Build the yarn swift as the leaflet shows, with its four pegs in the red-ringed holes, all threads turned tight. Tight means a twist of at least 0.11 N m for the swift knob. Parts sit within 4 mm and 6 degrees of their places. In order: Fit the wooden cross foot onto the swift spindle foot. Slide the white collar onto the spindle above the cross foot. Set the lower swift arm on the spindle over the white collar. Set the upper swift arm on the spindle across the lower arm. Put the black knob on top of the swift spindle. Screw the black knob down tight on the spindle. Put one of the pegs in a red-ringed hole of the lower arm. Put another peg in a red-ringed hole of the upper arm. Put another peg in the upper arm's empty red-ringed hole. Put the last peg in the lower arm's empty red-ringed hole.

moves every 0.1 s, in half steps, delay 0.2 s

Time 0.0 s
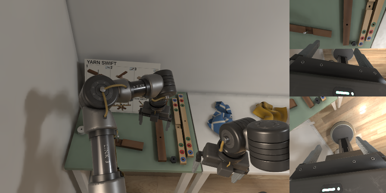C545 R563649321500600500598500478110e625569299 L521686392500600500597500478110e473603355

hold
L500492500
L500480500e508474487
L500456500e511456477
L500428498
L502400498e522434461
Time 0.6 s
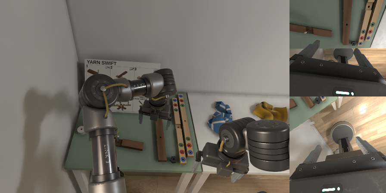C545 R563650321500600500598500478110e625569299 L521683392500600500597500478110e473602354

L502382498e533422450
L503370494500498500500e543412437
L506368485500496500500e547418436
L512372471500490500500e552420428
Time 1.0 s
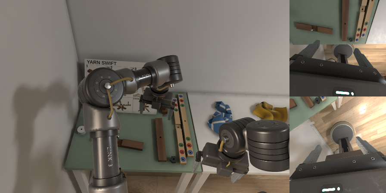C545 R563650321500600500598500478110e625569299 L521663392500600500598500478110e477589347

L518378456500486502500e552428426
L526386441500482502500e549434422
L532400430500478500500e541442421
L530414427500476500500e537452424
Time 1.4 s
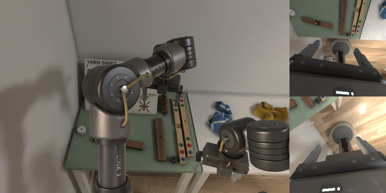C545 R563649321500600500598500478110e625569299 L524637385500600500599500485110e487573332

L527428433500478500500e536460428
L521446448498484500500e530470442
L515464468498490500500
L506482483498494500500
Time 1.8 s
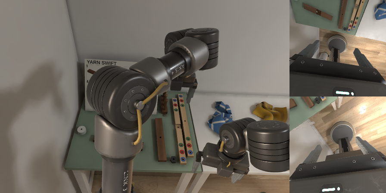C545 R563649321500600500598500478110e625569299 L530620371500600501600500501110e494563317

L503494494
hold
hold
hold
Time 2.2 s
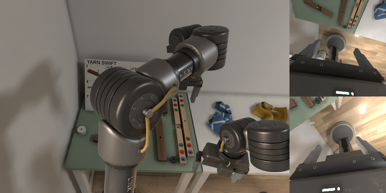C545 R563649321500600500598500478110e625569299 L531617368500600500600500504110e497560312

B500500501
B501500507
B503500517
B506500531
L496502501 B508500543
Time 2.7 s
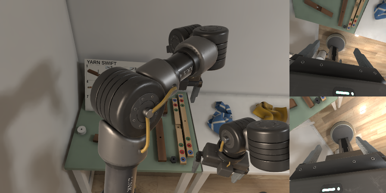C545 R563649321500600500598500478110e624569299 L531617368500600500600500505110e497560311

R496500501 B510500553
L496500501 B511501562
B512501571
L498500498 B513501576
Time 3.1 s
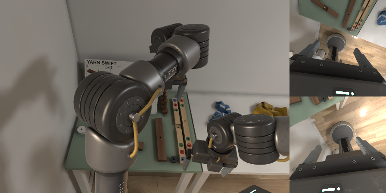C545 R554649325500600500599500489110e618569310 L517617367500600500599500515110e490560308

L498500498 B515501580
B515501582
B515501584
B515501583
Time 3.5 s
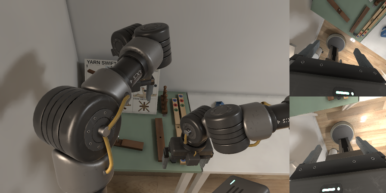C545 R538649328500600500599500510110e603569327 L492617362500600500593500536110e478560298

B514501578
B513501574
B512501566
B511501557
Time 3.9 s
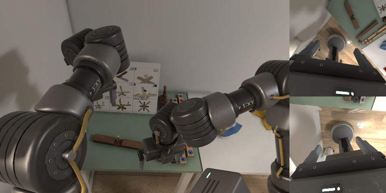C545 R519649328500600500594500533110e583569342 L467617351500600500582500557110e468560285

B509501547
B506500535
L504498501 B504500524
B502500511
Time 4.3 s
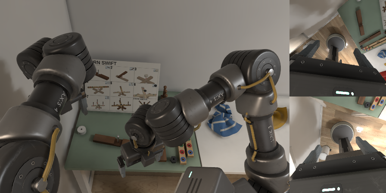C545 R505649325500600500587500548110e566569350 L450617339501600500572500570110e462560274

R504500501
R504500503 L504500503
hold
hold
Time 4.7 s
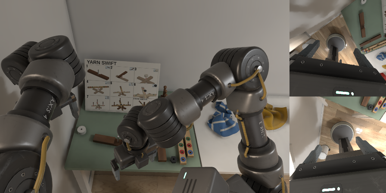C545 R502649324500600500585500552110e561569351 L446617335501600500569500573110e462560271

hold
R503508506500502500460
R509520519500504500460
R519538539500508500460
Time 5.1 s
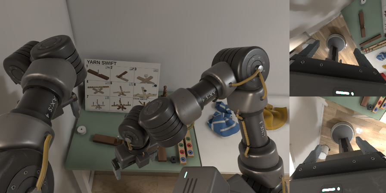C545 R502649324500600500585500552110e562569352 L447617336500600500569500573110e462560272

R527556556500512500463
R533574571500514500500
R537586582500518500500
R541588584500518500500
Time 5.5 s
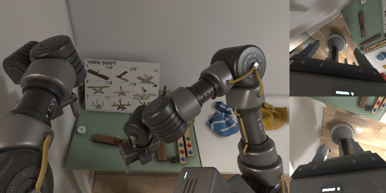C545 R506656331500600500588500548064e563572359 L447617336500600500569500573110e462560272

R543590587500518500500
R543590587500518500500
R541590586502520500500e528556562
R541590586502520500500e530558559
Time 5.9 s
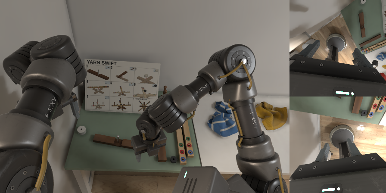C545 R513674348500600500593500537056e568583374 L447617336500600500569500573110e462560272

R541590586502518500500e533564557
R541590586500518500500e535568555
R542592589500518500500
R542590589500520500500
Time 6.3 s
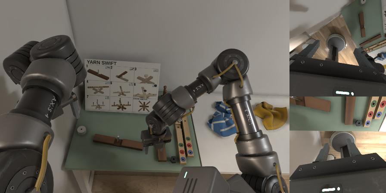C545 R522693365500600500597500524056e574596387 L447617336500600500569500573110e462560272

R541588586502518500500
R534580575502516500500
R528570560502514500500
R517552537
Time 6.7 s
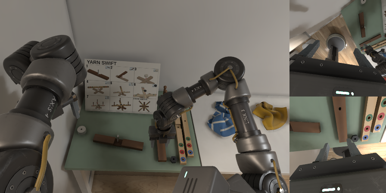C545 R530711383500600499599500511056e582610397 L447617336500600500569500573110e461560272

R508536515
R500518502
hold
hold
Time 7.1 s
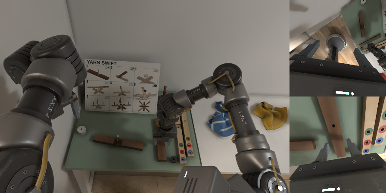C545 R535723392500600500600500505056e585620401 L447617336500600500569500573110e462560272

hold
R500514500
R498528500
R498538500
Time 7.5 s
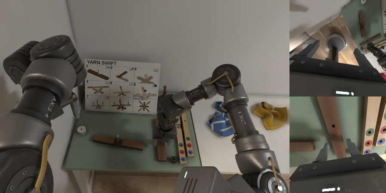C545 R534724391500600500600500505056e585620401 L447617336500600500569500573110e462560272

R500534500500500500460e488520502
R500524500500500500460
R500508500500500500460
R500500500500500500460
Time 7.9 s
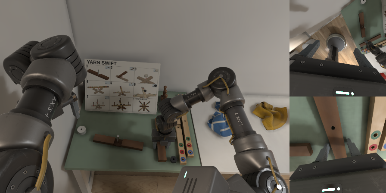C545 R534731391500600500600500505055e583625402 L447617336500600500569500573110e462560272

R500498498500500500490
R500498500500500500490
R500496500500500500490
R500484500
R496468499
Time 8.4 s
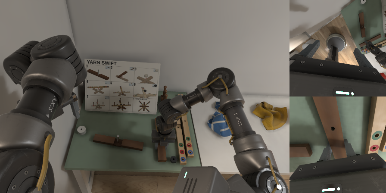C545 R534731391500600500600500505039e583625402 L447617336500600500569500573110e462560272

R476446497500502500500
R451430491500506500500
R411436486502510500500
R379454481502512500500
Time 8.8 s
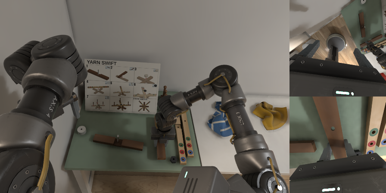C545 R531724391500600499600500504039e583621401 L447617336500600500569500573110e462560272

R362466477500512500500
R362468477500514500500
R364468479500514500500
R366468478502514500500
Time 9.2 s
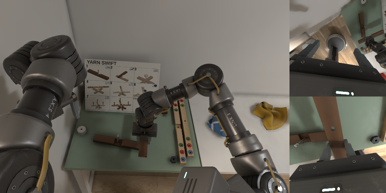C545 R507714388500600500600500495039e565616394 L447617336500600500569500573110e462560272

R384474480502512500500
R403482485502510502500
R442502494
R476518499
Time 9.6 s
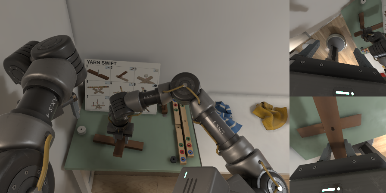C545 R482709383501600500599499486039e542617382 L447617336500600500569500573110e462560272

R498518502
R502508502
hold
hold
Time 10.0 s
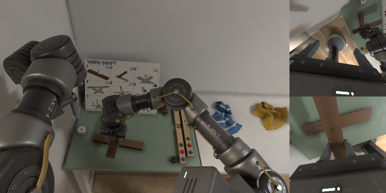C545 R477711383500600500599500485039e536620377 L447617336500600500569500573110e462560272

hold
R502500500
R502502500
R502506498
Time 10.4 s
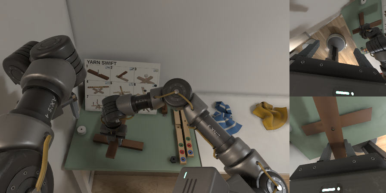C545 R477711383500600500599500485039e536620378 L447617336500600500569500573110e462560272

R500510498
R500512500
R500512500
R500510500
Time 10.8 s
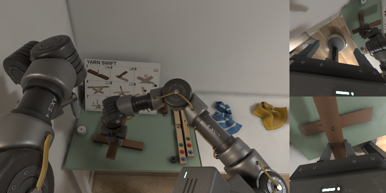C545 R477713383500600500599500485039e536621378 L447617336500600500569500573110e462560272

R500512500
R500512500
R500512500
R500510500
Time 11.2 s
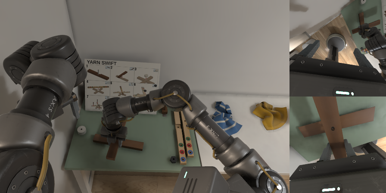C545 R477715383500600500599500485039e535622378 L447617336500600500569500573110e462560272

R502510500
R502510500
hold
R500502500
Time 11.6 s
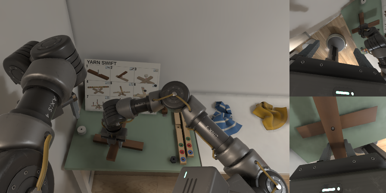C545 R477718383500600500599500485039e535624378 L447617336500600500569500573110e462560272

hold
R500502498
hold
R500504498
R500506500
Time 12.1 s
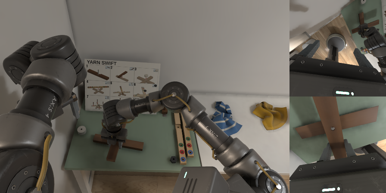C545 R477719383500600500599500485039e535625379 L447617336500600500569500573110e462560272

R500510500
R500510500
R500510500
R500510500
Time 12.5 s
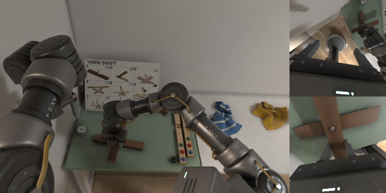C545 R477720383500600500599500485039e535626379 L447617336500600500569500573110e462560272

R500512500
R500512500
R500512500
R500510498
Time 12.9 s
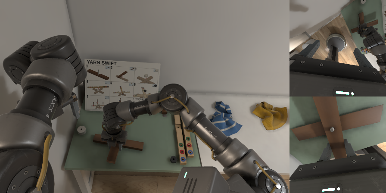C545 R477723383500600500599500485039e534627379 L447617336500600500569500573110e462560272

R500510498
R500510500
R500512500
R500512500
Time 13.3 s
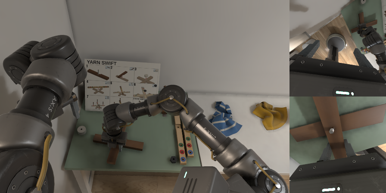C545 R477725383500600500599500485039e534629379 L447617336500600500569500573110e462560272

R502512500
R502510500
R500508500
R500504500
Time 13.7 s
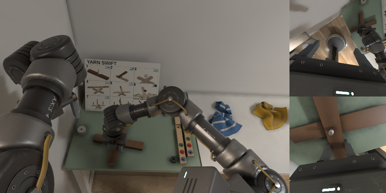C545 R477728383500600500599500485039e533631379 L447617336500600500569500573110e462560272

R500502500
hold
R500500500
R500502498
R500504498
R500510498
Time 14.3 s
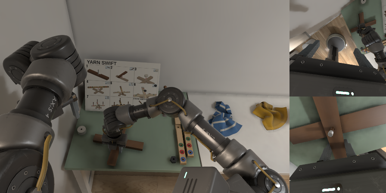C545 R477729383500600500599500485039e533632379 L447617336500600500569500573110e462560272

R500514500
R500498500
R500488502500500500500
hold
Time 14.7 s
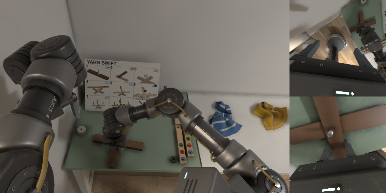C545 R477730383500600500599500485039e533633379 L447617335500600500569500573110e462560272

R502498498
hold
hold
R500500500
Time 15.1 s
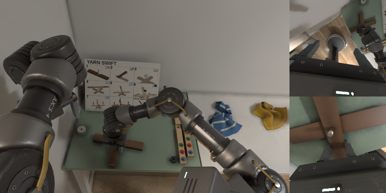C545 R477729383500600500599500485039e533632379 L447617336500600500569500573110e462560272

hold
R500502498
R500502500500498500500
R500502500
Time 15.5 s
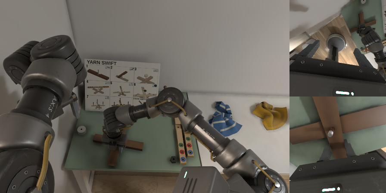C545 R477729383500600500599500485039e533632379 L447617336500600500569500573110e462560272

R500502498500502500500
R500502498500504500500
R502502498500500500500
R504502501
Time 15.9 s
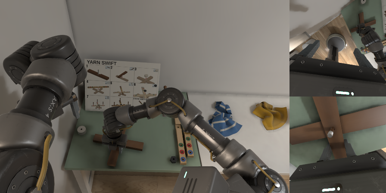C545 R477730383500600500599500484039e533632379 L447617336500600500569500573110e462560272

R504504503
R500504502
R498502502502502500500
R496502499
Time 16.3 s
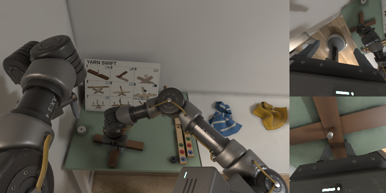C545 R477731383500600500599500485039e533633379 L447617336500600500569500573110e462560272

R498502498500498500500
R500502498500496500500
R502502498500500500500
hold
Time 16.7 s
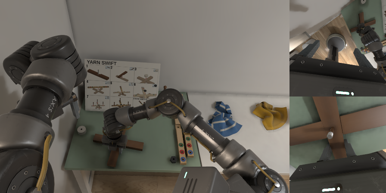C545 R477731383500600500599500485039e533634379 L447617336500600500569500573110e462560272

R500502500
hold
hold
hold
hold
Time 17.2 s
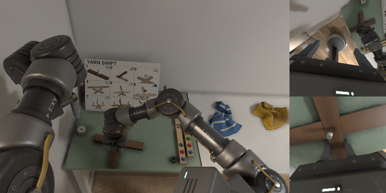C545 R477731383500600500599500485039e533634379 L447617336500600500569500573110e462560272

R500500500
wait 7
R500500500500500500511
hold
hold
hold
R500498500
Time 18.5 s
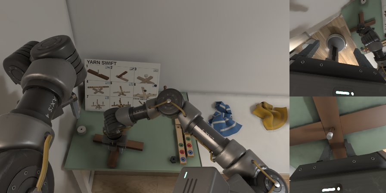C545 R477731383500600500599500485048e533634379 L447617336500600500569500573110e462560272

R500488500
R500476500500502500510
R489466505494512501500
R476462511488524502500
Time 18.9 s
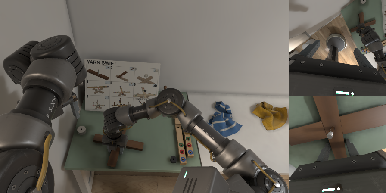C545 R477730383500600500599500485057e533633379 L447617336500600500569500573110e462560272

R457474520479542507500
R444488527474556511500
R435498531470564514500
R433498531472562516500
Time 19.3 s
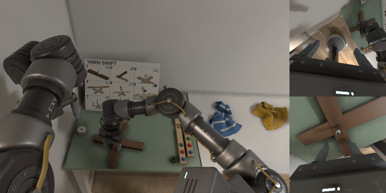C545 R471724385496599490593500464060e532632378 L447617335500600500569500573110e462560272

R433498533475562521500
R433496535478564525500
R432496539480564528500
R430496541482564530500
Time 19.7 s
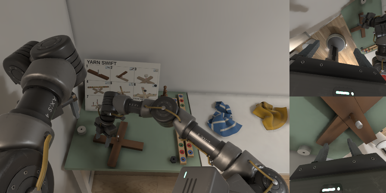C545 R458723392476594477569500428060e529642376 L447617336500600500569500573110e462560272

R428496541486564530500
R429494545489564533500
R429492547493564533500
R433490549497564534500
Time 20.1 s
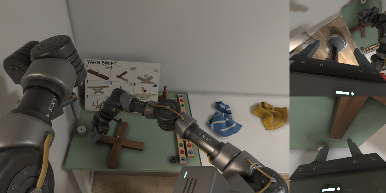C545 R444723400449584483531499405060e532651380 L447617336500600500569500573110e462560272

R439492544502560533500
R448496537504552529500
R464506523504534519500
R482516512503516510500
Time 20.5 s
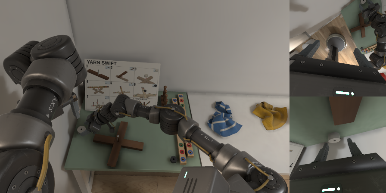C545 R431722409430571507489499401060e537661383 L447617336500600500569500573110e462560272

R494516503
hold
hold
hold
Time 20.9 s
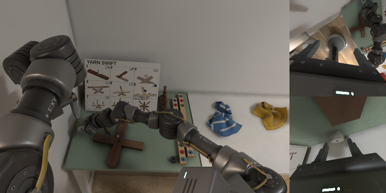C545 R428725411427566516478499402060e537666381 L447617336500600500569500573110e462560272

hold
R500508500
R500518500
R500524500
R500522500502502500460
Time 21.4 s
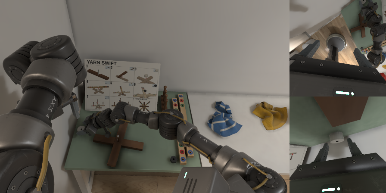C545 R428726411427566516478500402060e537667381 L447617336500600500569500573110e462560272

R500512500502502500460
R500504500500500500460
R500500500500500500460
R502500500500500500490
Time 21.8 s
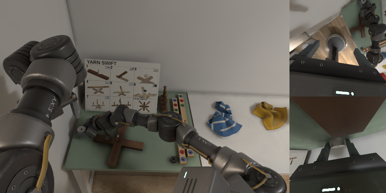C545 R428729411427566517478500403044e537669380 L447617336500600500569500573110e462560272

R500500500500500500490
R500498500500500500490
R500486500
R504470499
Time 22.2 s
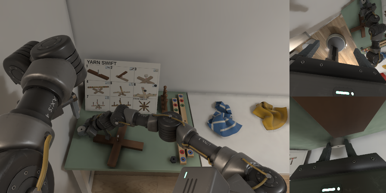C545 R428729411427566517478500403042e537669380 L447617336500600500569500573110e462560272

R517448496
R538432487500498500500e556476550
R574438478498496500500e594500563
R605454470498496500500
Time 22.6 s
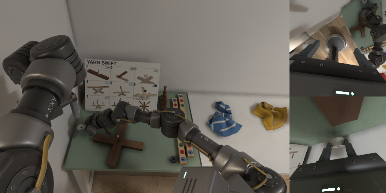C545 R430722411427566517477501403042e539667383 L447617336500600500569500573110e462560272

R624466464500494500500
R628466461500494500500
R627466459498494500500
R625468459498494498500
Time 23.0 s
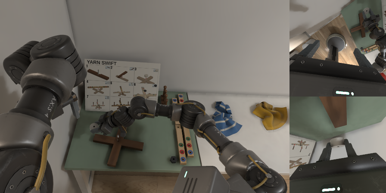C545 R451712404426566515480501402042e561667396 L447617336500600500569500573110e461560272

R608476464
R586486473500496500500
R553504483
R523520493
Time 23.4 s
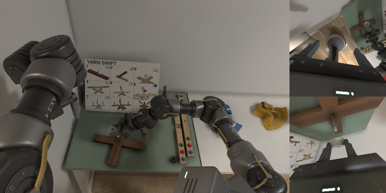C545 R474706397426566513483501401042e584665402 L447617336500600500569500573110e461560272

R505520497
R500510500
hold
R500500500
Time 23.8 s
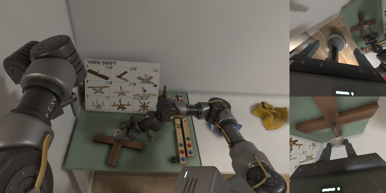C545 R479709395426566512484500401042e591667403 L447617336500600500569500573110e461560272

hold
hold
R498502500
R498506500
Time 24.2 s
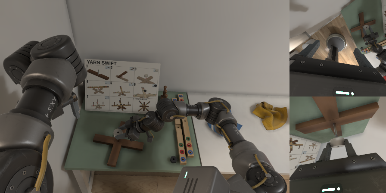C545 R479709395426566512484500401042e591668403 L447617336500600500569500573110e461560272

R500510500
R502512498
R502512498
R500512500
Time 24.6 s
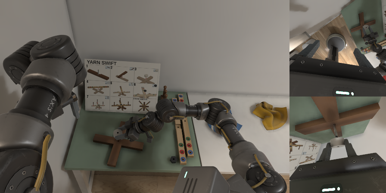C545 R478710396426566512484500401042e590668403 L447617336500600500569500573110e461560272

R500512500
R500510500
hold
R500502500
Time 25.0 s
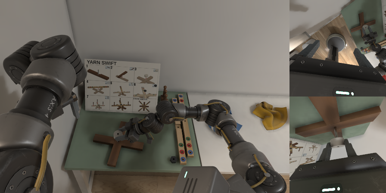C545 R479713395426566512484500401042e591670402 L447617336500600500569500573110e461560272

hold
R500502498
hold
R500504500
R500508500
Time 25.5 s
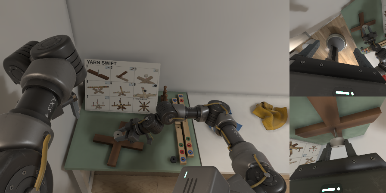C545 R479714395426566512484500401042e591671402 L447617336500600500569500573110e461560272

R500512500
R500512500
R500512500
R500512500
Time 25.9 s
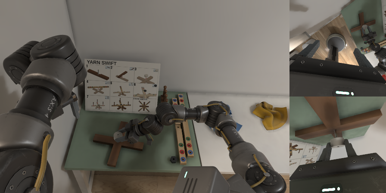C545 R478716395426566512484500401042e591672402 L447617336500600500569500573110e461560272

R500512500
R500510500
R500512500
R500512500
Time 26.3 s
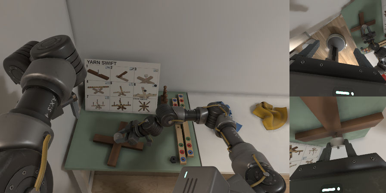C545 R478718395426566512484500401042e591674401 L447617336500600500569500573110e461560272

R500512500
R500510500
R500510498
R500512498
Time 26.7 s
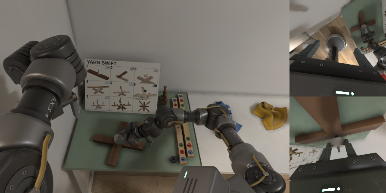C545 R478721395426566512484500401042e592675401 L447617336500600500569500573110e461560272

R500512500
R500512500
R500508500
hold
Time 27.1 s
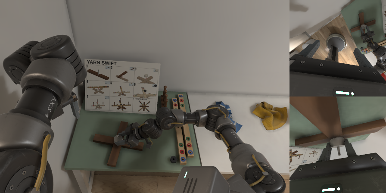C545 R478723395426566512484500401042e592677400 L447617336500600500569500573110e461560272

R502502500
hold
hold
R500502500500500498512
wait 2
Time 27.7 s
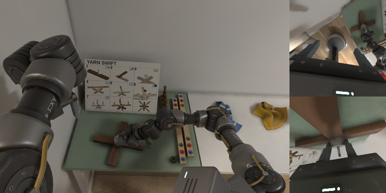C545 R478724395425566512484500401042e592678400 L447617336500600500569500573110e461560272

hold
R500496500
R500486500
R500470500
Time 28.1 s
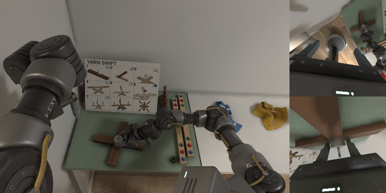C545 R479724395426566512484501401054e592677400 L447617336500600500569500573110e461560272

R506440503498502498500
R513418508499508496484
R537418523496520485500
R566440537493532475500
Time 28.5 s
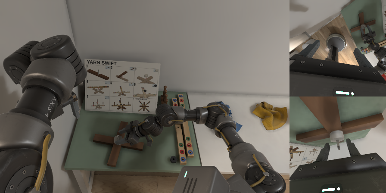C545 R479716396427567513483500401054e591674401 L447617336500600500569500573110e461560272

R584472550490540468500e490410511
R592500553487544466500e499410510
R596518553483546463500e499404504 Le502500500
R598522552481546465500e500404500
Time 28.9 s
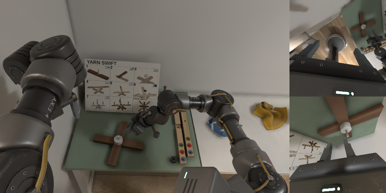C545 R492706403442578523462500407038e590657405 L447617336500600500569500573110e462560272

R596524548478546467500e501414496
R594522547476546468500e503424494
R593522545474544472500e503436492
R595520543471544474500e505448493
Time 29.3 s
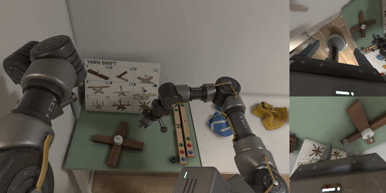C545 R511710413470592525435499424038e591639405 L447617336500600500569500573110e462560272

R593520541471544476500e505460493
R589518540470544480500e503470494
R587518540468544482500e504492499
R587518540466544483500e502502500
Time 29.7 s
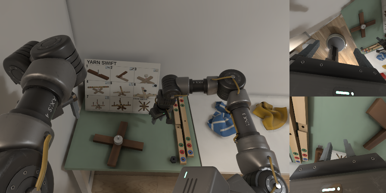C545 R530714422492599512415500448038e592628403 L447617336500600500569500573110e462560272

R588520538465544487500e498508502
R583518540465544491500e494516503
R576516535467540493500
R565516529471536494500
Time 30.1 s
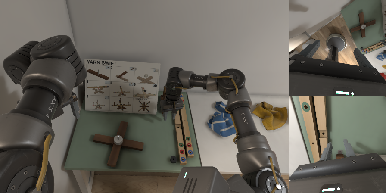C545 R548718430502599489403500477038e593628403 L447617336500600500569500573110e462560272

R542522520482522498500e478520501
R519526511492512499500
R506518501
hold
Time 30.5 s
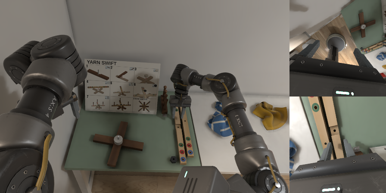C545 R559722435500596471400500498038e589633404 L447617336500600500569500573110e462560272

R500500500
hold
hold
R500502500
R498504500
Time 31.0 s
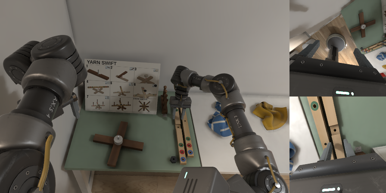C545 R559724435500596471400500499038e588634404 L447617336500600500569500573110e462560272

R498508500
R498510500
R500512500
R500512500
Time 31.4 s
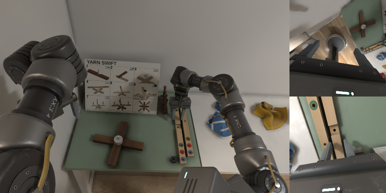C545 R559725435500596471400500499038e588635404 L447617336500600500569500573110e462560272

R500512498
R500512498
R500512500
R500512502
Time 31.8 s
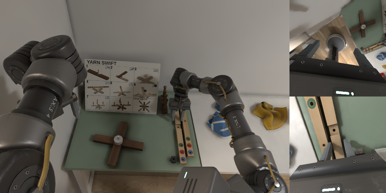C545 R559727435500596471400500499038e588636404 L447617336500600500569500573110e462560272

R500512500
R500510500
hold
hold
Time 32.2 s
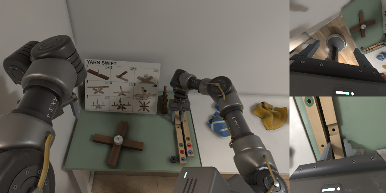C545 R559730435500596471400500499038e588638404 L447617336500600500569500573110e462560272

hold
R500500498500500500462
hold
hold
hold
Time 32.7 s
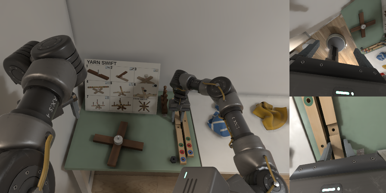C545 R559730435500596471400500499036e588639405 L447617336500600500569500573110e462560272

R500494500
R500480500
R496460497500504500500
R489438488500512500500
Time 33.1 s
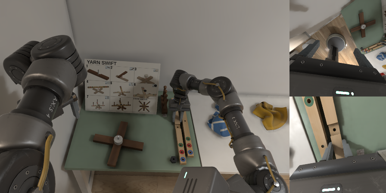C545 R559730435501596471400500499029e588639404 L447617336500600500569500573110e462560272

R477432473498526500500
R461446458498540500500e543468498
R445462448498550500500e545478498
R429472446500550500500e533490498
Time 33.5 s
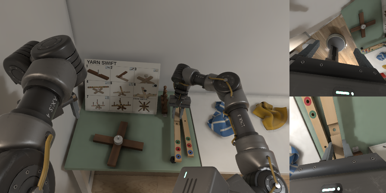C545 R556719432497596471401500511029e592632404 L447617336500600500569500573110e462560272

R417476446498546500500e512500500
R404478449498542502500e488504500
R394478449498540502500
R385482452500536500500
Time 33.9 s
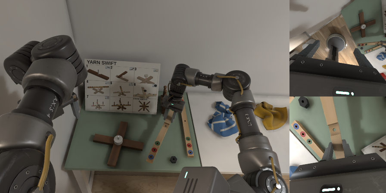C545 R541713422488596474410500544029e598630404 L447617336500600500569500573110e462560272

R381484453500532500500
R377484455498528502500
R379486455498528502500
R381484457500526500500
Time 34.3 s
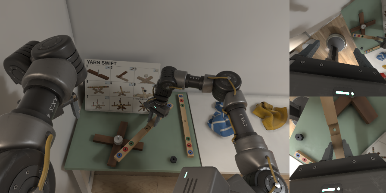C545 R518710412482596478424500565029e589631404 L447617336500600500569500573110e462560272

R387488458500526500500
R404492467500522502500e424500478
R431502474500516502500e448502483
R465514489
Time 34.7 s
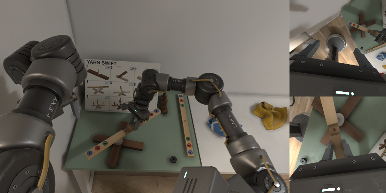C545 R494707404478596481437501578029e571632400 L447617336500600500569500573110e462560272

R490520497
hold
R500504500
hold
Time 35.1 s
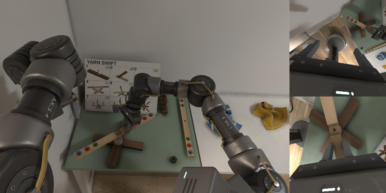C545 R488710402477596482441500581029e563633398 L447617336500600500569500573110e462560272

hold
hold
R500500500500502500500
R500502498
R500506498
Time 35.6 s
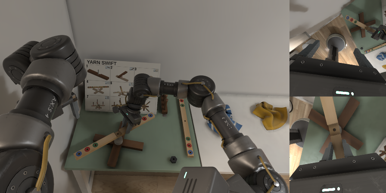C545 R487710402476596482441500581029e563634398 L447617336500600500569500573110e462560272

R500510498
R500510500
R500510500
R500510500
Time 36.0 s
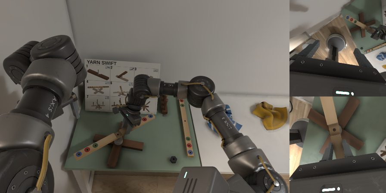C545 R487712401477596483442500581029e563635398 L447617336500600500569500573110e462560272

R500512500
R500508500
hold
R500502498
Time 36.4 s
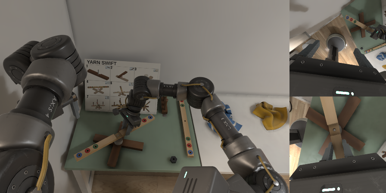C545 R487714401476596483442500581029e563636398 L447617336500600500569500573110e462560272

R500504498
hold
R500500500500500500500
hold
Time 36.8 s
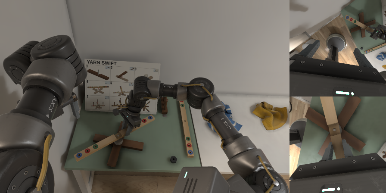C545 R487715401476596483442500581029e563637398 L447617336500600500569500573110e462560272

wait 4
R498500500
hold
hold
R498502500
hold
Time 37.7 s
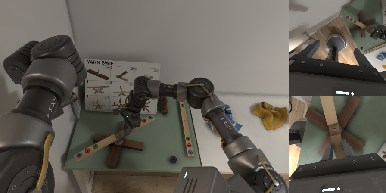C545 R487715401476596483442500581029e563637398 L447617336500600500569500573110e462560272

hold
R498500498
R500500498
R500502500
hold
R500502502
R500500502
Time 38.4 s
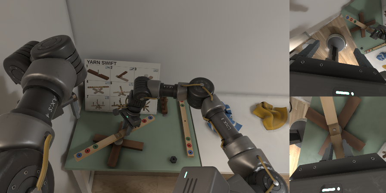C545 R487715401476596483442500581029e563637398 L447617336500600500569500573110e462560272

R498500502
R498500500
hold
R500502498
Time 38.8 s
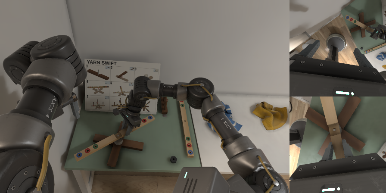C545 R487715402476595482442500581029e563637398 L447617336500600500569500573110e462560272

hold
hold
hold
hold
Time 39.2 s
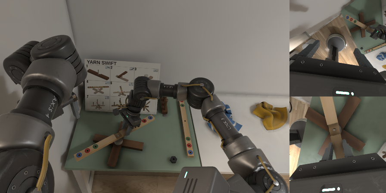C545 R487715402476595483442500581029e563637398 L447617336500600500569500573110e462560272

R500500500
hold
R500500498
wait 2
R500500500
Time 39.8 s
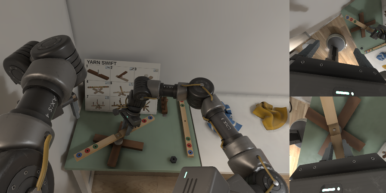C545 R487715401476596483442500581029e563637398 L447617336500600500569500573110e462560272

R500500502
hold
R498500500
R498500498
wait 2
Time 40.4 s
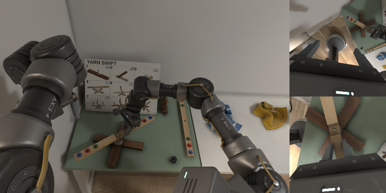C545 R487715402476596483442500581029e563637398 L447617336500600500569500573110e462560272

R500502498
hold
R500500500
hold
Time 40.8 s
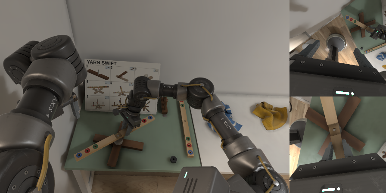C545 R487715401476595483442500581029e563637398 L447617336500600500569500573110e462560272

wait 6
R500502500
hold
hold
R500500500
hold
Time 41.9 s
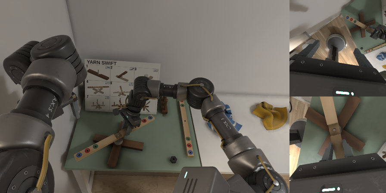C545 R487715402476595483442500581029e563637398 L447617336500600500569500573110e462560272

R498502500
R498502498
R498500498
R500500498
hold
R502502500
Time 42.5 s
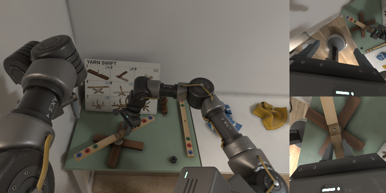C545 R487715401476596483442500581029e563637398 L447617336500600500569500573110e462560272

hold
hold
R500500500
hold
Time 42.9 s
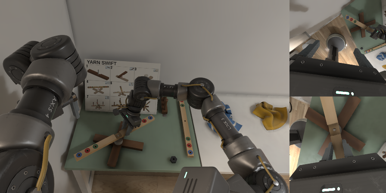C545 R487715402476595483442500581029e563637399 L447617336500600500569500573110e462560272

R498500500
hold
R500502500
hold
hold
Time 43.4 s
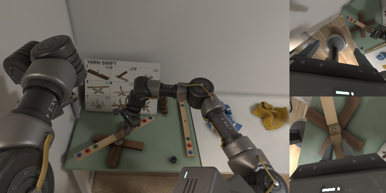C545 R487715402476596483442500581029e563637398 L447617336500600500569500573110e462560272

R500500500
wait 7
R500502500
hold
hold
R500500498
hold
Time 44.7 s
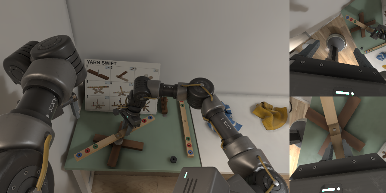C545 R487715402476595483442500581029e563637398 L447617336500600500569500573110e462560272

R498502500
R498502502
R498500502
hold
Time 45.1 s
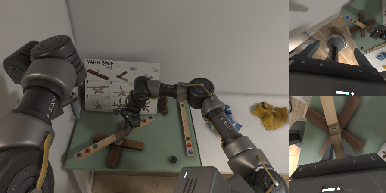C545 R487715402476595483442500581029e563637398 L447617336500600500569500573110e462560272

R500500502500502500500
hold
R502502502
R502500500
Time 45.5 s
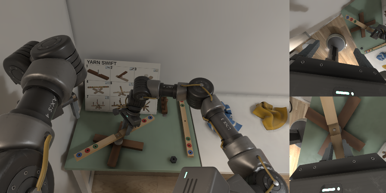C545 R487715402476595482442500581029e563637398 L447617336500600500569500573110e462560272

R504500499
R502500498
R500502498
hold
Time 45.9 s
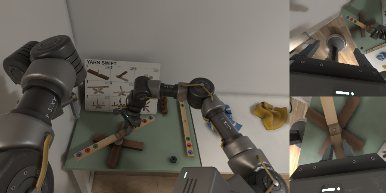C545 R488715402476595483442500582029e563637399 L447617336500600500569500573110e462560272

hold
R500500500
R502502500500500500500
hold
R500500500
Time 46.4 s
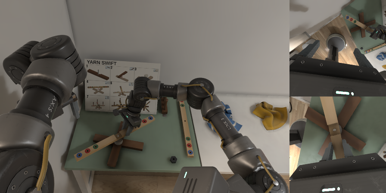C545 R488715401476596483442500582029e563637399 L447617336500600500569500573110e462560272

R500502500502500498500
hold
R500502500
hold
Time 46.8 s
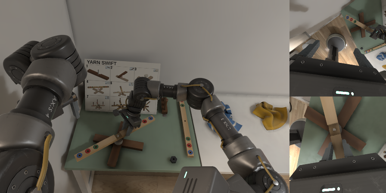C545 R488716402477596483442500582029e563638398 L447617336500600500569500573110e462560272

R500502500
R500502500
hold
R502502500
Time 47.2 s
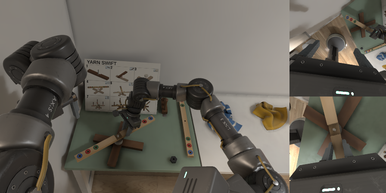C545 R488716402477596484442500582029e562638398 L447617336500600500569500573110e462560272

hold
R502502500500500498500
R500502500
hold
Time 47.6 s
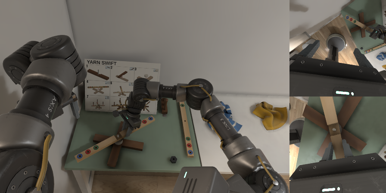C545 R488717402477596484442500582029e562638398 L447617336500600500569500573110e462560272

R500502498502500500500
R502502500
R502502500
R500502500
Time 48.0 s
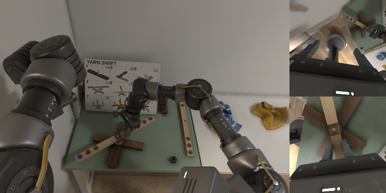C545 R488718402478596484442500582029e562638398 L447617336500600500569500573110e462560272

hold
R500502500
R502502500
hold
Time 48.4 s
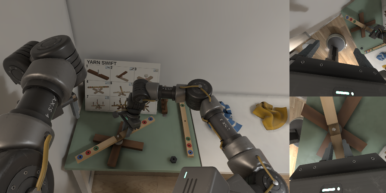C545 R488718402478596485442500582029e562639398 L447617336500600500569500573110e462560272

R502502500
R500502500500502498500
R500502500
R500502500
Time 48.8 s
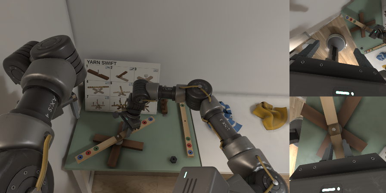C545 R488719402478596485442500582029e562639398 L447617336500600500569500573110e462560272

R500504500
hold
R500504500502500500500
R500502500500500500500
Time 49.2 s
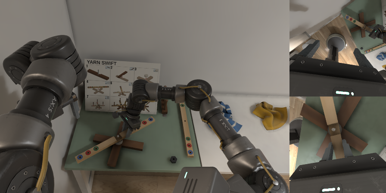C545 R488719402478596485443500582029e561639398 L447617336500600500569500573110e462560272

R500502500500500500500
hold
R500500498500500502500
R500498500500500500500
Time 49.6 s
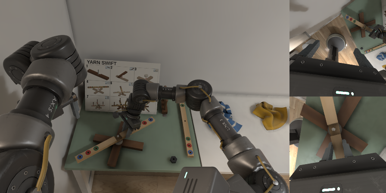C545 R488719402477596484443500582029e562640398 L447617336500600500569500573110e462560272

hold
hold
hold
hold
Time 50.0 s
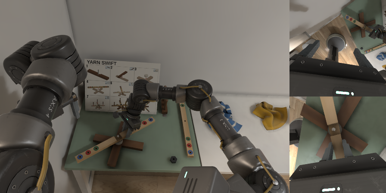C545 R488719402477596484443500582029e562640398 L447617336500600500569500573110e462560272

R500500500500500500511
hold
hold
hold
R500494500
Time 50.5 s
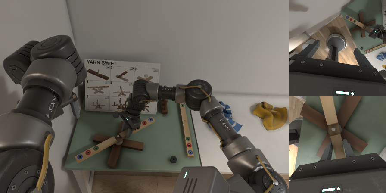C545 R488719402478596484443500582040e562639398 L447617336500600500569500573110e462560272

R500484500
R510470503500498500506
R527462512503492496500
R551466523507482493500
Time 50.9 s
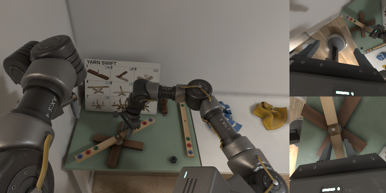C545 R488718402478596484443500582040e562639398 L447617336500600500569500573110e462560272

R580484537510474487500e535460507
R600500548512468486500e542452506
R606504553514466486500
R608504551516464486500
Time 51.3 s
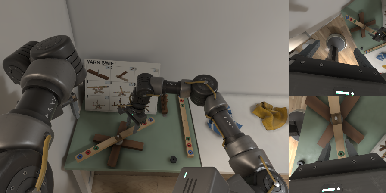C545 R497712406484598486434500575046e567632399 L447617336500600500569500573110e462560272

R606502551518464486500
R608504553518464486500
R604502553518466488500
R604504553519466491500
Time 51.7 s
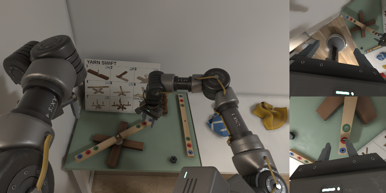C545 R519713416496600495418500557046e578625401 L447617336500600500569500573110e462560272

R604502555519464493500
R606502555521464493500
R602500554521464493500
R600502552521466495500
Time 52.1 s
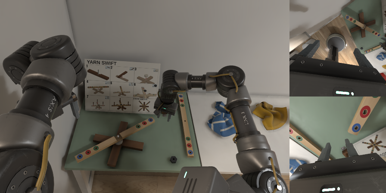C545 R540714427502600507406499535046e592623402 L447617336500600500569500573110e462560272

R600504554521466497500
R590516547518468498500e598526491
R566536535514476500500e575546496
R539550522508486499500e544548500
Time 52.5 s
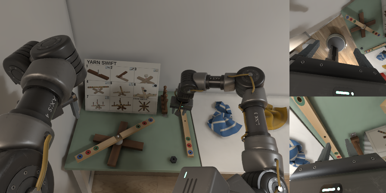C545 R561714438502597522401500511046e611623401 L447617336500600500569500573110e462560272

R517546510504494499500
R504528503
R498512500
hold
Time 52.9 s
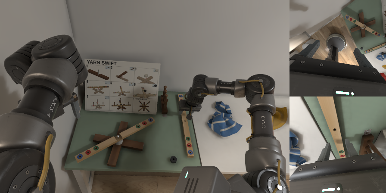C545 R570722443499596529400500498046e621631401 L447617336500600500569500573110e462560272

hold
hold
R500512500
R500524500
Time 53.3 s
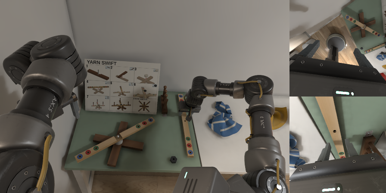C545 R570724443499596529400500498046e621632401 L447617336500600500569500573110e462560272

R500534498
R500532500500500500460
R500520500500500500460
R500506500500500500460
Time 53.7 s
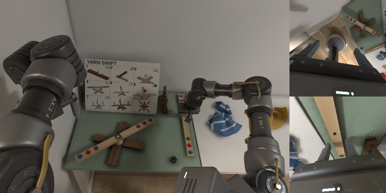C545 R570728443500596529400500498046e621634401 L447617336500600500569500573110e462560272

hold
R500498498500500500469
hold
R500496500
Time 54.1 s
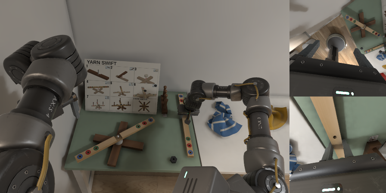C545 R570731443500596529400500498030e620636402 L447617336500600500569500573110e462560272

R500484500
R498468500
R497438495
R494410487500498500500
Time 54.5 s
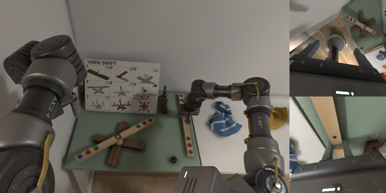C545 R570729443500596529400500498029e620635402 L447617336500600500569500573110e462560272

R480390471500492500500e508436485
R467392449500486500500e500434484
R448410426500480500500e487442488
R435436412500476500500e475454493
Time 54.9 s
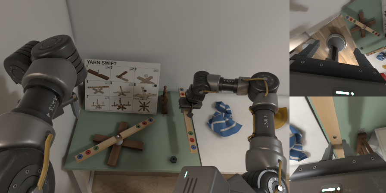C545 R568711440498596529400500495029e623627400 L447617336500600500569500573110e462560272

R420460408498472500500e450462499
R407474413498472500500e428456498
R392484423498474500500e404452497
R382492433500476500500e389464497
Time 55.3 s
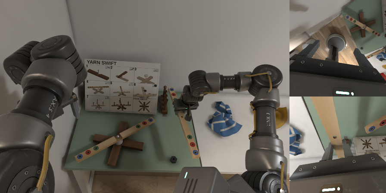C545 R554699423493595529402500478029e618617398 L447617336500600500569500573110e462560272

R374502448500478500500e381482498
R370510462498480500500
R367516472498482500500
R364518477500484502500
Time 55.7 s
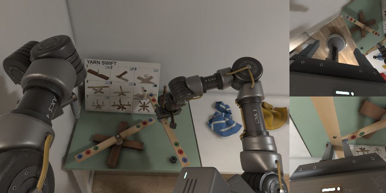C545 R530698411489596528407500463029e597609398 L447617336500600500569500573110e462560272

R364520479500484502500
R365518482500484500500e381520470
R367518482502484500500e384526464
R371518482502484502500e390534461
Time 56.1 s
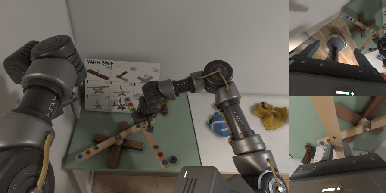C545 R503702406486596525412500452029e572613395 L447617336500600500569500573110e462560272

R389518485502488502500
R415518490500490500500
R450522495
R482526500
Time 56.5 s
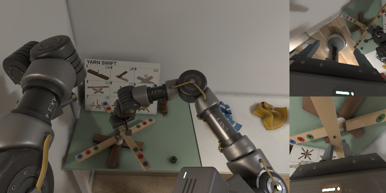C545 R478706403484596524417500444029e549619387 L447617336500600500569500573110e462560272

R500518502
R502506500
hold
hold
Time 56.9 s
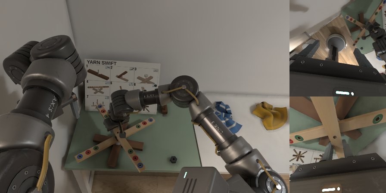C545 R474710403484596524418500443029e543623385 L447617336500600500569500573110e462560272

hold
R502500500
R502504500500498500500
R500506500
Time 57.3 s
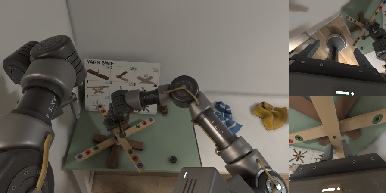C545 R474710402484596524418500443029e543623385 L447617336500600500569500573110e462560272

R500510498
R498510498
R500512498
R500510500
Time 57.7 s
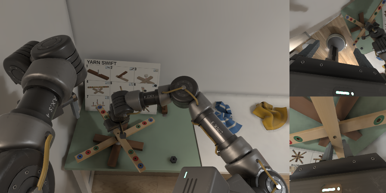C545 R474712402483596524419500442029e543624385 L447617336500600500569500573110e462560272

R502510500
R500510500
R500512500
R500512500
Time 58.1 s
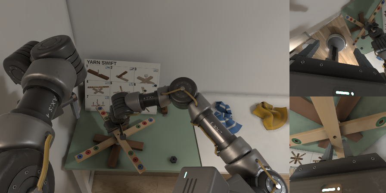C545 R474714403483596524419500442029e543626385 L447617336500600500569500573110e462560272

R500498500
hold
hold
hold
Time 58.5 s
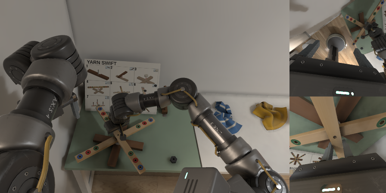C545 R474715402483596524419500442029e543626385 L447617336500600500569500573110e462560272

R502498498
hold
hold
R502500500
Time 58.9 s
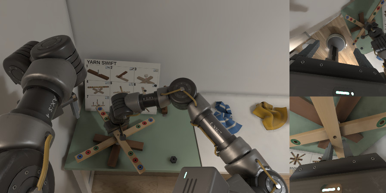C545 R474715402483596524419500442029e542626385 L447617336500600500569500573110e462560272

R502502500
hold
R500502498
hold
R502504498
R502502498
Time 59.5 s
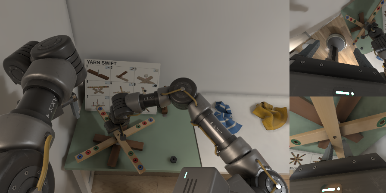C545 R474715402483596524418500442029e543626386 L447617336500600500569500573110e462560272

hold
R502502500
hold
hold
R500502502
R500502500
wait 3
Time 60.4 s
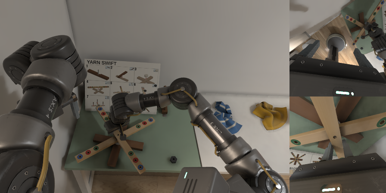C545 R474715402483596523419500442029e543626386 L447617336500600500569500573110e462560272

R500500500
R500500500500500498500
hold
R502500500
hold
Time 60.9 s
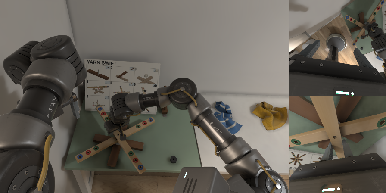C545 R474715402484596524419501442029e542626385 L447617336500600500569500573110e462560272

R502500502
hold
R500498502
R498500500
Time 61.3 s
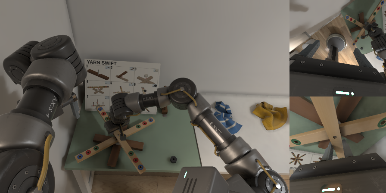C545 R474715403484596524419501442029e542626385 L447617336500600500569500573110e462560272

hold
R500502498
R500500498
R502500498
R502500498
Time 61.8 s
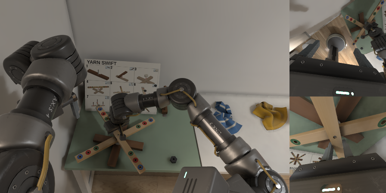C545 R474716403484596524419501442029e542627385 L447617336500600500569500573110e462560272

R502502500
hold
R500502500
hold
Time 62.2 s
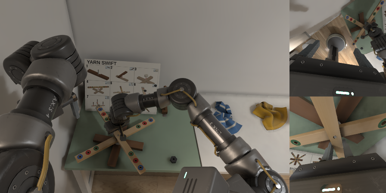C545 R474716402484596524419501442029e542627385 L447617336500600500569500573110e462560272

hold
R500500500
hold
hold
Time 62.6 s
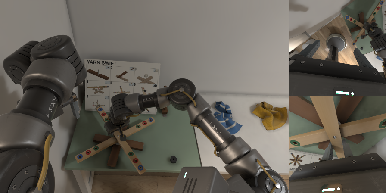C545 R474717403484596524419501442029e542627385 L447617336500600500569500573110e462560272

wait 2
R500500500
R500502500
hold
R500502500
hold
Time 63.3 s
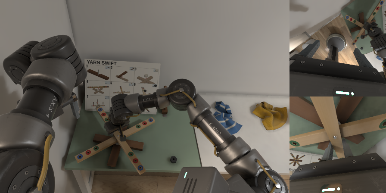C545 R474717403484596524419501442029e542628385 L447617336500600500569500573110e462560272

R500500498
R500502498
hold
hold
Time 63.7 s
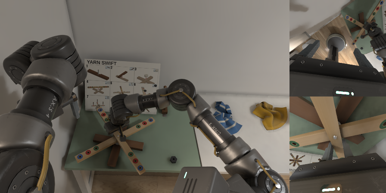C545 R474717403484596524419501442029e542628385 L447617336500600500569500573110e462560272

R500502500
R500506500
R500510500
R500510500
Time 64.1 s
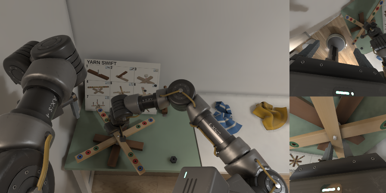C545 R474718403484596524419501442029e542628385 L447617336500600500569500573110e462560272

hold
hold
R500498500
hold
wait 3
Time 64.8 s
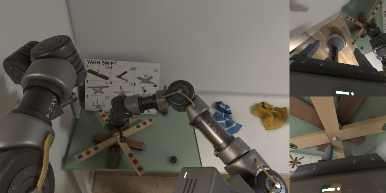C545 R474720403484596524419501442029e541630385 L447617336500600500569500573110e462560272

hold
R502500500500500500511
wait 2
R500500498
R500494498
R500482498
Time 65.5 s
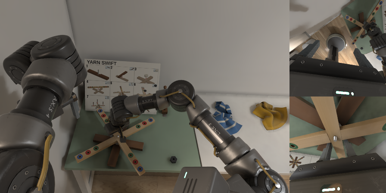C545 R474720403484596524419501442040e542629386 L447617336500600500569500573110e462560272

R504460499500498500507
R513438496498496500500
R536440485496486497500
R571466471495472495500
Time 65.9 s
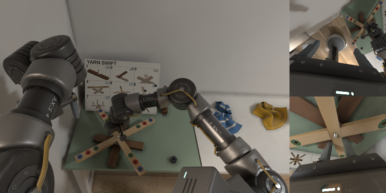C545 R474714402484596524419501441040e542627385 L447617336500600500569500573110e462560272

R598498463493462493500
R608514460491458493500
R611522459489458490500
R609522458491456489500e581494529
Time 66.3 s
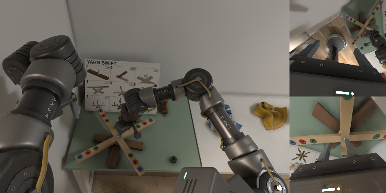C545 R489709396483597517432501427047e555619391 L447617336500600500569500573110e462560272

R607522456493458489500e574494522
R609522456494458487500e570496520
R613524457494458487500e568502517
R610524461494456487500e565502515
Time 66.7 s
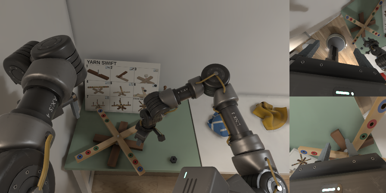C545 R510713388486599508456501410047e572618397 L447617336500600500569500573110e462560272

R610522461496458487500
R608522460496458487500
R602522462498460488500
R589522468499466490500
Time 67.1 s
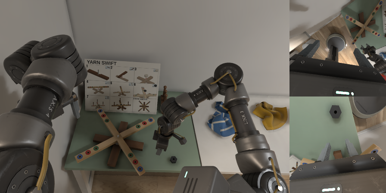C545 R533717380493600501484500401047e585619400 L447617336500600500569500573110e462560272

R564522478499476492500
R534526488
R510522497500496498500
hold
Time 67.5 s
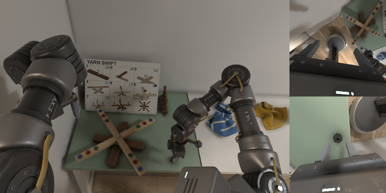C545 R549722374499600500506500400047e594621402 L447617336500600500569500573110e462560272

R498502500
hold
hold
R500512500
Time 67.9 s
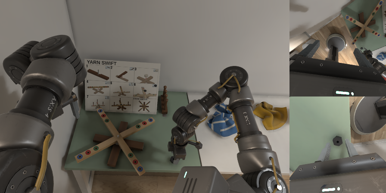C545 R549724374500600500507500400047e593624402 L447617336500600500569500573110e462560272

R498526500e488516502
R500534500
R500532500500498500460
R500520500500498500460
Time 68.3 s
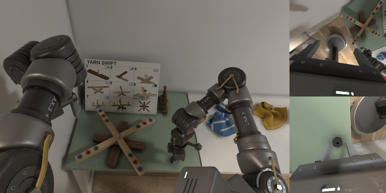C545 R549728374500600500507500400047e592625403 L447617336500600500569500573110e462560272

R500508500500500500460
R500498500500500500460
R500498500500500500469
hold
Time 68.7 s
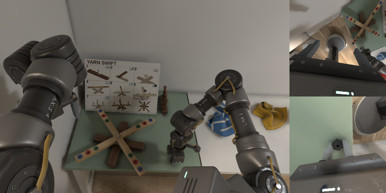C545 R549731374500600500507500400031e591629403 L447617336500600500569500573110e462560272

R500498500
R500488500
R498472500
R485450504500496500500
R466436510500488500500
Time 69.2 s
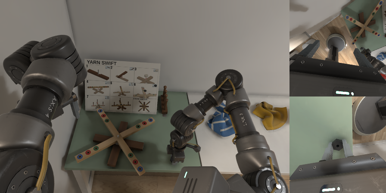C545 R549730374500600500507500400030e591628403 L447617336500600500569500573110e462560272

R431444519500476498500
R401462529500468498500e430466482
R382474534500462500500e414478478
R380478536500460502500e414484476
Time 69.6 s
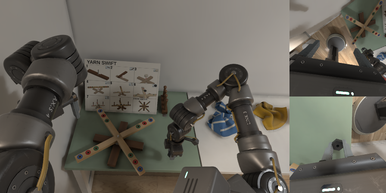C545 R542719376500600500515500401030e589620401 L447617336500600500569500573110e462560272

R382478534500460502500
R384478535500462500500
R384478535502462500500
R384478535502460500500
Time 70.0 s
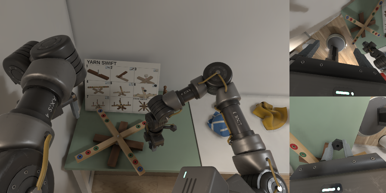C545 R519714383500600499541499409030e571616396 L447617336500600500569500573110e462560272

R384478535502460502500
R388478533500462502500
R405484529500468502500
R424492524502474500500
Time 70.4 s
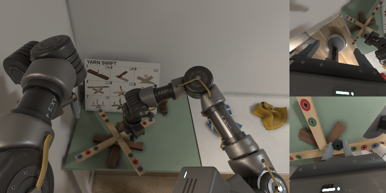C545 R495710390501600500565499424030e552615388 L447617336500600500569500573110e462560272

R456510514502486500500
R481520505
R500518502
hold
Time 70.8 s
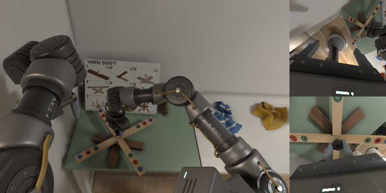C545 R479708395501600500577499437030e537618378 L447617336500600500569500573110e462560272

R502502500
hold
hold
hold
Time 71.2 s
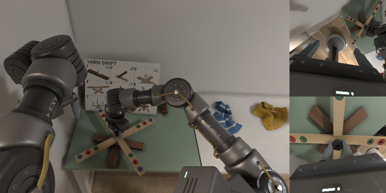C545 R479711395500600500577500437030e537620378 L447617336500600500569500573110e462560272

R502504500
R502508500
R500510500
R498510500
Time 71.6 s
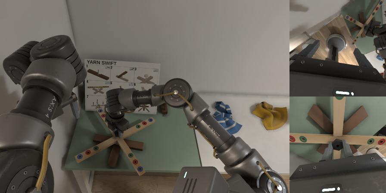C545 R479711395500600500577500437030e537620378 L447617336500600500569500573110e462560272

R500512500
R500510500
R502506500500500502500
hold
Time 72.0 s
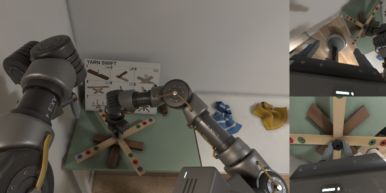C545 R479713395500600500577500437030e536621379 L447617336500600500569500573110e462560272

hold
R500500500
hold
hold
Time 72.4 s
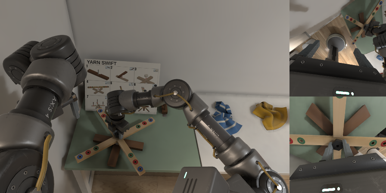C545 R479714395500600500577500437030e537622379 L447617336500600500569500573110e462560272

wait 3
R500500500500550500500
R500500500500600500500
R500500500500628500500
R500500500500628500500
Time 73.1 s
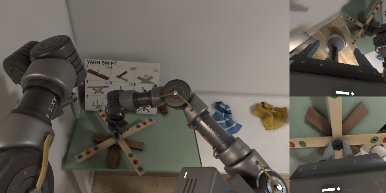C545 R479714395500600500563500422030e537622380 L447617336500600500569500573110e462560272

R500500500500630500500e501518506
R500500500500630500500e500508502
R500500500500630500500e500500500
R500500500500628500500e500502500
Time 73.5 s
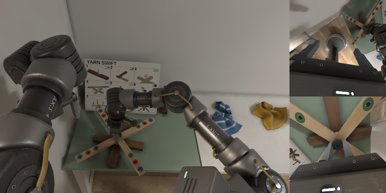C545 R479714395500600500478500402030e537628382 L447617336500600500569500573110e462560272

R500500500500628500500e500502500
R500500500500628500500e496500497
R500500500500628500500e498496498
R500500500500630500500e496498497
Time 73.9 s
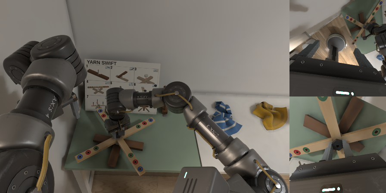C545 R479714395500600500410500456030e537628382 L447617336500600500569500573110e462560272

R500500500500628500500e498502500
R500500500500630500500e500502500
R500500500500630500500e498498498
R500500500500628500500e498498498
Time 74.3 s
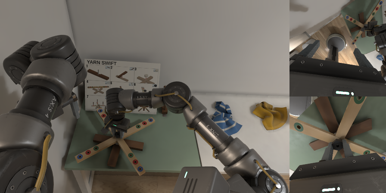C545 R479714395500600500410500543030e537628381 L447617336500600500569500573110e462560272

R500500500500630500500e500500500
R500500500500630500500e500500500
R500500500500628500500e500502500
R500500498500626500500e502498500
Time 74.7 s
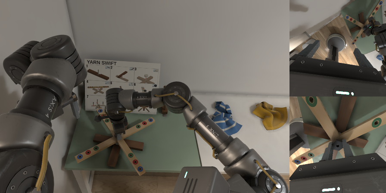C545 R479714395500600500477500597030e537628381 L447617336500600500569500573110e462560272

R500500498500612500500
R500500500500592500514e500500500
R500500500500556500500
hold
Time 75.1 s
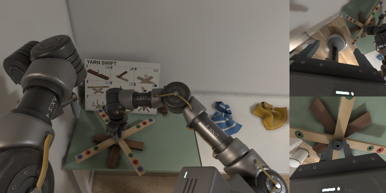C545 R479714395500600500556500583030e537628381 L447617336500600500569500573110e462560272

hold
R500500500500492500500
R500500500500450500500
R502500500500404500500e499474492
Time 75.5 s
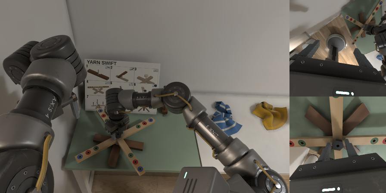C545 R479714395500600500568500573044e537628381 L447617336500600500569500573110e462560272

R502498500500376500500
R500498498498370500500
R500500498498372500500
R500500500500372500500e499490496
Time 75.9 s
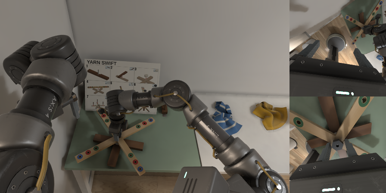C545 R479714395500600500509500600044e537624380 L447617336500600500569500573110e462560272

R500500502500372500500e504502503
R500500502500372500500e502504502
R500500500500370500500e502498500
R500500498500372500500e502496500
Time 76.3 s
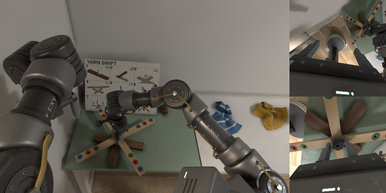C545 R479714395500600500428500569044e536622379 L447617336500600500569500573110e462560272

R500500500500372500500e502498500
R500500500500372500500e502498500
R500500500500372500500e502498500
R500500500500370500500e500500500
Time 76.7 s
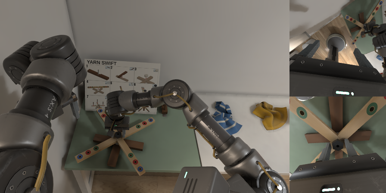C545 R479714395500600500401500488044e536621379 L447617336500600500569500573110e461560272

R500500500500370500500e504502503
R500498500500370500500e502502502
R500498500500370500500e502498500
R500500500500370500500e502498500
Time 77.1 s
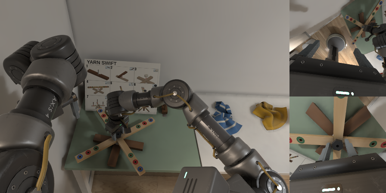C545 R479714395500600500448500415044e536621379 L447617336500600500569500573110e462560272

R500500498500370500500e500498500
R500500500500372500500e500498500
R500500500500370500500e500496498
R500500500500372500500e500500500
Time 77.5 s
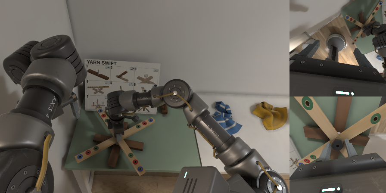C545 R479714395500600500534500406044e536621379 L447617336500600500569500573110e462560272

R500498498500388500500
R500498500500410500460
R500500500500446500460
R500500500500478500460
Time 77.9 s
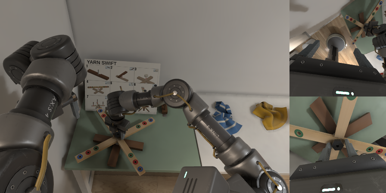C545 R479714395500600500592500461044e536620379 L447617336500600500569500573110e462560272

R500500500500496500466
R500500500500508500500
R500500500500550500500
R500500500500596500500
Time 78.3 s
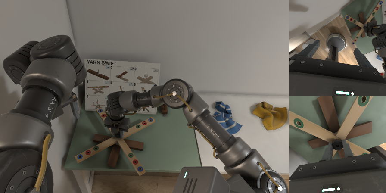C545 R479714395500600500597500477030e536619378 L447617336500600500569500573110e462560272

R500500500500622500500
R500500500500628500500
R500500500500630500500
R500500500500628500500
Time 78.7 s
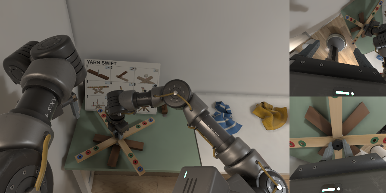C545 R479714395500600500563500423031e537622379 L447617336500600500569500573110e462560272

R500500500500628500500e505522509
R500500500500630500500e502508502
R500500500500630500500e502498500
R500500500500628500500e498496498
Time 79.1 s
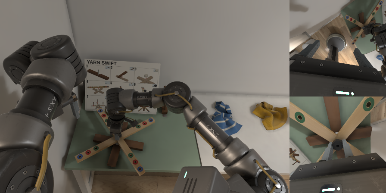C545 R479714395500600500479500402031e537628382 L447617336500600500569500573110e462560272

R500500500500630500500e500500500
R500500500500630500500e500502500
R500500500500628500500e500500500
R500500500500628500500e500500500
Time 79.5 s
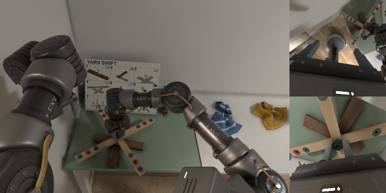C545 R479714395500600500410500456031e537628382 L447617336500600500569500573110e462560272

R500500500500628500500e500500500
R500500500500630500500e500502500
R500500500500630500500e500502500
R500500500500630500500e500500500
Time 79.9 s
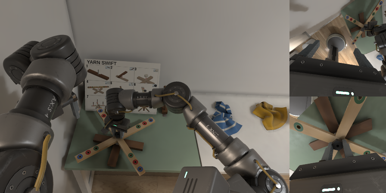C545 R479714395500600500409500542031e537628382 L447617336500600500569500573110e461560272

R500500500500628500500e498496498
R500500500500628500500e498496498
R500500500500628500500e500500500
R500500500500626500500e500506502
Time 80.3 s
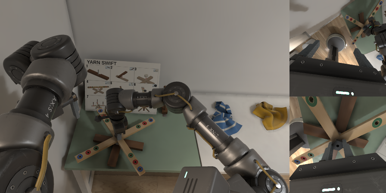C545 R479714395500600500477500597030e537628381 L447617336500600500569500573110e462560272

R500500500500614500500e500500500
R500500500500590500500
R500500500500556500500
hold
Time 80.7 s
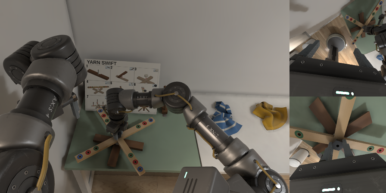C545 R479714395500600500556500583030e537628382 L447617336500600500569500573110e462560272

hold
hold
R500500500500500500514
hold
hold
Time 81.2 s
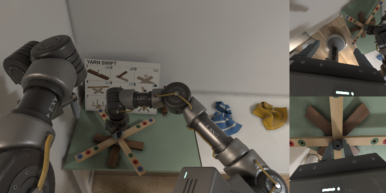C545 R479714395500600499568500573030e537629382 L447617336500600500569500573110e462560272

hold
R500500498500472500500
R500500498500426500500e497476492
R500500500502388500500
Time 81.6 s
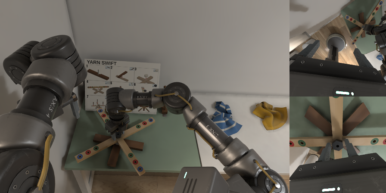C545 R479715395500600499569500573044e537629382 L447617336500600500569500573110e462560272

R500498500502372500500
R500498500500370500500
R500498500500370500500
R500500502500370500500e499488494
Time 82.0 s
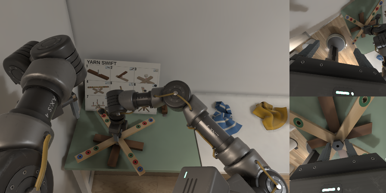C545 R479715395500600500510500600044e537624380 L447617336500600500569500573110e462560272

R500500500500372500500e500502500
R500500500500372500500e500506502
R500500500500372500500e502502502
R500500500500372500500e498500500
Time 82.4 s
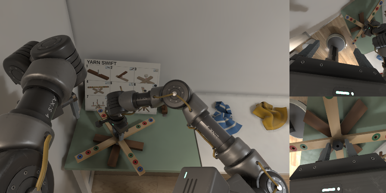C545 R479715395500600500428500569044e536622379 L447617336500600500569500573110e462560272

R500500500500370500500e500498500
R500500498500370500500e500498500
R500500498500370500500e502498500
R500498500500372500500e502500500
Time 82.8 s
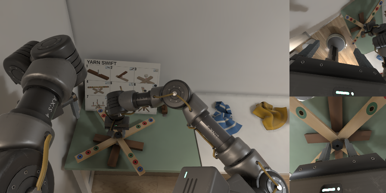C545 R479715395500600500401500488044e536622379 L447617336500600500569500573110e462560272

R500500500500372500500e502500500
R500498500500372500500e502502502
R500500500500370500500e502502502
R500500500500372500500e502498500
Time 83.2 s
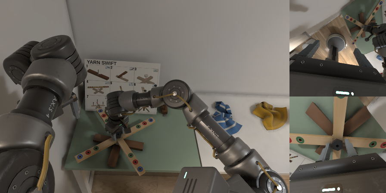C545 R479715395500600500448500415044e536622379 L447617336500600500569500573110e462560272

R500500500500368500500e502498500
R502500500500370500500e500498500
R502500500500372500500e500498500
R500500500500380500500e500500500
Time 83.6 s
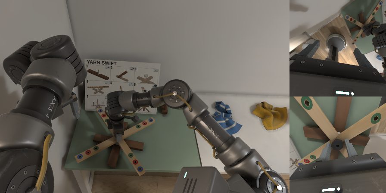C545 R479715395500600500535500406044e536621379 L447617336500600500569500573110e462560272

R498498498500394500500
R500500500500426500460
R500500500500464500460
R500500500500490500460
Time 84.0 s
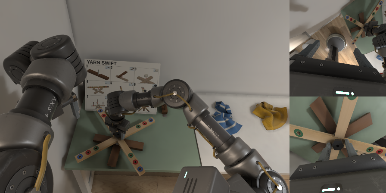C545 R479715395500600500593500462044e536621379 L447617336500600500569500573110e461560272

hold
R500500498500528500500
R500500498500576500500
R500500500498612500500
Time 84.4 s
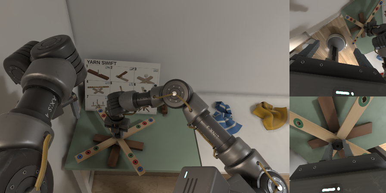C545 R479715395500600500597500478030e536620378 L447617336500600500569500573110e461560272

R500500500498626502500
R500500500500630500500
R500500500500628500500
R500500500500630500500e505520509
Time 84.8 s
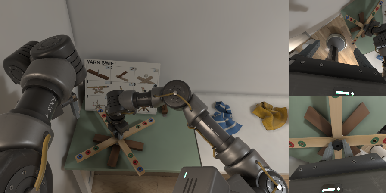C545 R479715395500600500563500422030e537624380 L447617336500600500569500573110e461560272

R500500500500628500500e502506502
R500500500500628500500e500500500
R500500500500628500500e500500500
R500500500500630500500e500502500
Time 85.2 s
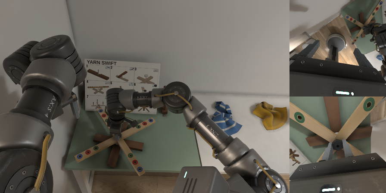C545 R479715395500600500479500402030e537628382 L447617336500600500569500573110e461560272

R500500500502628500500e500502500
R500500500500630500500e502498500
R500500502500630500500e498496498
R500500502500630500500e496500497
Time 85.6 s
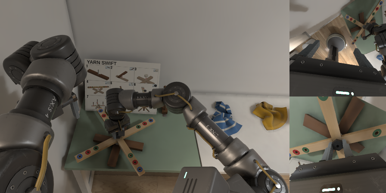C545 R479715395500600500410500455030e537628382 L447617336500600500569500573110e462560272

R500500500502628500500e500502500
R500500500502630500500e500500500
R500500500500630500500e500500500
R502500502500628500500e498500500
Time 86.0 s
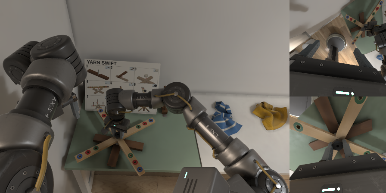C545 R479715395500600500409500542030e537628381 L447617335500600500569500573110e462560272

R502500500500628500500e500500500
R502500500500628500500e498500500
R502500500500630500500e498502500
R502500500500622500500e498500500
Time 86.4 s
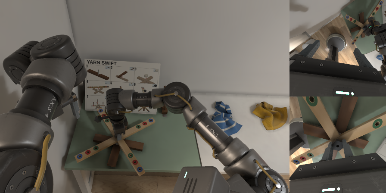C545 R479715395500600500477500597030e537628382 L447617336500600500569500573110e462560272

R500500500500604500500
R500500500500572500514e498504500
R500500500500536500500
hold
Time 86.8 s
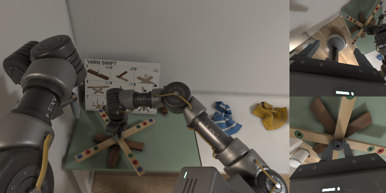C545 R479715395500600500556500583030e537629382 L447617336500600500569500573110e462560272

hold
R500498500500500500500
hold
R500500500500474500500
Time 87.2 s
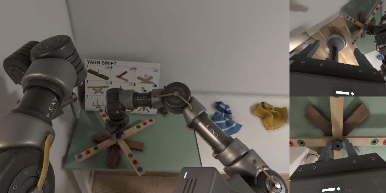C545 R479715395500600500568500573044e537629382 L447617336500600500569500573110e462560272

R500500500500426500500
R500500500500388500500
R500498500500372500500e496468487
R502500498500370500500
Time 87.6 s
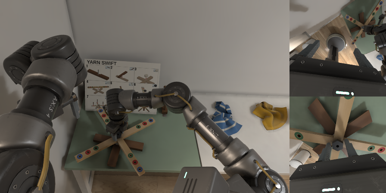C545 R479715395500600500542500591044e537628381 L447617336500600500569500573110e462560272

R500498500500370500500
R500500500500372500500e497494495
R500500500500372500500e500502500
R502500500500372500500e502502502
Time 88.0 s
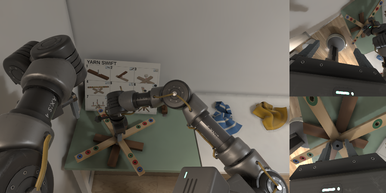C545 R479715395500600500455500589044e536622379 L447617336500600500569500573110e462560272

R500500500500370500500e500500500
R500500500500372500500e500498500
R498500498500370500500e500496498
R498500500500370500500e504498501
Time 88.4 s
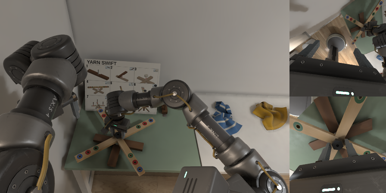C545 R479715395500600500402500521044e536622379 L447617336500600500569500573110e462560272

R500500500500370500500e502498500
R502500500500372500500e500498500
R502500500500372500500e502496500
R500498498500372500500e502498500
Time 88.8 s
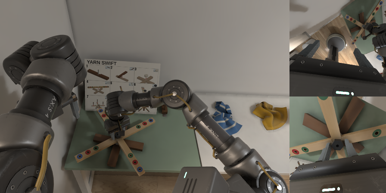C545 R479715395500600500423500436044e536622379 L447617336500600500569500573110e462560272

R500498500500370500500e502498500
R498500500500372500500e502500500
R500500500500372500500e502502502
R500500498500372500500e502502502
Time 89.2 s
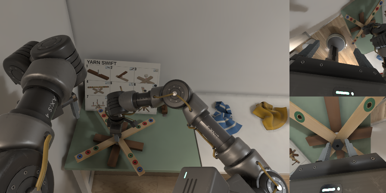C545 R479715395500600500502500400044e536621379 L447617336500600500569500573110e462560272

R500500500500370500500e502502502
R500500500500378500500
R500500500498396500500
R500498498498426500460
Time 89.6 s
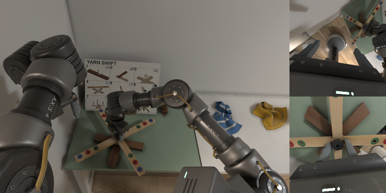C545 R479715395500600500579500438044e536621379 L447617336500600500569500573110e462560272

R502498500500464500460
R502500500500490500460
R500500500500500500463
R500500500
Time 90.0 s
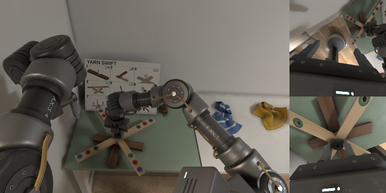C545 R479715395500600500597500477031e536619377 L447617336500600500569500573110e461560272

hold
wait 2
R500500500500550500500
R500500500500600500500
R500500500500626500500
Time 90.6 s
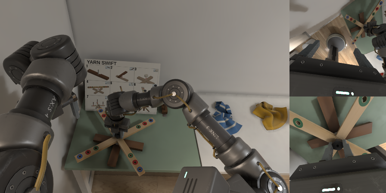C545 R479715395500600499597500475030e536619377 L447617336500600500569500573110e461560272

R500500500500626500500
R500500500500628500500
R500500500500630500500
R500500500500628500500
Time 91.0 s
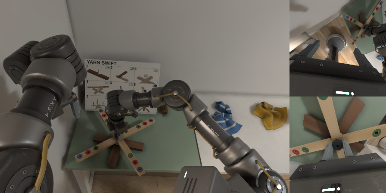C545 R479715395500600500544500410030e537624380 L447617336500600500569500573110e461560272

R500500500500630500500e500510502
R500500500500628500500e498504500
R500500500500630500500e498496498
R500500500500630500500e496498497
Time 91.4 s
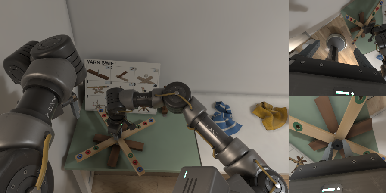C545 R479715395500600500458500409030e537629382 L447617336500600500569500573110e462560272

R500500500500630500500e498496498
R500500500500630500500e496498497
R500500500500630500500e498504500
R500500500500628500500e498504500
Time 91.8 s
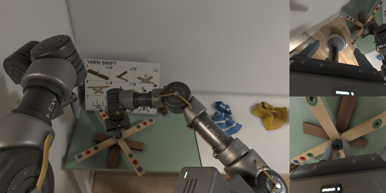C545 R479715395500600500403500477030e537628382 L447617336500600500569500573110e462560272

R500500500500630500500e496500497
R500500500500630500500e498498498
R500500500500630500500e498498498
R500500500500630500500e500502500
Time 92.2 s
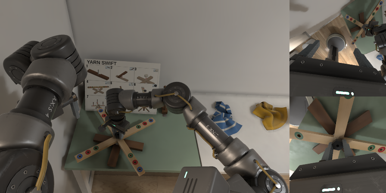C545 R479715395500600500421500561030e537628382 L447617336500600500569500573110e462560272

R500500500500628500500e500500500
R500500500500630500500e500500500
R500500500500626500500e500498500
R500500500500612500500
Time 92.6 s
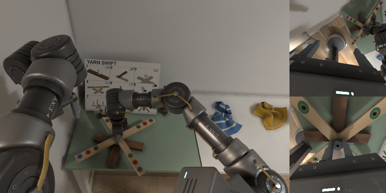C545 R479715395500600500499500600030e537629381 L447617336500600500569500573110e462560272

R500500500500590500514e502504502
R500500500500554500500
hold
hold
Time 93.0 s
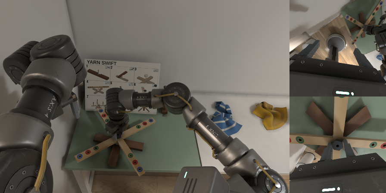C545 R479715395500600500565500576043e537629382 L447617336500600500569500573110e461560272

R500500500500492500500
R500500500500450500500
R500500500500404500500
R500500500500376500500e498466488
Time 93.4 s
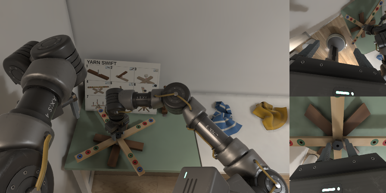C545 R479715395501600500565500576044e537629382 L447617336500600500569500573110e462560272

R500498500500372500500
R500498500500372500500
R500500500500372500500e501488496
R500500502500372500500e504496501
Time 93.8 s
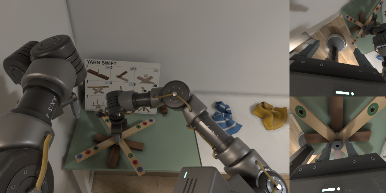C545 R479715395501600500487500599044e536624379 L447617336500600500569500573110e462560272

R502502500500370500500e502500502
R500500500500372500500e500498500
R500498500500370500500e500500500
R498498500500370500500e500502500
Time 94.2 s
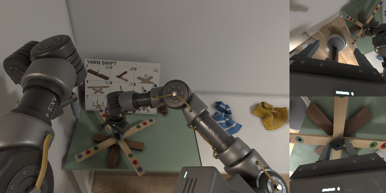C545 R479715395500600500415500552044e536622379 L447617336500600500569500573110e462560272

R500500500500372500500e502502502
R500500500500372500500e500498500
R500500500500372500500e500498500
R500500498500372500500e500498500
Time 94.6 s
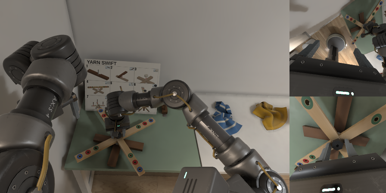C545 R479715395500600500406500465044e536622379 L447617336500600500569500573110e462560272

R500500498500372500500e502498500
R500500500500372500500e502500500
R500500500500372500500e500502500
R500498500500372500500e498500500
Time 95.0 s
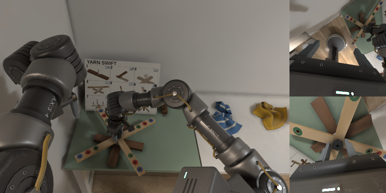C545 R479715395500600500469500405044e536621379 L447617336500600500569500573110e461560272

R500500498500370500500e498500500
R500500498500370500500e500498500
R500500500500374500500e500496498
R500498500500388500500
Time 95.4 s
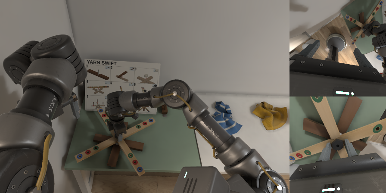C545 R479715395500600500554500416044e536621379 L447617336500600500569500573110e462560272

R502498500500410500460
R502500500500446500460
R500500500498478500460
R498500500500496500464
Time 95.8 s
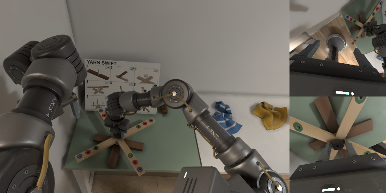C545 R479715395500600500596500473043e536619378 L447617336500600500569500573110e462560272

R500500500
hold
hold
hold
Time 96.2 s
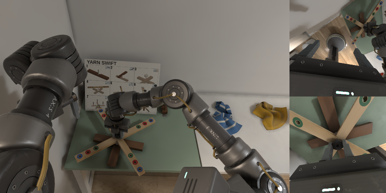C545 R479715395500600500597500478031e536619377 L447617336500600500569500573110e462560272

R500500502500544500500
R500500502500588500500
R500502502500610500500
R500502500500610500500
R500502500500610500500
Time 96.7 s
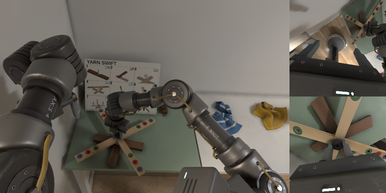C545 R479715395500600500587500451031e536621378 L447617336500600500569500573110e462560272

R500504500500612500500
R502504500500612500500
R502504500500614500500
R502504502500614500500e503516506
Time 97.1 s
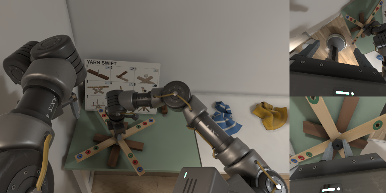C545 R479715395500600500529500404031e537626381 L447617336500600500569500573110e462560272

R502504500500612500500e502504502
R502504500500612500500e500498500
R502504500500612500500e500500500
R502504500500610500500e500500500
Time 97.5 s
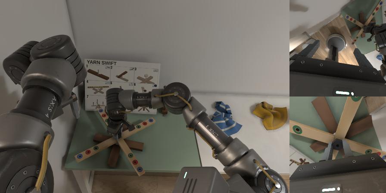C545 R479715395500600500452500412031e537629382 L447617336500600500569500573110e462560272

R502504500500610500500e498502500
R502504500500612500500e502502502
R502504498500612500500e498500500
R502504498500612500500e500498500
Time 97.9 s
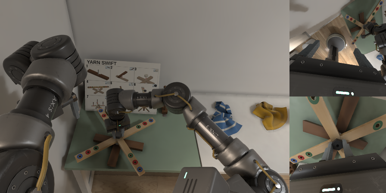C545 R479715396500600500404500471031e537629382 L447617336500600500569500573110e462560272

R502504498500610500500
R500504498500612500500e498506500
R500504498500606500500e496498497
R500504498500576500500
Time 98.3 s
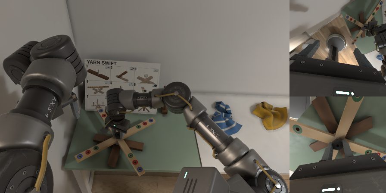C545 R479715395500600500411500546031e537629382 L447617336500600500569500573110e461560272

R500504500500546500500
R500504500500528500500
R500504500500524500500
R500504500500524500500e495496495
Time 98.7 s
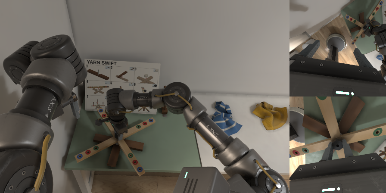C545 R479715395500600500449500586031e537629382 L447617336500600500569500573110e461560272

R500504500500524500500
R500504500500524500500
R500504500500522500500
R500504500500522500500
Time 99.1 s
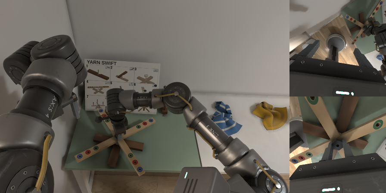C545 R479715395500600500465500594031e537629382 L447617335500600500569500573110e462560272

R500504500500524500500e496498497
R500504500500524500500
R500504500500524500500
R500504500500524500500e496498497
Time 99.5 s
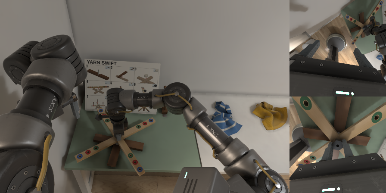C545 R479715395500600500481500598031e537629382 L447617336500600500569500573110e462560272

R500504500500522500500
R500504500500518500500
R500504500500512498500
R500504500500508500500
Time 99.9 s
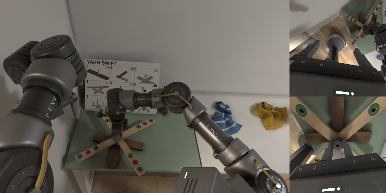C545 R479715395500600500498500600031e537628382 L447617336500600500569500573110e461560272

R500504500500508500500
R500504500500508500500
R500504500500508500500
R500504500500508500500
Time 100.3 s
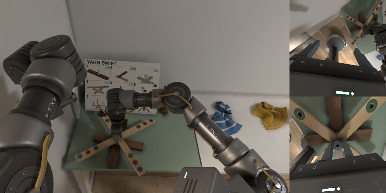C545 R479715395500600500505500600030e537629382 L447617336500600500569500573110e461560272

R500504500500508500500
R500504500500508500500
R500504500500508500500
R500504500500508500500e498496498
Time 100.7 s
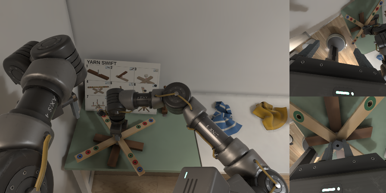C545 R479715395500600500510500599030e537629382 L447617336500600500569500573110e461560272

R500504500500508500500e495494495
R500504500500508500500e498496498
R500504500500508500500e500500500
R500500500500498500500
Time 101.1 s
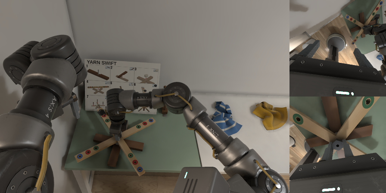C545 R479715395500600500516500599030e537629382 L447617335500600500569500573110e462560272

hold
hold
hold
hold
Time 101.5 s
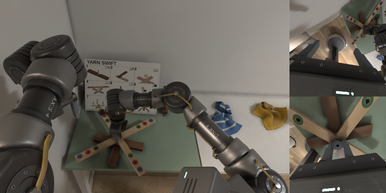C545 R479715395500600500517500599030e537628382 L447617336500600500569500573110e462560272

R500500500500500500511
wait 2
R500500500500498500500
R500496500
R500482500
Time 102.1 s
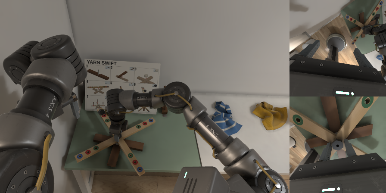C545 R479715395500600500517500599041e537628382 L447617336500600500569500573110e462560272

R500460500
R502428500e506444487
R507404507500504502494e516426486
R521388521501510506500e539412495
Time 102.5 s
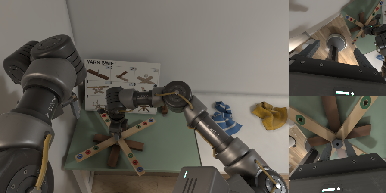C545 R479712395500600500516500599041e537626381 L447617336500600500569500573110e462560272

R541394538503516510500e569422515
R563422559504524515500e598444540
R579456575505532519500e617472558
R585480584505536521500e627492562
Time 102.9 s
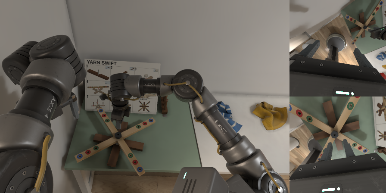C545 R483691399496600501522500598035e545610381 L446617335501600500569500573110e462560272

R585494584507536521500
R584498582509534519500
R586498582512534518500
R587498585514536518500
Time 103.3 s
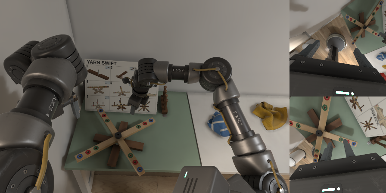C545 R500685415483598508544500590035e570607392 L447617336500600500569500573110e461560272

R587498585514536518500
R587500585516534518500
R589502587516534516500
R589510587516536514500
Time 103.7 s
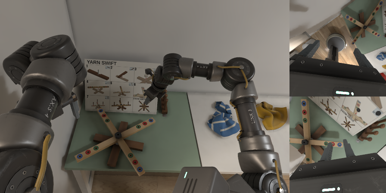C545 R517685432475594522565500576035e592611398 L447617336500600500569500573110e461560272

R580530578516532512500e568532503
R566566564515526510500
R546590545511518506500
R525592524506510503500
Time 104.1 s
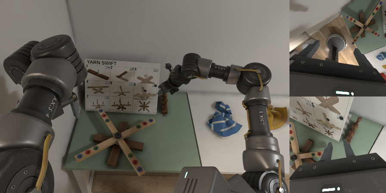C545 R535687449472588538581500559035e610617400 L447617336500600500569500573110e462560272

R507574507
R500554498
R498532498
R498512498
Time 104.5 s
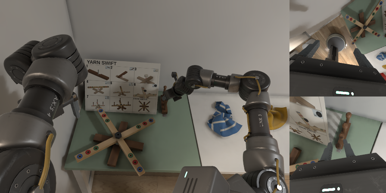C545 R541704455473585545586500551035e614628402 L447617336500600500569500573110e462560272

hold
R500500500
hold
hold
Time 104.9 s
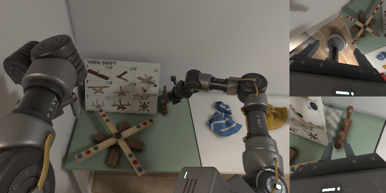C545 R541709455473585545586500552035e614631402 L447617336500600500569500573110e462560272

hold
R500498500500500500465
hold
hold
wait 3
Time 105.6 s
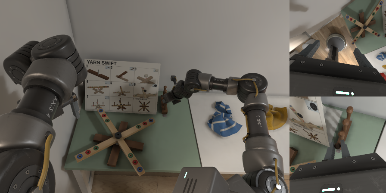C545 R541709455473585545586500552018e614631402 L447617336500600500569500573110e462560272

hold
R500492498e500488498
R500484498
R500472500
R500468500
R495452493
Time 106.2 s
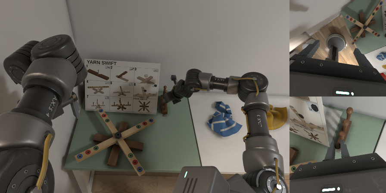C545 R541707455473585545586500552017e614629402 L447617336500600500569500573110e461560272

R488438484500496500500
R465434461500490500500
R443450432498482500500e477460493
R425470411500476500500
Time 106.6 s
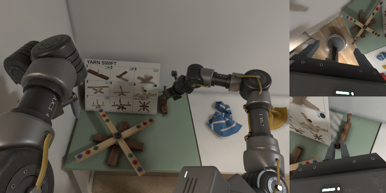C545 R540698454472585545585500552017e615624401 L447617336500600500569500573110e461560272

R418482406500474500500
R416492404500474500500
R420494406498476500500e444482498
R431498416498478500500e448482497
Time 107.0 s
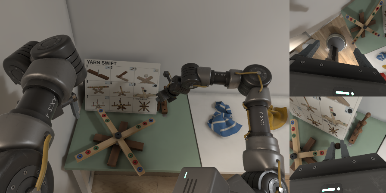C545 R527690438466585540577500564017e609618400 L447617336500600500569500573110e462560272

R446502434498482500500
R469514461500490500500
R488522484500496500500
R498520498
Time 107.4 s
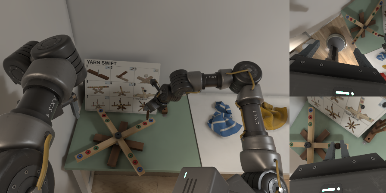C545 R512690421461585534566500575017e599615400 L447617336500600500569500573110e462560272

hold
hold
hold
hold
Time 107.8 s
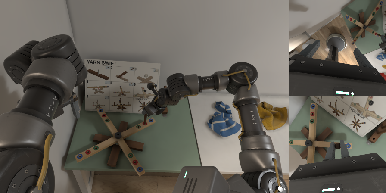C545 R511694419460585534565500576017e597617401 L447617336500600500569500573110e462560272

R500500500
R500502500502500500500
R500506498
R500508498
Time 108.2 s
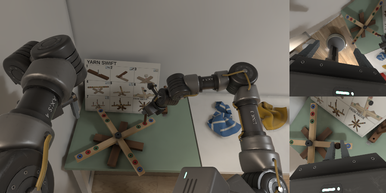C545 R511693419460585534565500576017e597617401 L447617336500600500569500573110e462560272

R500510500
R500510502
R500510500
R502510500500500502500
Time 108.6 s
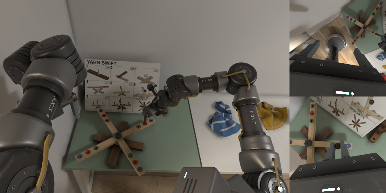C545 R511695419460585534565499576017e597618401 L447617336500600500569500573110e462560272

R504510503497500504500
R506510503495500505500
R506510503495500507500
R504510503495500505500
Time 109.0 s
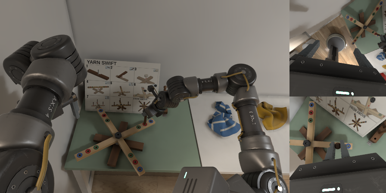C545 R511697419459585534565500576017e598620401 L447617336500600500569500573110e462560272

R502510502497500504500
R500510500
R500510498
R498510500
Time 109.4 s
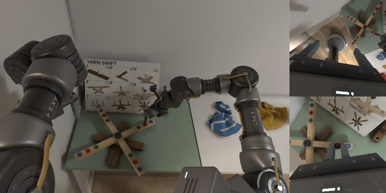C545 R512699420456584532565505576017e601623402 L447617336500600500569500573110e462560272

R498510500
R498510500
R500508500
R500508500
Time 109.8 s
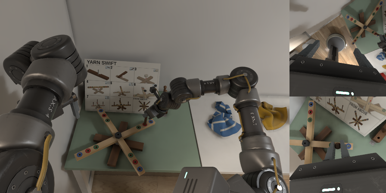C545 R512700420456584532565505576017e601624402 L447617336500600500569500573110e462560272

R500508500
R500510500498500502500
R500512500
R500512500498500502500
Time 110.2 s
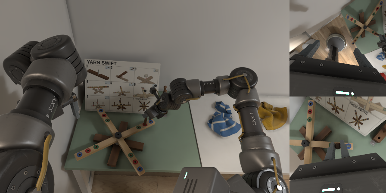C545 R512701420456584532565505576017e601625403 L447617335500600500569500573110e462560272

R498500500
hold
R496502499
hold
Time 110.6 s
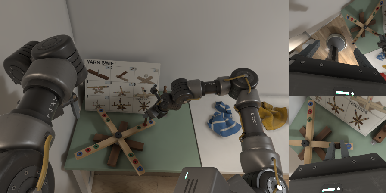C545 R512701420455583531565507576017e602625403 L447617335500600500569500573110e462560272

hold
hold
R497498495500498498500
R495494495503498494500
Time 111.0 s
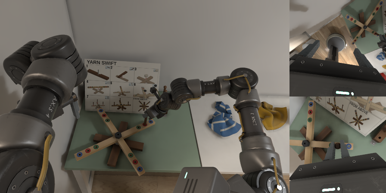C545 R512701420455584531565506576017e602625403 L447617336500600500569500573110e462560272

R493490495505500493500
R493488495505500493500
R494490497
hold
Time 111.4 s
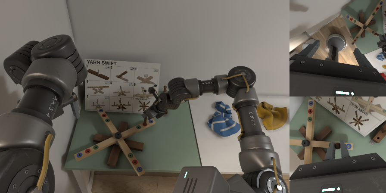C545 R511700419458585533565502576017e599623402 L447617336500600500569500573110e462560272

hold
hold
hold
R500500498500500500518
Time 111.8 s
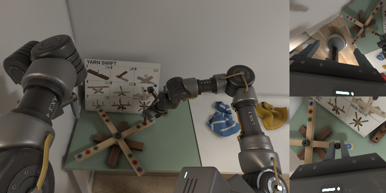C545 R511699419459585534564501577017e597622402 L447617336500600500569500573110e462560272

hold
hold
hold
R500492500
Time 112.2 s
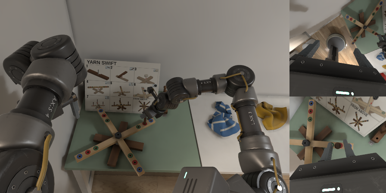C545 R511699419459585534564500577035e597622402 L447617336500600500569500573110e462560272

R500480500
R500458502
R502432502500502500500
R515414520500506500500e519450482
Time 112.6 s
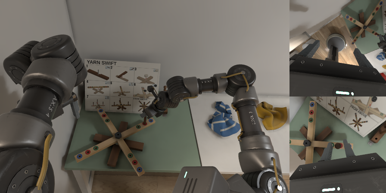C545 R511696419459585534564501577035e597621402 L447617336500600500569500573110e462560272

R534414549500510500500e533452482
R554438578500516500500
R565476598500520500500
R574508609500524498500
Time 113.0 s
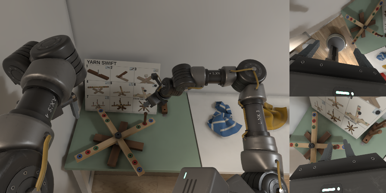C545 R515680425461585536568501573035e601613399 L447617335500600500569500573110e462560272

R574520611500524498500e530522504
R572528607500524500500e524524505
R571540603500522500500e519528507
R559564585502518500500
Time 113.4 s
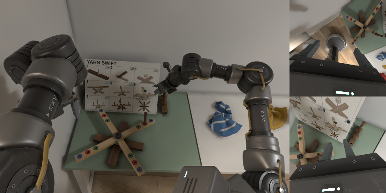C545 R529681447467585541579501562035e609615399 L447617336500600500569500573110e461560272

R542590562502514500500
R525600538
R510590515500504498500
R502566502
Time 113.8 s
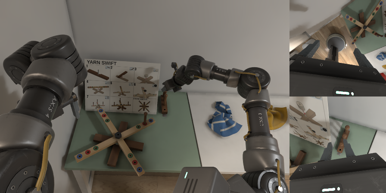C545 R540695462472585544585501552035e611623401 L447617336500600500569500573110e461560272

R498546498
R500526498
hold
hold
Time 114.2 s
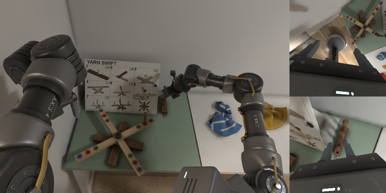C545 R541708464474585545586500551035e611631403 L447617336500600500569500573110e462560272

hold
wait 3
R498500500500500502465
hold
hold
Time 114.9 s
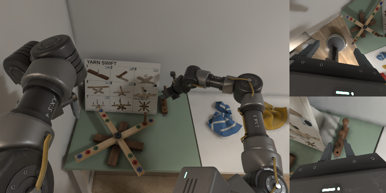C545 R541709464473585545586500551035e611632403 L447617336500600500569500573110e462560272

hold
hold
hold
R502498500
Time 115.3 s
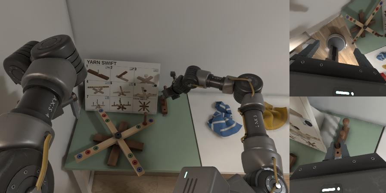C545 R541709464473585545586501551018e611632403 L447617336500600500569500573110e462560272

R502490500
R500480500e498484498
R500470500e499476496
R498462498
R498440498
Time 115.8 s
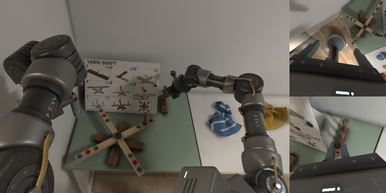C545 R541707464473585545586501551018e611631403 L447617336500600500569500573110e462560272

R496420497
R483400494500498500500
R460392484500496498500e468436485
R425414470500492498500e441446490
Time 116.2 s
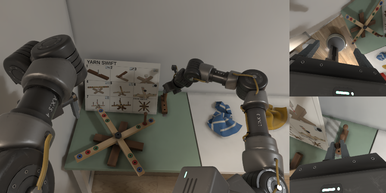C545 R541696463472585545586501551018e612625402 L447617336500600500569500573110e462560272

R397450458500490498500e424464494
R380488451500488500500e413486498
R377510453500486500500e409498498
R378520451500486500500e408508495
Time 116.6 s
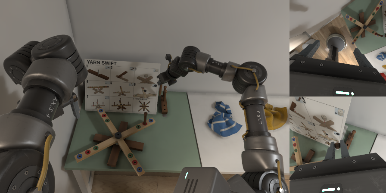C545 R528679458471585543583500555018e601615400 L447617335500600500569500573110e462560272

R376520451500486502500e404510491
R374520448502486502500e399512486
R376518449502486500500e398516480
R376518449500486500500e395516471
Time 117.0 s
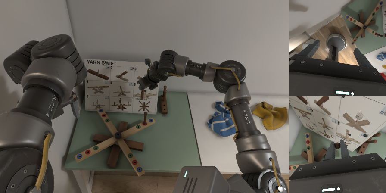C545 R503682448467585540578500563018e582615399 L447617336500600500569500573110e461560272

R378518449500488500500e394520465
R378520449500488502500e391518457
R381520451500488502500
R401518458500488500500
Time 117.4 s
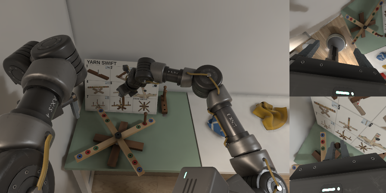C545 R478686438463585537571500570018e561619393 L447617336500600500569500573110e462560272

R426520468502490500500
R460522484
R487526494
R500516500
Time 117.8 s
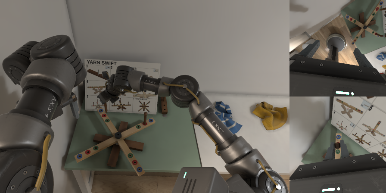C545 R457690430461585534566500575018e542624384 L446617335500600500569500573110e462560272

R502508500
R500500500
hold
hold
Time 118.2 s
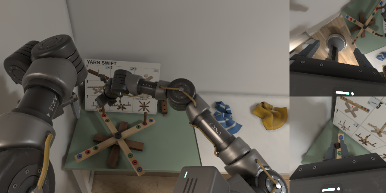C545 R455693429460585534565500576018e540626384 L447617336500600500569500573110e462560272

hold
hold
R500502500498500500500
R500506500496500501500
R500510500
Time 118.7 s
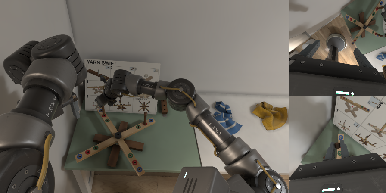C545 R455693429460585534565500576018e540626384 L447617336500600500569500573110e462560272

R502512502
R500510500
R500510500
R498510502496500497500
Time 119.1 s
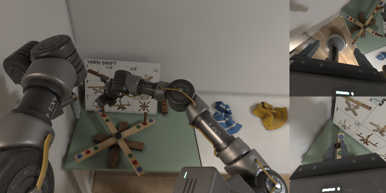C545 R455695429459585533565502576018e540628384 L447617336500600500569500573110e462560272

R497510504495500495500
R495512503495500495500
R497512504495500495500
R497512504495500495500
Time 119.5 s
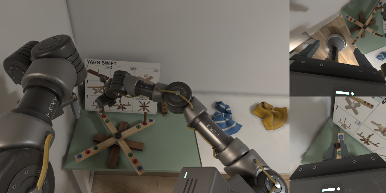C545 R455697430461587531565503576018e538629383 L447617336500600500569500573110e462560272

R500510502
R500512500
R500512500
R502512500
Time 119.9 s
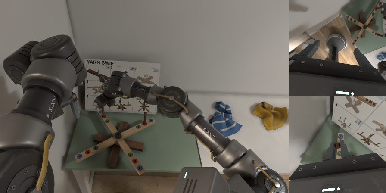C545 R454699430463588528565503576018e533632379 L447617335500600500569500573110e462560272

R502512500
R500512500
R500512500
R500510500
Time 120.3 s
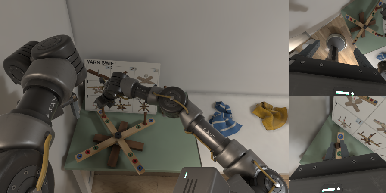C545 R454700430463588528565503576018e534633380 L447617336500600500569500573110e462560272

R500510500498500500500
R500512502
R500514502496500497500
R500502502500500500500
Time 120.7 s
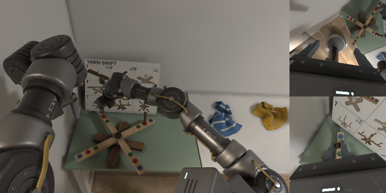C545 R454701430463589528565504576018e534633380 L447617335500600500569500573110e462560272

R502502498500500500500
R502502498
hold
hold
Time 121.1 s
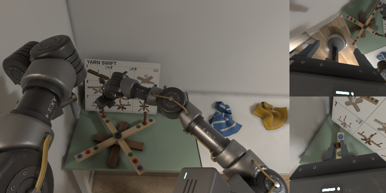C545 R454701430463589528565504576018e533633380 L447617335500600500569500573110e462560272

hold
R505502495
R505496495502500502500
R505492495506500503500
R505488495507500505500
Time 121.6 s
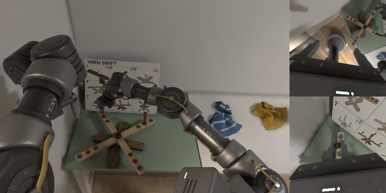C545 R454701430463589528565504576018e534633380 L447617335500600500569500573110e462560272

R503490496
hold
R500498498
hold
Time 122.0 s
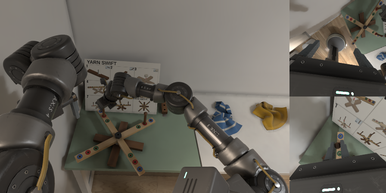C545 R455699429460586532565502576018e539631384 L447617336500600500569500573110e462560272

hold
hold
R500500500500500500518
hold
hold
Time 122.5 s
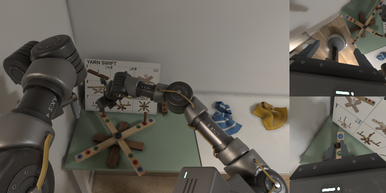C545 R455699429460586531565502576018e539631384 L447617336500600500569500573110e462560272

hold
hold
hold
R502492500
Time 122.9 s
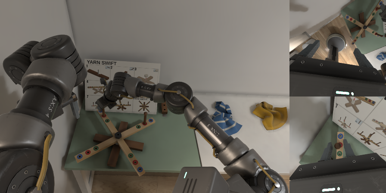C545 R455699429461586531565502576036e539631384 L447617336500600500569500573110e462560272

R502480500
R504456501
R508430503
R532420515500502500500
R573432530500506500500
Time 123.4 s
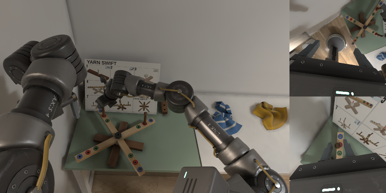C545 R455695429461586531565502576036e540628384 L447617336500600500569500573110e462560272

R607452545500508500500e602456550
R624468555500508500500e616464552
R626478556500508500500e615476546
R628480554500510500500e614482540
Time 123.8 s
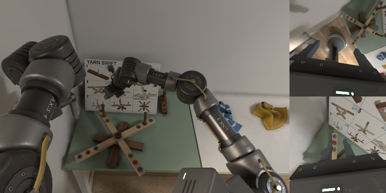C545 R468681434462586533568502573036e552619389 L446617335501600500569500573110e462560272

R626480552500510500500e611484529
R624482553500508498500
R623486557500508498500
R623492559500510500500
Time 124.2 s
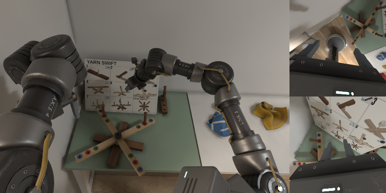C545 R493677445463586536572502569036e575614397 L447617336500600500569500573110e462560272

R619504561500514500500
R618514567502516498500e576512506
R610534570502518498500e560520506
R595556570502520498500e547534508
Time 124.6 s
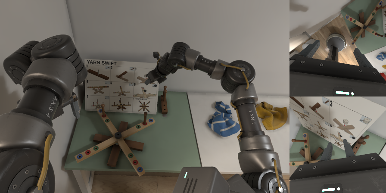C545 R518675457466586538577502564036e595615400 L447617336500600500569500573110e462560272

R575584559502518500500e535550513
R547606539502512500500
R526610520
R507590507500502500500
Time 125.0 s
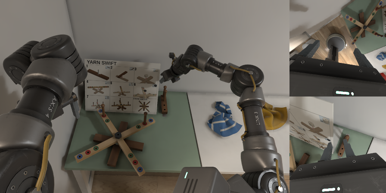C545 R538686470472586543584501554036e605622402 L447617336500600500569500573110e461560272

R502566500
R498546498
R500526498
R500510500
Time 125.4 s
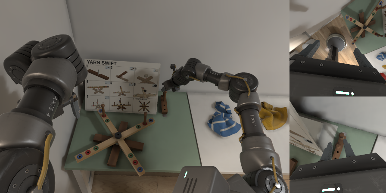C545 R541705473473586544586500551036e606633404 L447617336500600500569500573110e462560272

R500502500
hold
hold
hold
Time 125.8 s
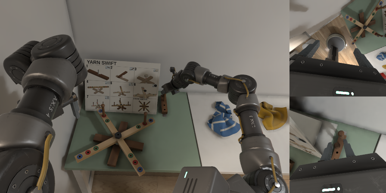C545 R541709473473585544586500551036e606635404 L447617336500600500569500573110e462560272

hold
hold
R498500500500500500465
hold
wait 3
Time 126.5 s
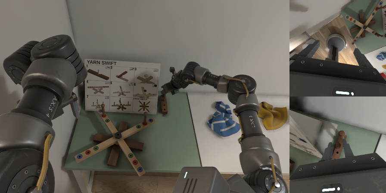C545 R541709473473585544586500551024e606635404 L447617336500600500569500573110e462560272

hold
R500498500
R500488500
R500478500
R500468498
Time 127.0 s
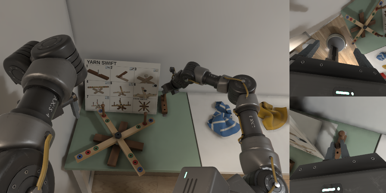C545 R541708473473586544586500551017e606635404 L447617336500600500569500573110e462560272

R499458496e499470496
R494442483500494500500
R485430464500486500500
R473442430500474500500
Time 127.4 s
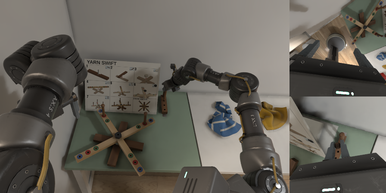C545 R541701472473585544586500552017e606631404 L447617336500600500569500573110e462560272

R461464400500464498500
R455486383500458498500e534484490
R452494378500456500500e527486492
R452498376498456502500e519492495
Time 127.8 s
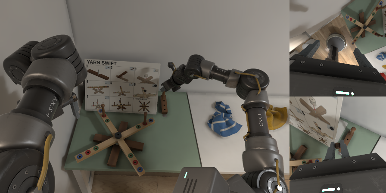C545 R535691457465585539574499567017e612625402 L447617336500600500569500573110e462560272

R455498375498456500500e508496497
R455498375498454500500e502494498
R455498375498454500500e494492499
R454498377498456500500e488490500
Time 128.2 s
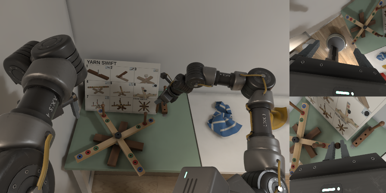C545 R525691432455585527551499586017e616623400 L447617336500600500569500573110e462560272

R453498372498456500500e477494503
R455498373498454500500e469494504
R457498375498454500500e461490503
R457498375500456500500e453486502
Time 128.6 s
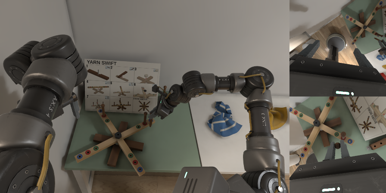C545 R516690407450586512522500598017e613621400 L447617336500600500569500573110e462560272

R456498377500456500500e443486500
R457496375498456502500
R460496381498458500500
R466500394498462500500
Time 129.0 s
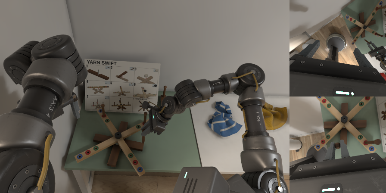C545 R507690382449586496491499600017e603618401 L447617336500600500569500573110e462560272

R473506418500470500500
R485516449500482502500
R495524481
R500518498
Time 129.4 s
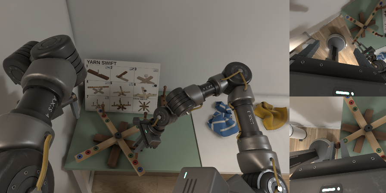C545 R501690363451586483467500595017e591617400 L447617336500600500569500573110e462560272

R500508500
R500500500
hold
hold
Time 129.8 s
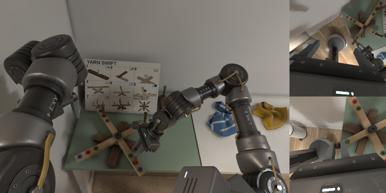C545 R501693362451585482466500594017e589620401 L447617336500600500569500573110e462560272

R500500500
R500502500
R500506500
R500510498
R500512500
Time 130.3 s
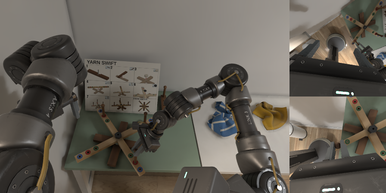C545 R500693362451585483466500594017e588620401 L447617336500600500569500573110e462560272

R500510500
R502510500
R503510496504500501500e496498499
R503510494506500503500e496498499
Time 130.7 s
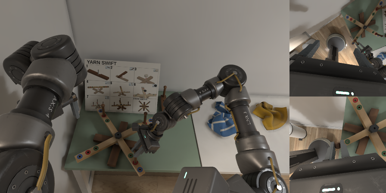C545 R500695362451585483466500594017e588622401 L447617336500600500569500573110e462560272

R503510494505500505500e498500500
R505510495505500505500e500506502
R505510497
R502510498502500500500
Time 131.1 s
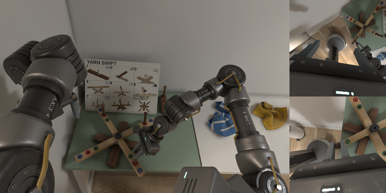C545 R501697361449585485467496594017e588622401 L447617336500600500569500573110e462560272

R500512498
R500512498
R500510500
R500510500
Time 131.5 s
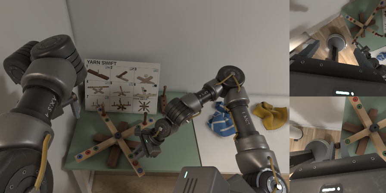C545 R501699361448584487467493594017e587623402 L447617336500600500569500573110e461560272

R500510500
R500508500
R500508500
R500510500500500500500
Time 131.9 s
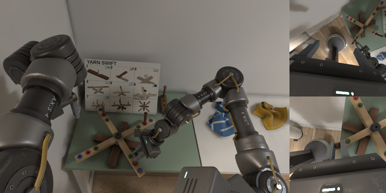C545 R501701361448584487467493594017e587624402 L447617336500600500569500573110e461560272

R500512498
R500500502
hold
hold
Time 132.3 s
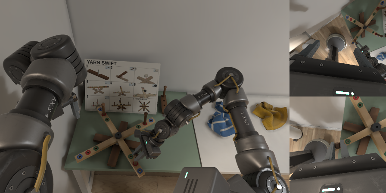C545 R501701360447584488467493594017e587625402 L447617335500600500569500573110e461560272

hold
hold
hold
R497498504498500498500
R495492505495500495500
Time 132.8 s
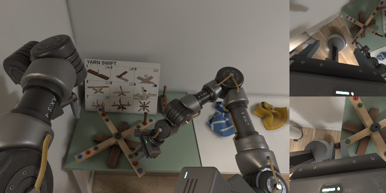C545 R501701361447584487467493594017e587625402 L447617336500600500569500573110e461560272

R495488505493500495500
R495488505493500495500
R497492504
hold
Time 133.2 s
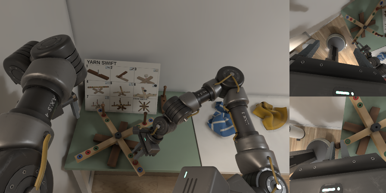C545 R501699361450585484466498594017e587624402 L447617336500600500569500573110e461560272

hold
R500500500500500500518
hold
hold
hold
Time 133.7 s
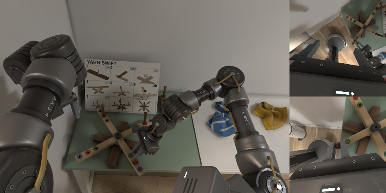C545 R500698362451585483466500594017e587623402 L447617336500600500569500573110e461560272

hold
hold
R500498500
R500486500
R502472502
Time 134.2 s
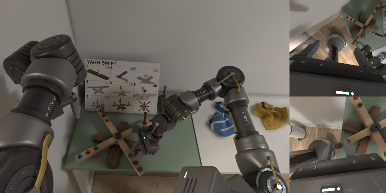C545 R500698362451585483466500594035e587623402 L447617336500600500569500573110e461560272

R508452513
R518442533500502500500
R533442567500504500500
R549454598500506500500e588482494
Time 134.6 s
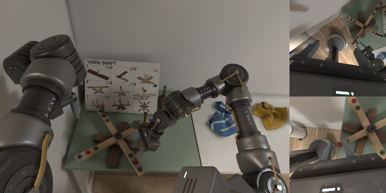C545 R501692364451585483467500594035e589620401 L447617336500600500569500573110e461560272

R557464615500506500500
R558466621500508500500
R554472618500512500500
R552476622500516500500
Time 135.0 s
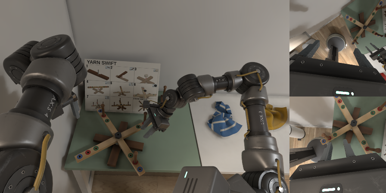C545 R511683383450585485470500595035e606616400 L447617336500600500569500573110e461560272

R548484624500518498500e540498491
R543488625502522498500e525496493
R537496624502526498500e510500497
R534502624500530500500e504506501
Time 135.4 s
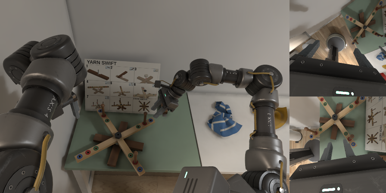C545 R521678408449585490481500598035e617617398 L447617336500600500569500573110e461560272

R531508625500534500500e495508503
R529512627502536500500e485508506
R527514625502536498500
R525516625502536498500
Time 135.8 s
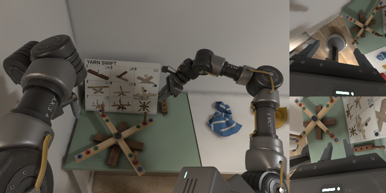C545 R529678433447585501502500600035e619618398 L447617336500600500569500573110e461560272

R527516625502538500500
R527518625502538500500
R526528623500538500500
R523546614500534498500
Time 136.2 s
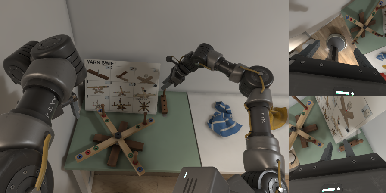C545 R535681458449585514527500596035e613620400 L447617336500600500569500573110e461560272

R516576587502526498500
R512596560502518498500
R506596531502510500500
R500580512
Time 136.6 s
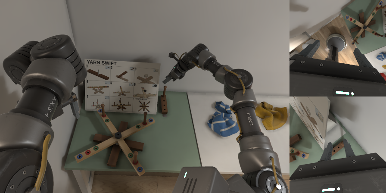C545 R540692478454586524545500589035e599627403 L447617336500600500569500573110e461560272

R498556502502502500500
R496538497
R496518499
R498506500
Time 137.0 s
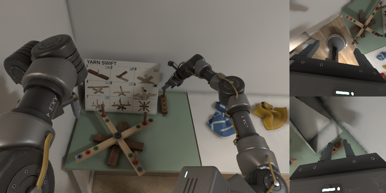C545 R540707481455585526548500587035e597638405 L447617336500600500569500573110e461560272

hold
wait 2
R500500498
R500500498498500500465
hold
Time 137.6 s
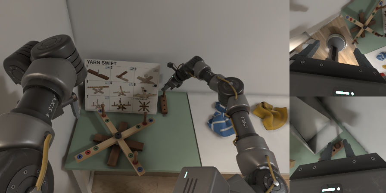C545 R540709481455585526548499587035e597640405 L447617336500600500569500573110e461560272

hold
hold
R500498500
R500490500
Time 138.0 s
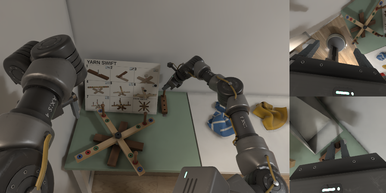C545 R540709481455586525548500587018e596640405 L447617336500600500569500573110e461560272

R500480500
R500470500e504474499
R500460500e506470499
R500440498
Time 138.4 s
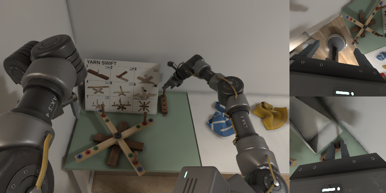C545 R540706481455586525548500587017e596639405 L447617336500600500569500573110e461560272

R499420496
R490396485500498500500
R481388465500496500500
R465398435500492500500
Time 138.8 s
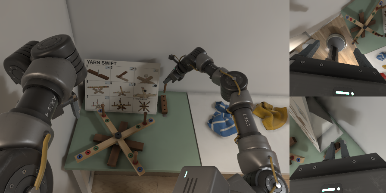C545 R540693481455585525549500587017e597631404 L447617336500600500569500573110e461560272

R454426407500490500500
R444456389500488500500e548464486
R441478383498488500500e538476489
R433492382498488500500e519486493
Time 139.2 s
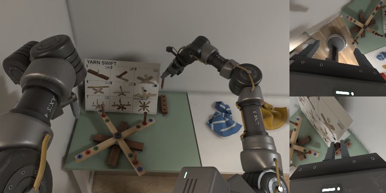C545 R532675466453585523544499590017e602619401 L447617335500600500569500573110e461560272

R427496383498488500500e500494498
R419502384498488500500e482494500
R418506388498488500500e468492500
R412512391500490500500e451496501
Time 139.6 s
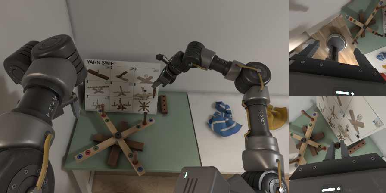C545 R519673443452585519537499593017e607615399 L447617336500600500569500573110e462560272

R409514401500490500500e439500502
R404520404498492502500e423500500
R402522408498492502500e416500495
R401524410500492500500e408504491
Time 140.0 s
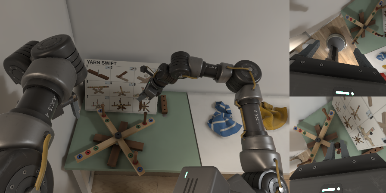C545 R501675422451586516530499595017e597614400 L447617336500600500569500573110e461560272

R399526410500492500500e401506486
R399526411500494500500e398506480
R401524414500494500500e399510474
R399524411500494502500e396508466
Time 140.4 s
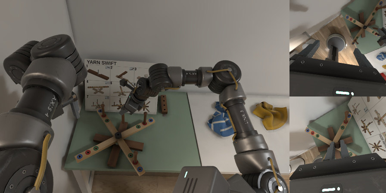C545 R481680404450586513525500597017e579615398 L447617336500600500569500573110e461560272

R399524411500494502500
R401526412500492500500
R406524417500492500500
R421522429
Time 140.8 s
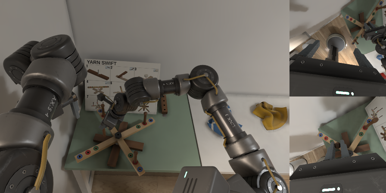C545 R460685386449586511521500598017e558616391 L447617336500600500569500573110e461560272

R439522445500496502500
R468524469e465510477
R489526488e485510492
R500518500e494508499
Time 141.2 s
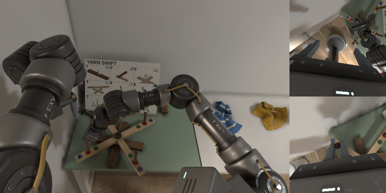C545 R445690373449586509517500598017e541621382 L446617335500600500569500573110e461560272

R502508502500500500500e500506502
Re498502500
hold
hold
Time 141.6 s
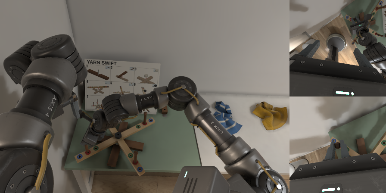C545 R445693373449585509517500599017e539622381 L447617336500600500569500573110e461560272

R500500500
R500504500500500498500
R500508500
R500510500
R500510500
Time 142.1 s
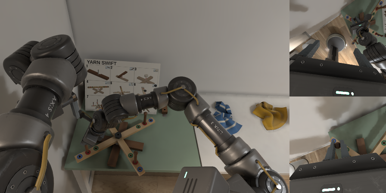C545 R445694373449586509517500599017e538622381 L447617336500600500569500573110e461560272

R500510500
R498510500502500498500
R496510497503500496500
R496510497505500495500
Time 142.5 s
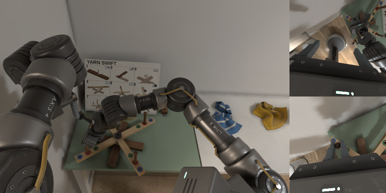C545 R444696373450586509517500599017e538624381 L447617336500600500569500573110e461560272

R496510497505500495500
R496510497505500495500
R496512497503500494500
R498512498
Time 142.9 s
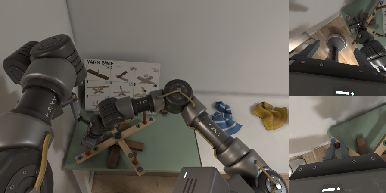C545 R444698372452587511517497598017e535624379 L447617336500600500569500573110e461560272

R500512500
R502510500
R502510500
R500512500
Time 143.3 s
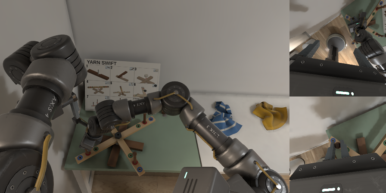C545 R443699372455588512517495598017e533625377 L447617336500600500569500573110e461560272

R500512500
R500510500
R500508500
R500510500500500498500
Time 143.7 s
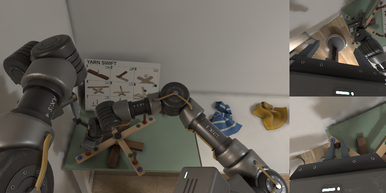C545 R443701372454588512517495598017e533626377 L447617336500600500569500573110e461560272

R500512500
R500514500503500496500
R500500500500500500500
R504500503500500498500
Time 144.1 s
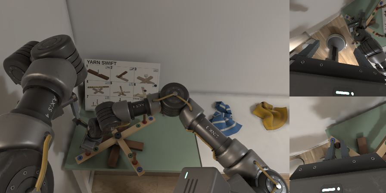C545 R443701372455588513517494598017e533626377 L447617335500600500569500573110e461560272

hold
hold
hold
hold
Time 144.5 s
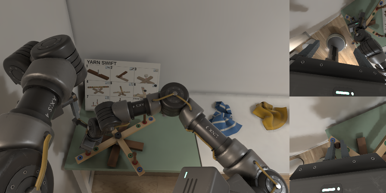C545 R443701372455588513517494598017e532626377 L447617335500600500569500573110e461560272

R506500503498500502500
R507494505495500503500
R507490505495500505500
R505488505495500505500
R504492503
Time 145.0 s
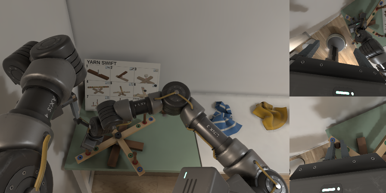C545 R444700372453588511517496598017e534626378 L447617336500600500569500573110e461560272

R502496500500500502500
hold
hold
hold
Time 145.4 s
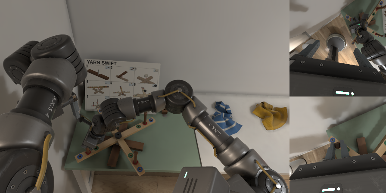C545 R445699373451587510517498599017e537626381 L447617336500600500569500573110e461560272

R500502500500500498500
R496506499501500496500
R494510499501500494500
R494512499503500492500
R496510497503500494500
R498506498503500496500
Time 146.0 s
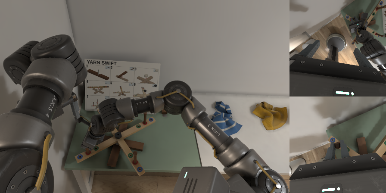C545 R444700373453588510517498599017e535626379 L447617336500600500569500573110e461560272

R500506500
R500508500
R502510500
R500512500
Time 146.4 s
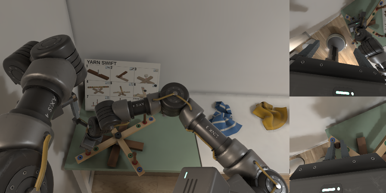C545 R443701372456589512517495598017e533626377 L447617335500600500569500573110e461560272

R500514500500500498500
R500514500501500496500
R500514500
R502502502500500498500
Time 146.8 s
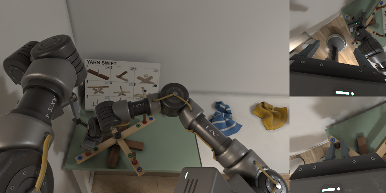C545 R443702372455589512517495598017e532626377 L447617335500600500569500573110e461560272

R503500505
hold
hold
hold
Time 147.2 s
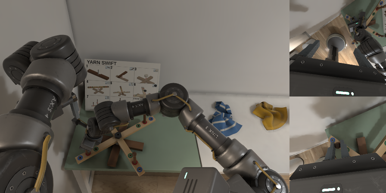C545 R443701372456589513517494598017e532626377 L447617335500600500569500573110e461560272

hold
R505502505498500500500
R507496505495500503500
R507492505495500505500
R505490505495500505500
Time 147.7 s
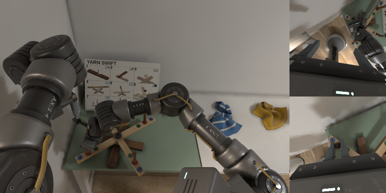C545 R444701372455589512517496599018e533626377 L447617335500600500569500573110e461560272

R504492503497502504500
hold
hold
hold
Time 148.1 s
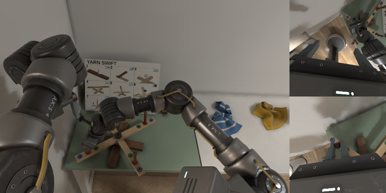C545 R445699373452587509517499598017e536626380 L447617336500600500569500573110e461560272

hold
R502500502500500500518
hold
R500500500
hold
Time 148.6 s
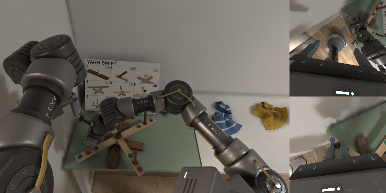C545 R445699373452587510517499598017e536626380 L447617336500600500569500573110e461560272

hold
hold
R502492500
R502476500
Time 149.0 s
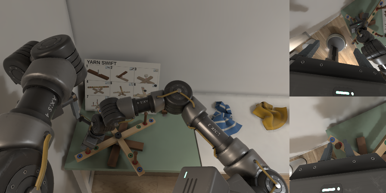C545 R445699373452587510518499598035e536626380 L447617336500600500569500573110e461560272

R505448497500500500540
R507418491500500500540
R519402476500500500540e521432491
R536402460500500500540e531428494
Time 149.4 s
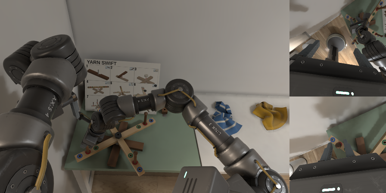C545 R445695373452587510517499598035e537623380 L447617336500600500569500573110e461560272

R542424455e531442496
R533448466e523460497
R519474480
R507488493
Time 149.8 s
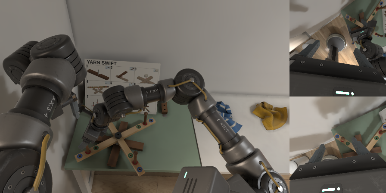C545 R451676366452587510518499598090e542610379 L447617335500600500569500573110e461560272

R500498498
hold
hold
hold
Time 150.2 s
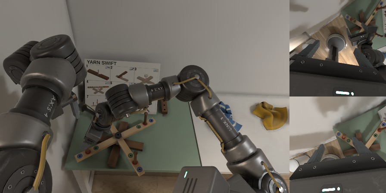C545 R453672364452587510518499598090e543607378 L447617336500600500569500573110e461560272

hold
hold
hold
hold
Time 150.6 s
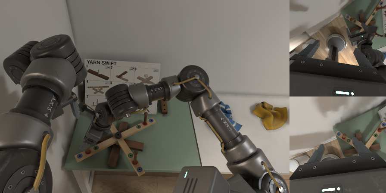C545 R453672364452587510518499598090e543607378 L447617336500600500569500573110e461560272

hold
hold
hold
hold
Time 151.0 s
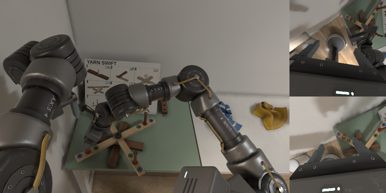C545 R453672364452587510517499598090e543607378 L447617336500600500569500573110e461560272

hold
hold
hold
hold
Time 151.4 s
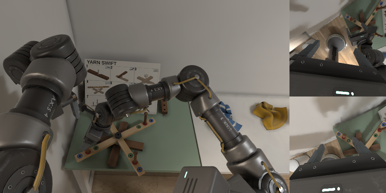C545 R453672364452587510517499598090e543607378 L447617336500600500569500573110e461560272

done
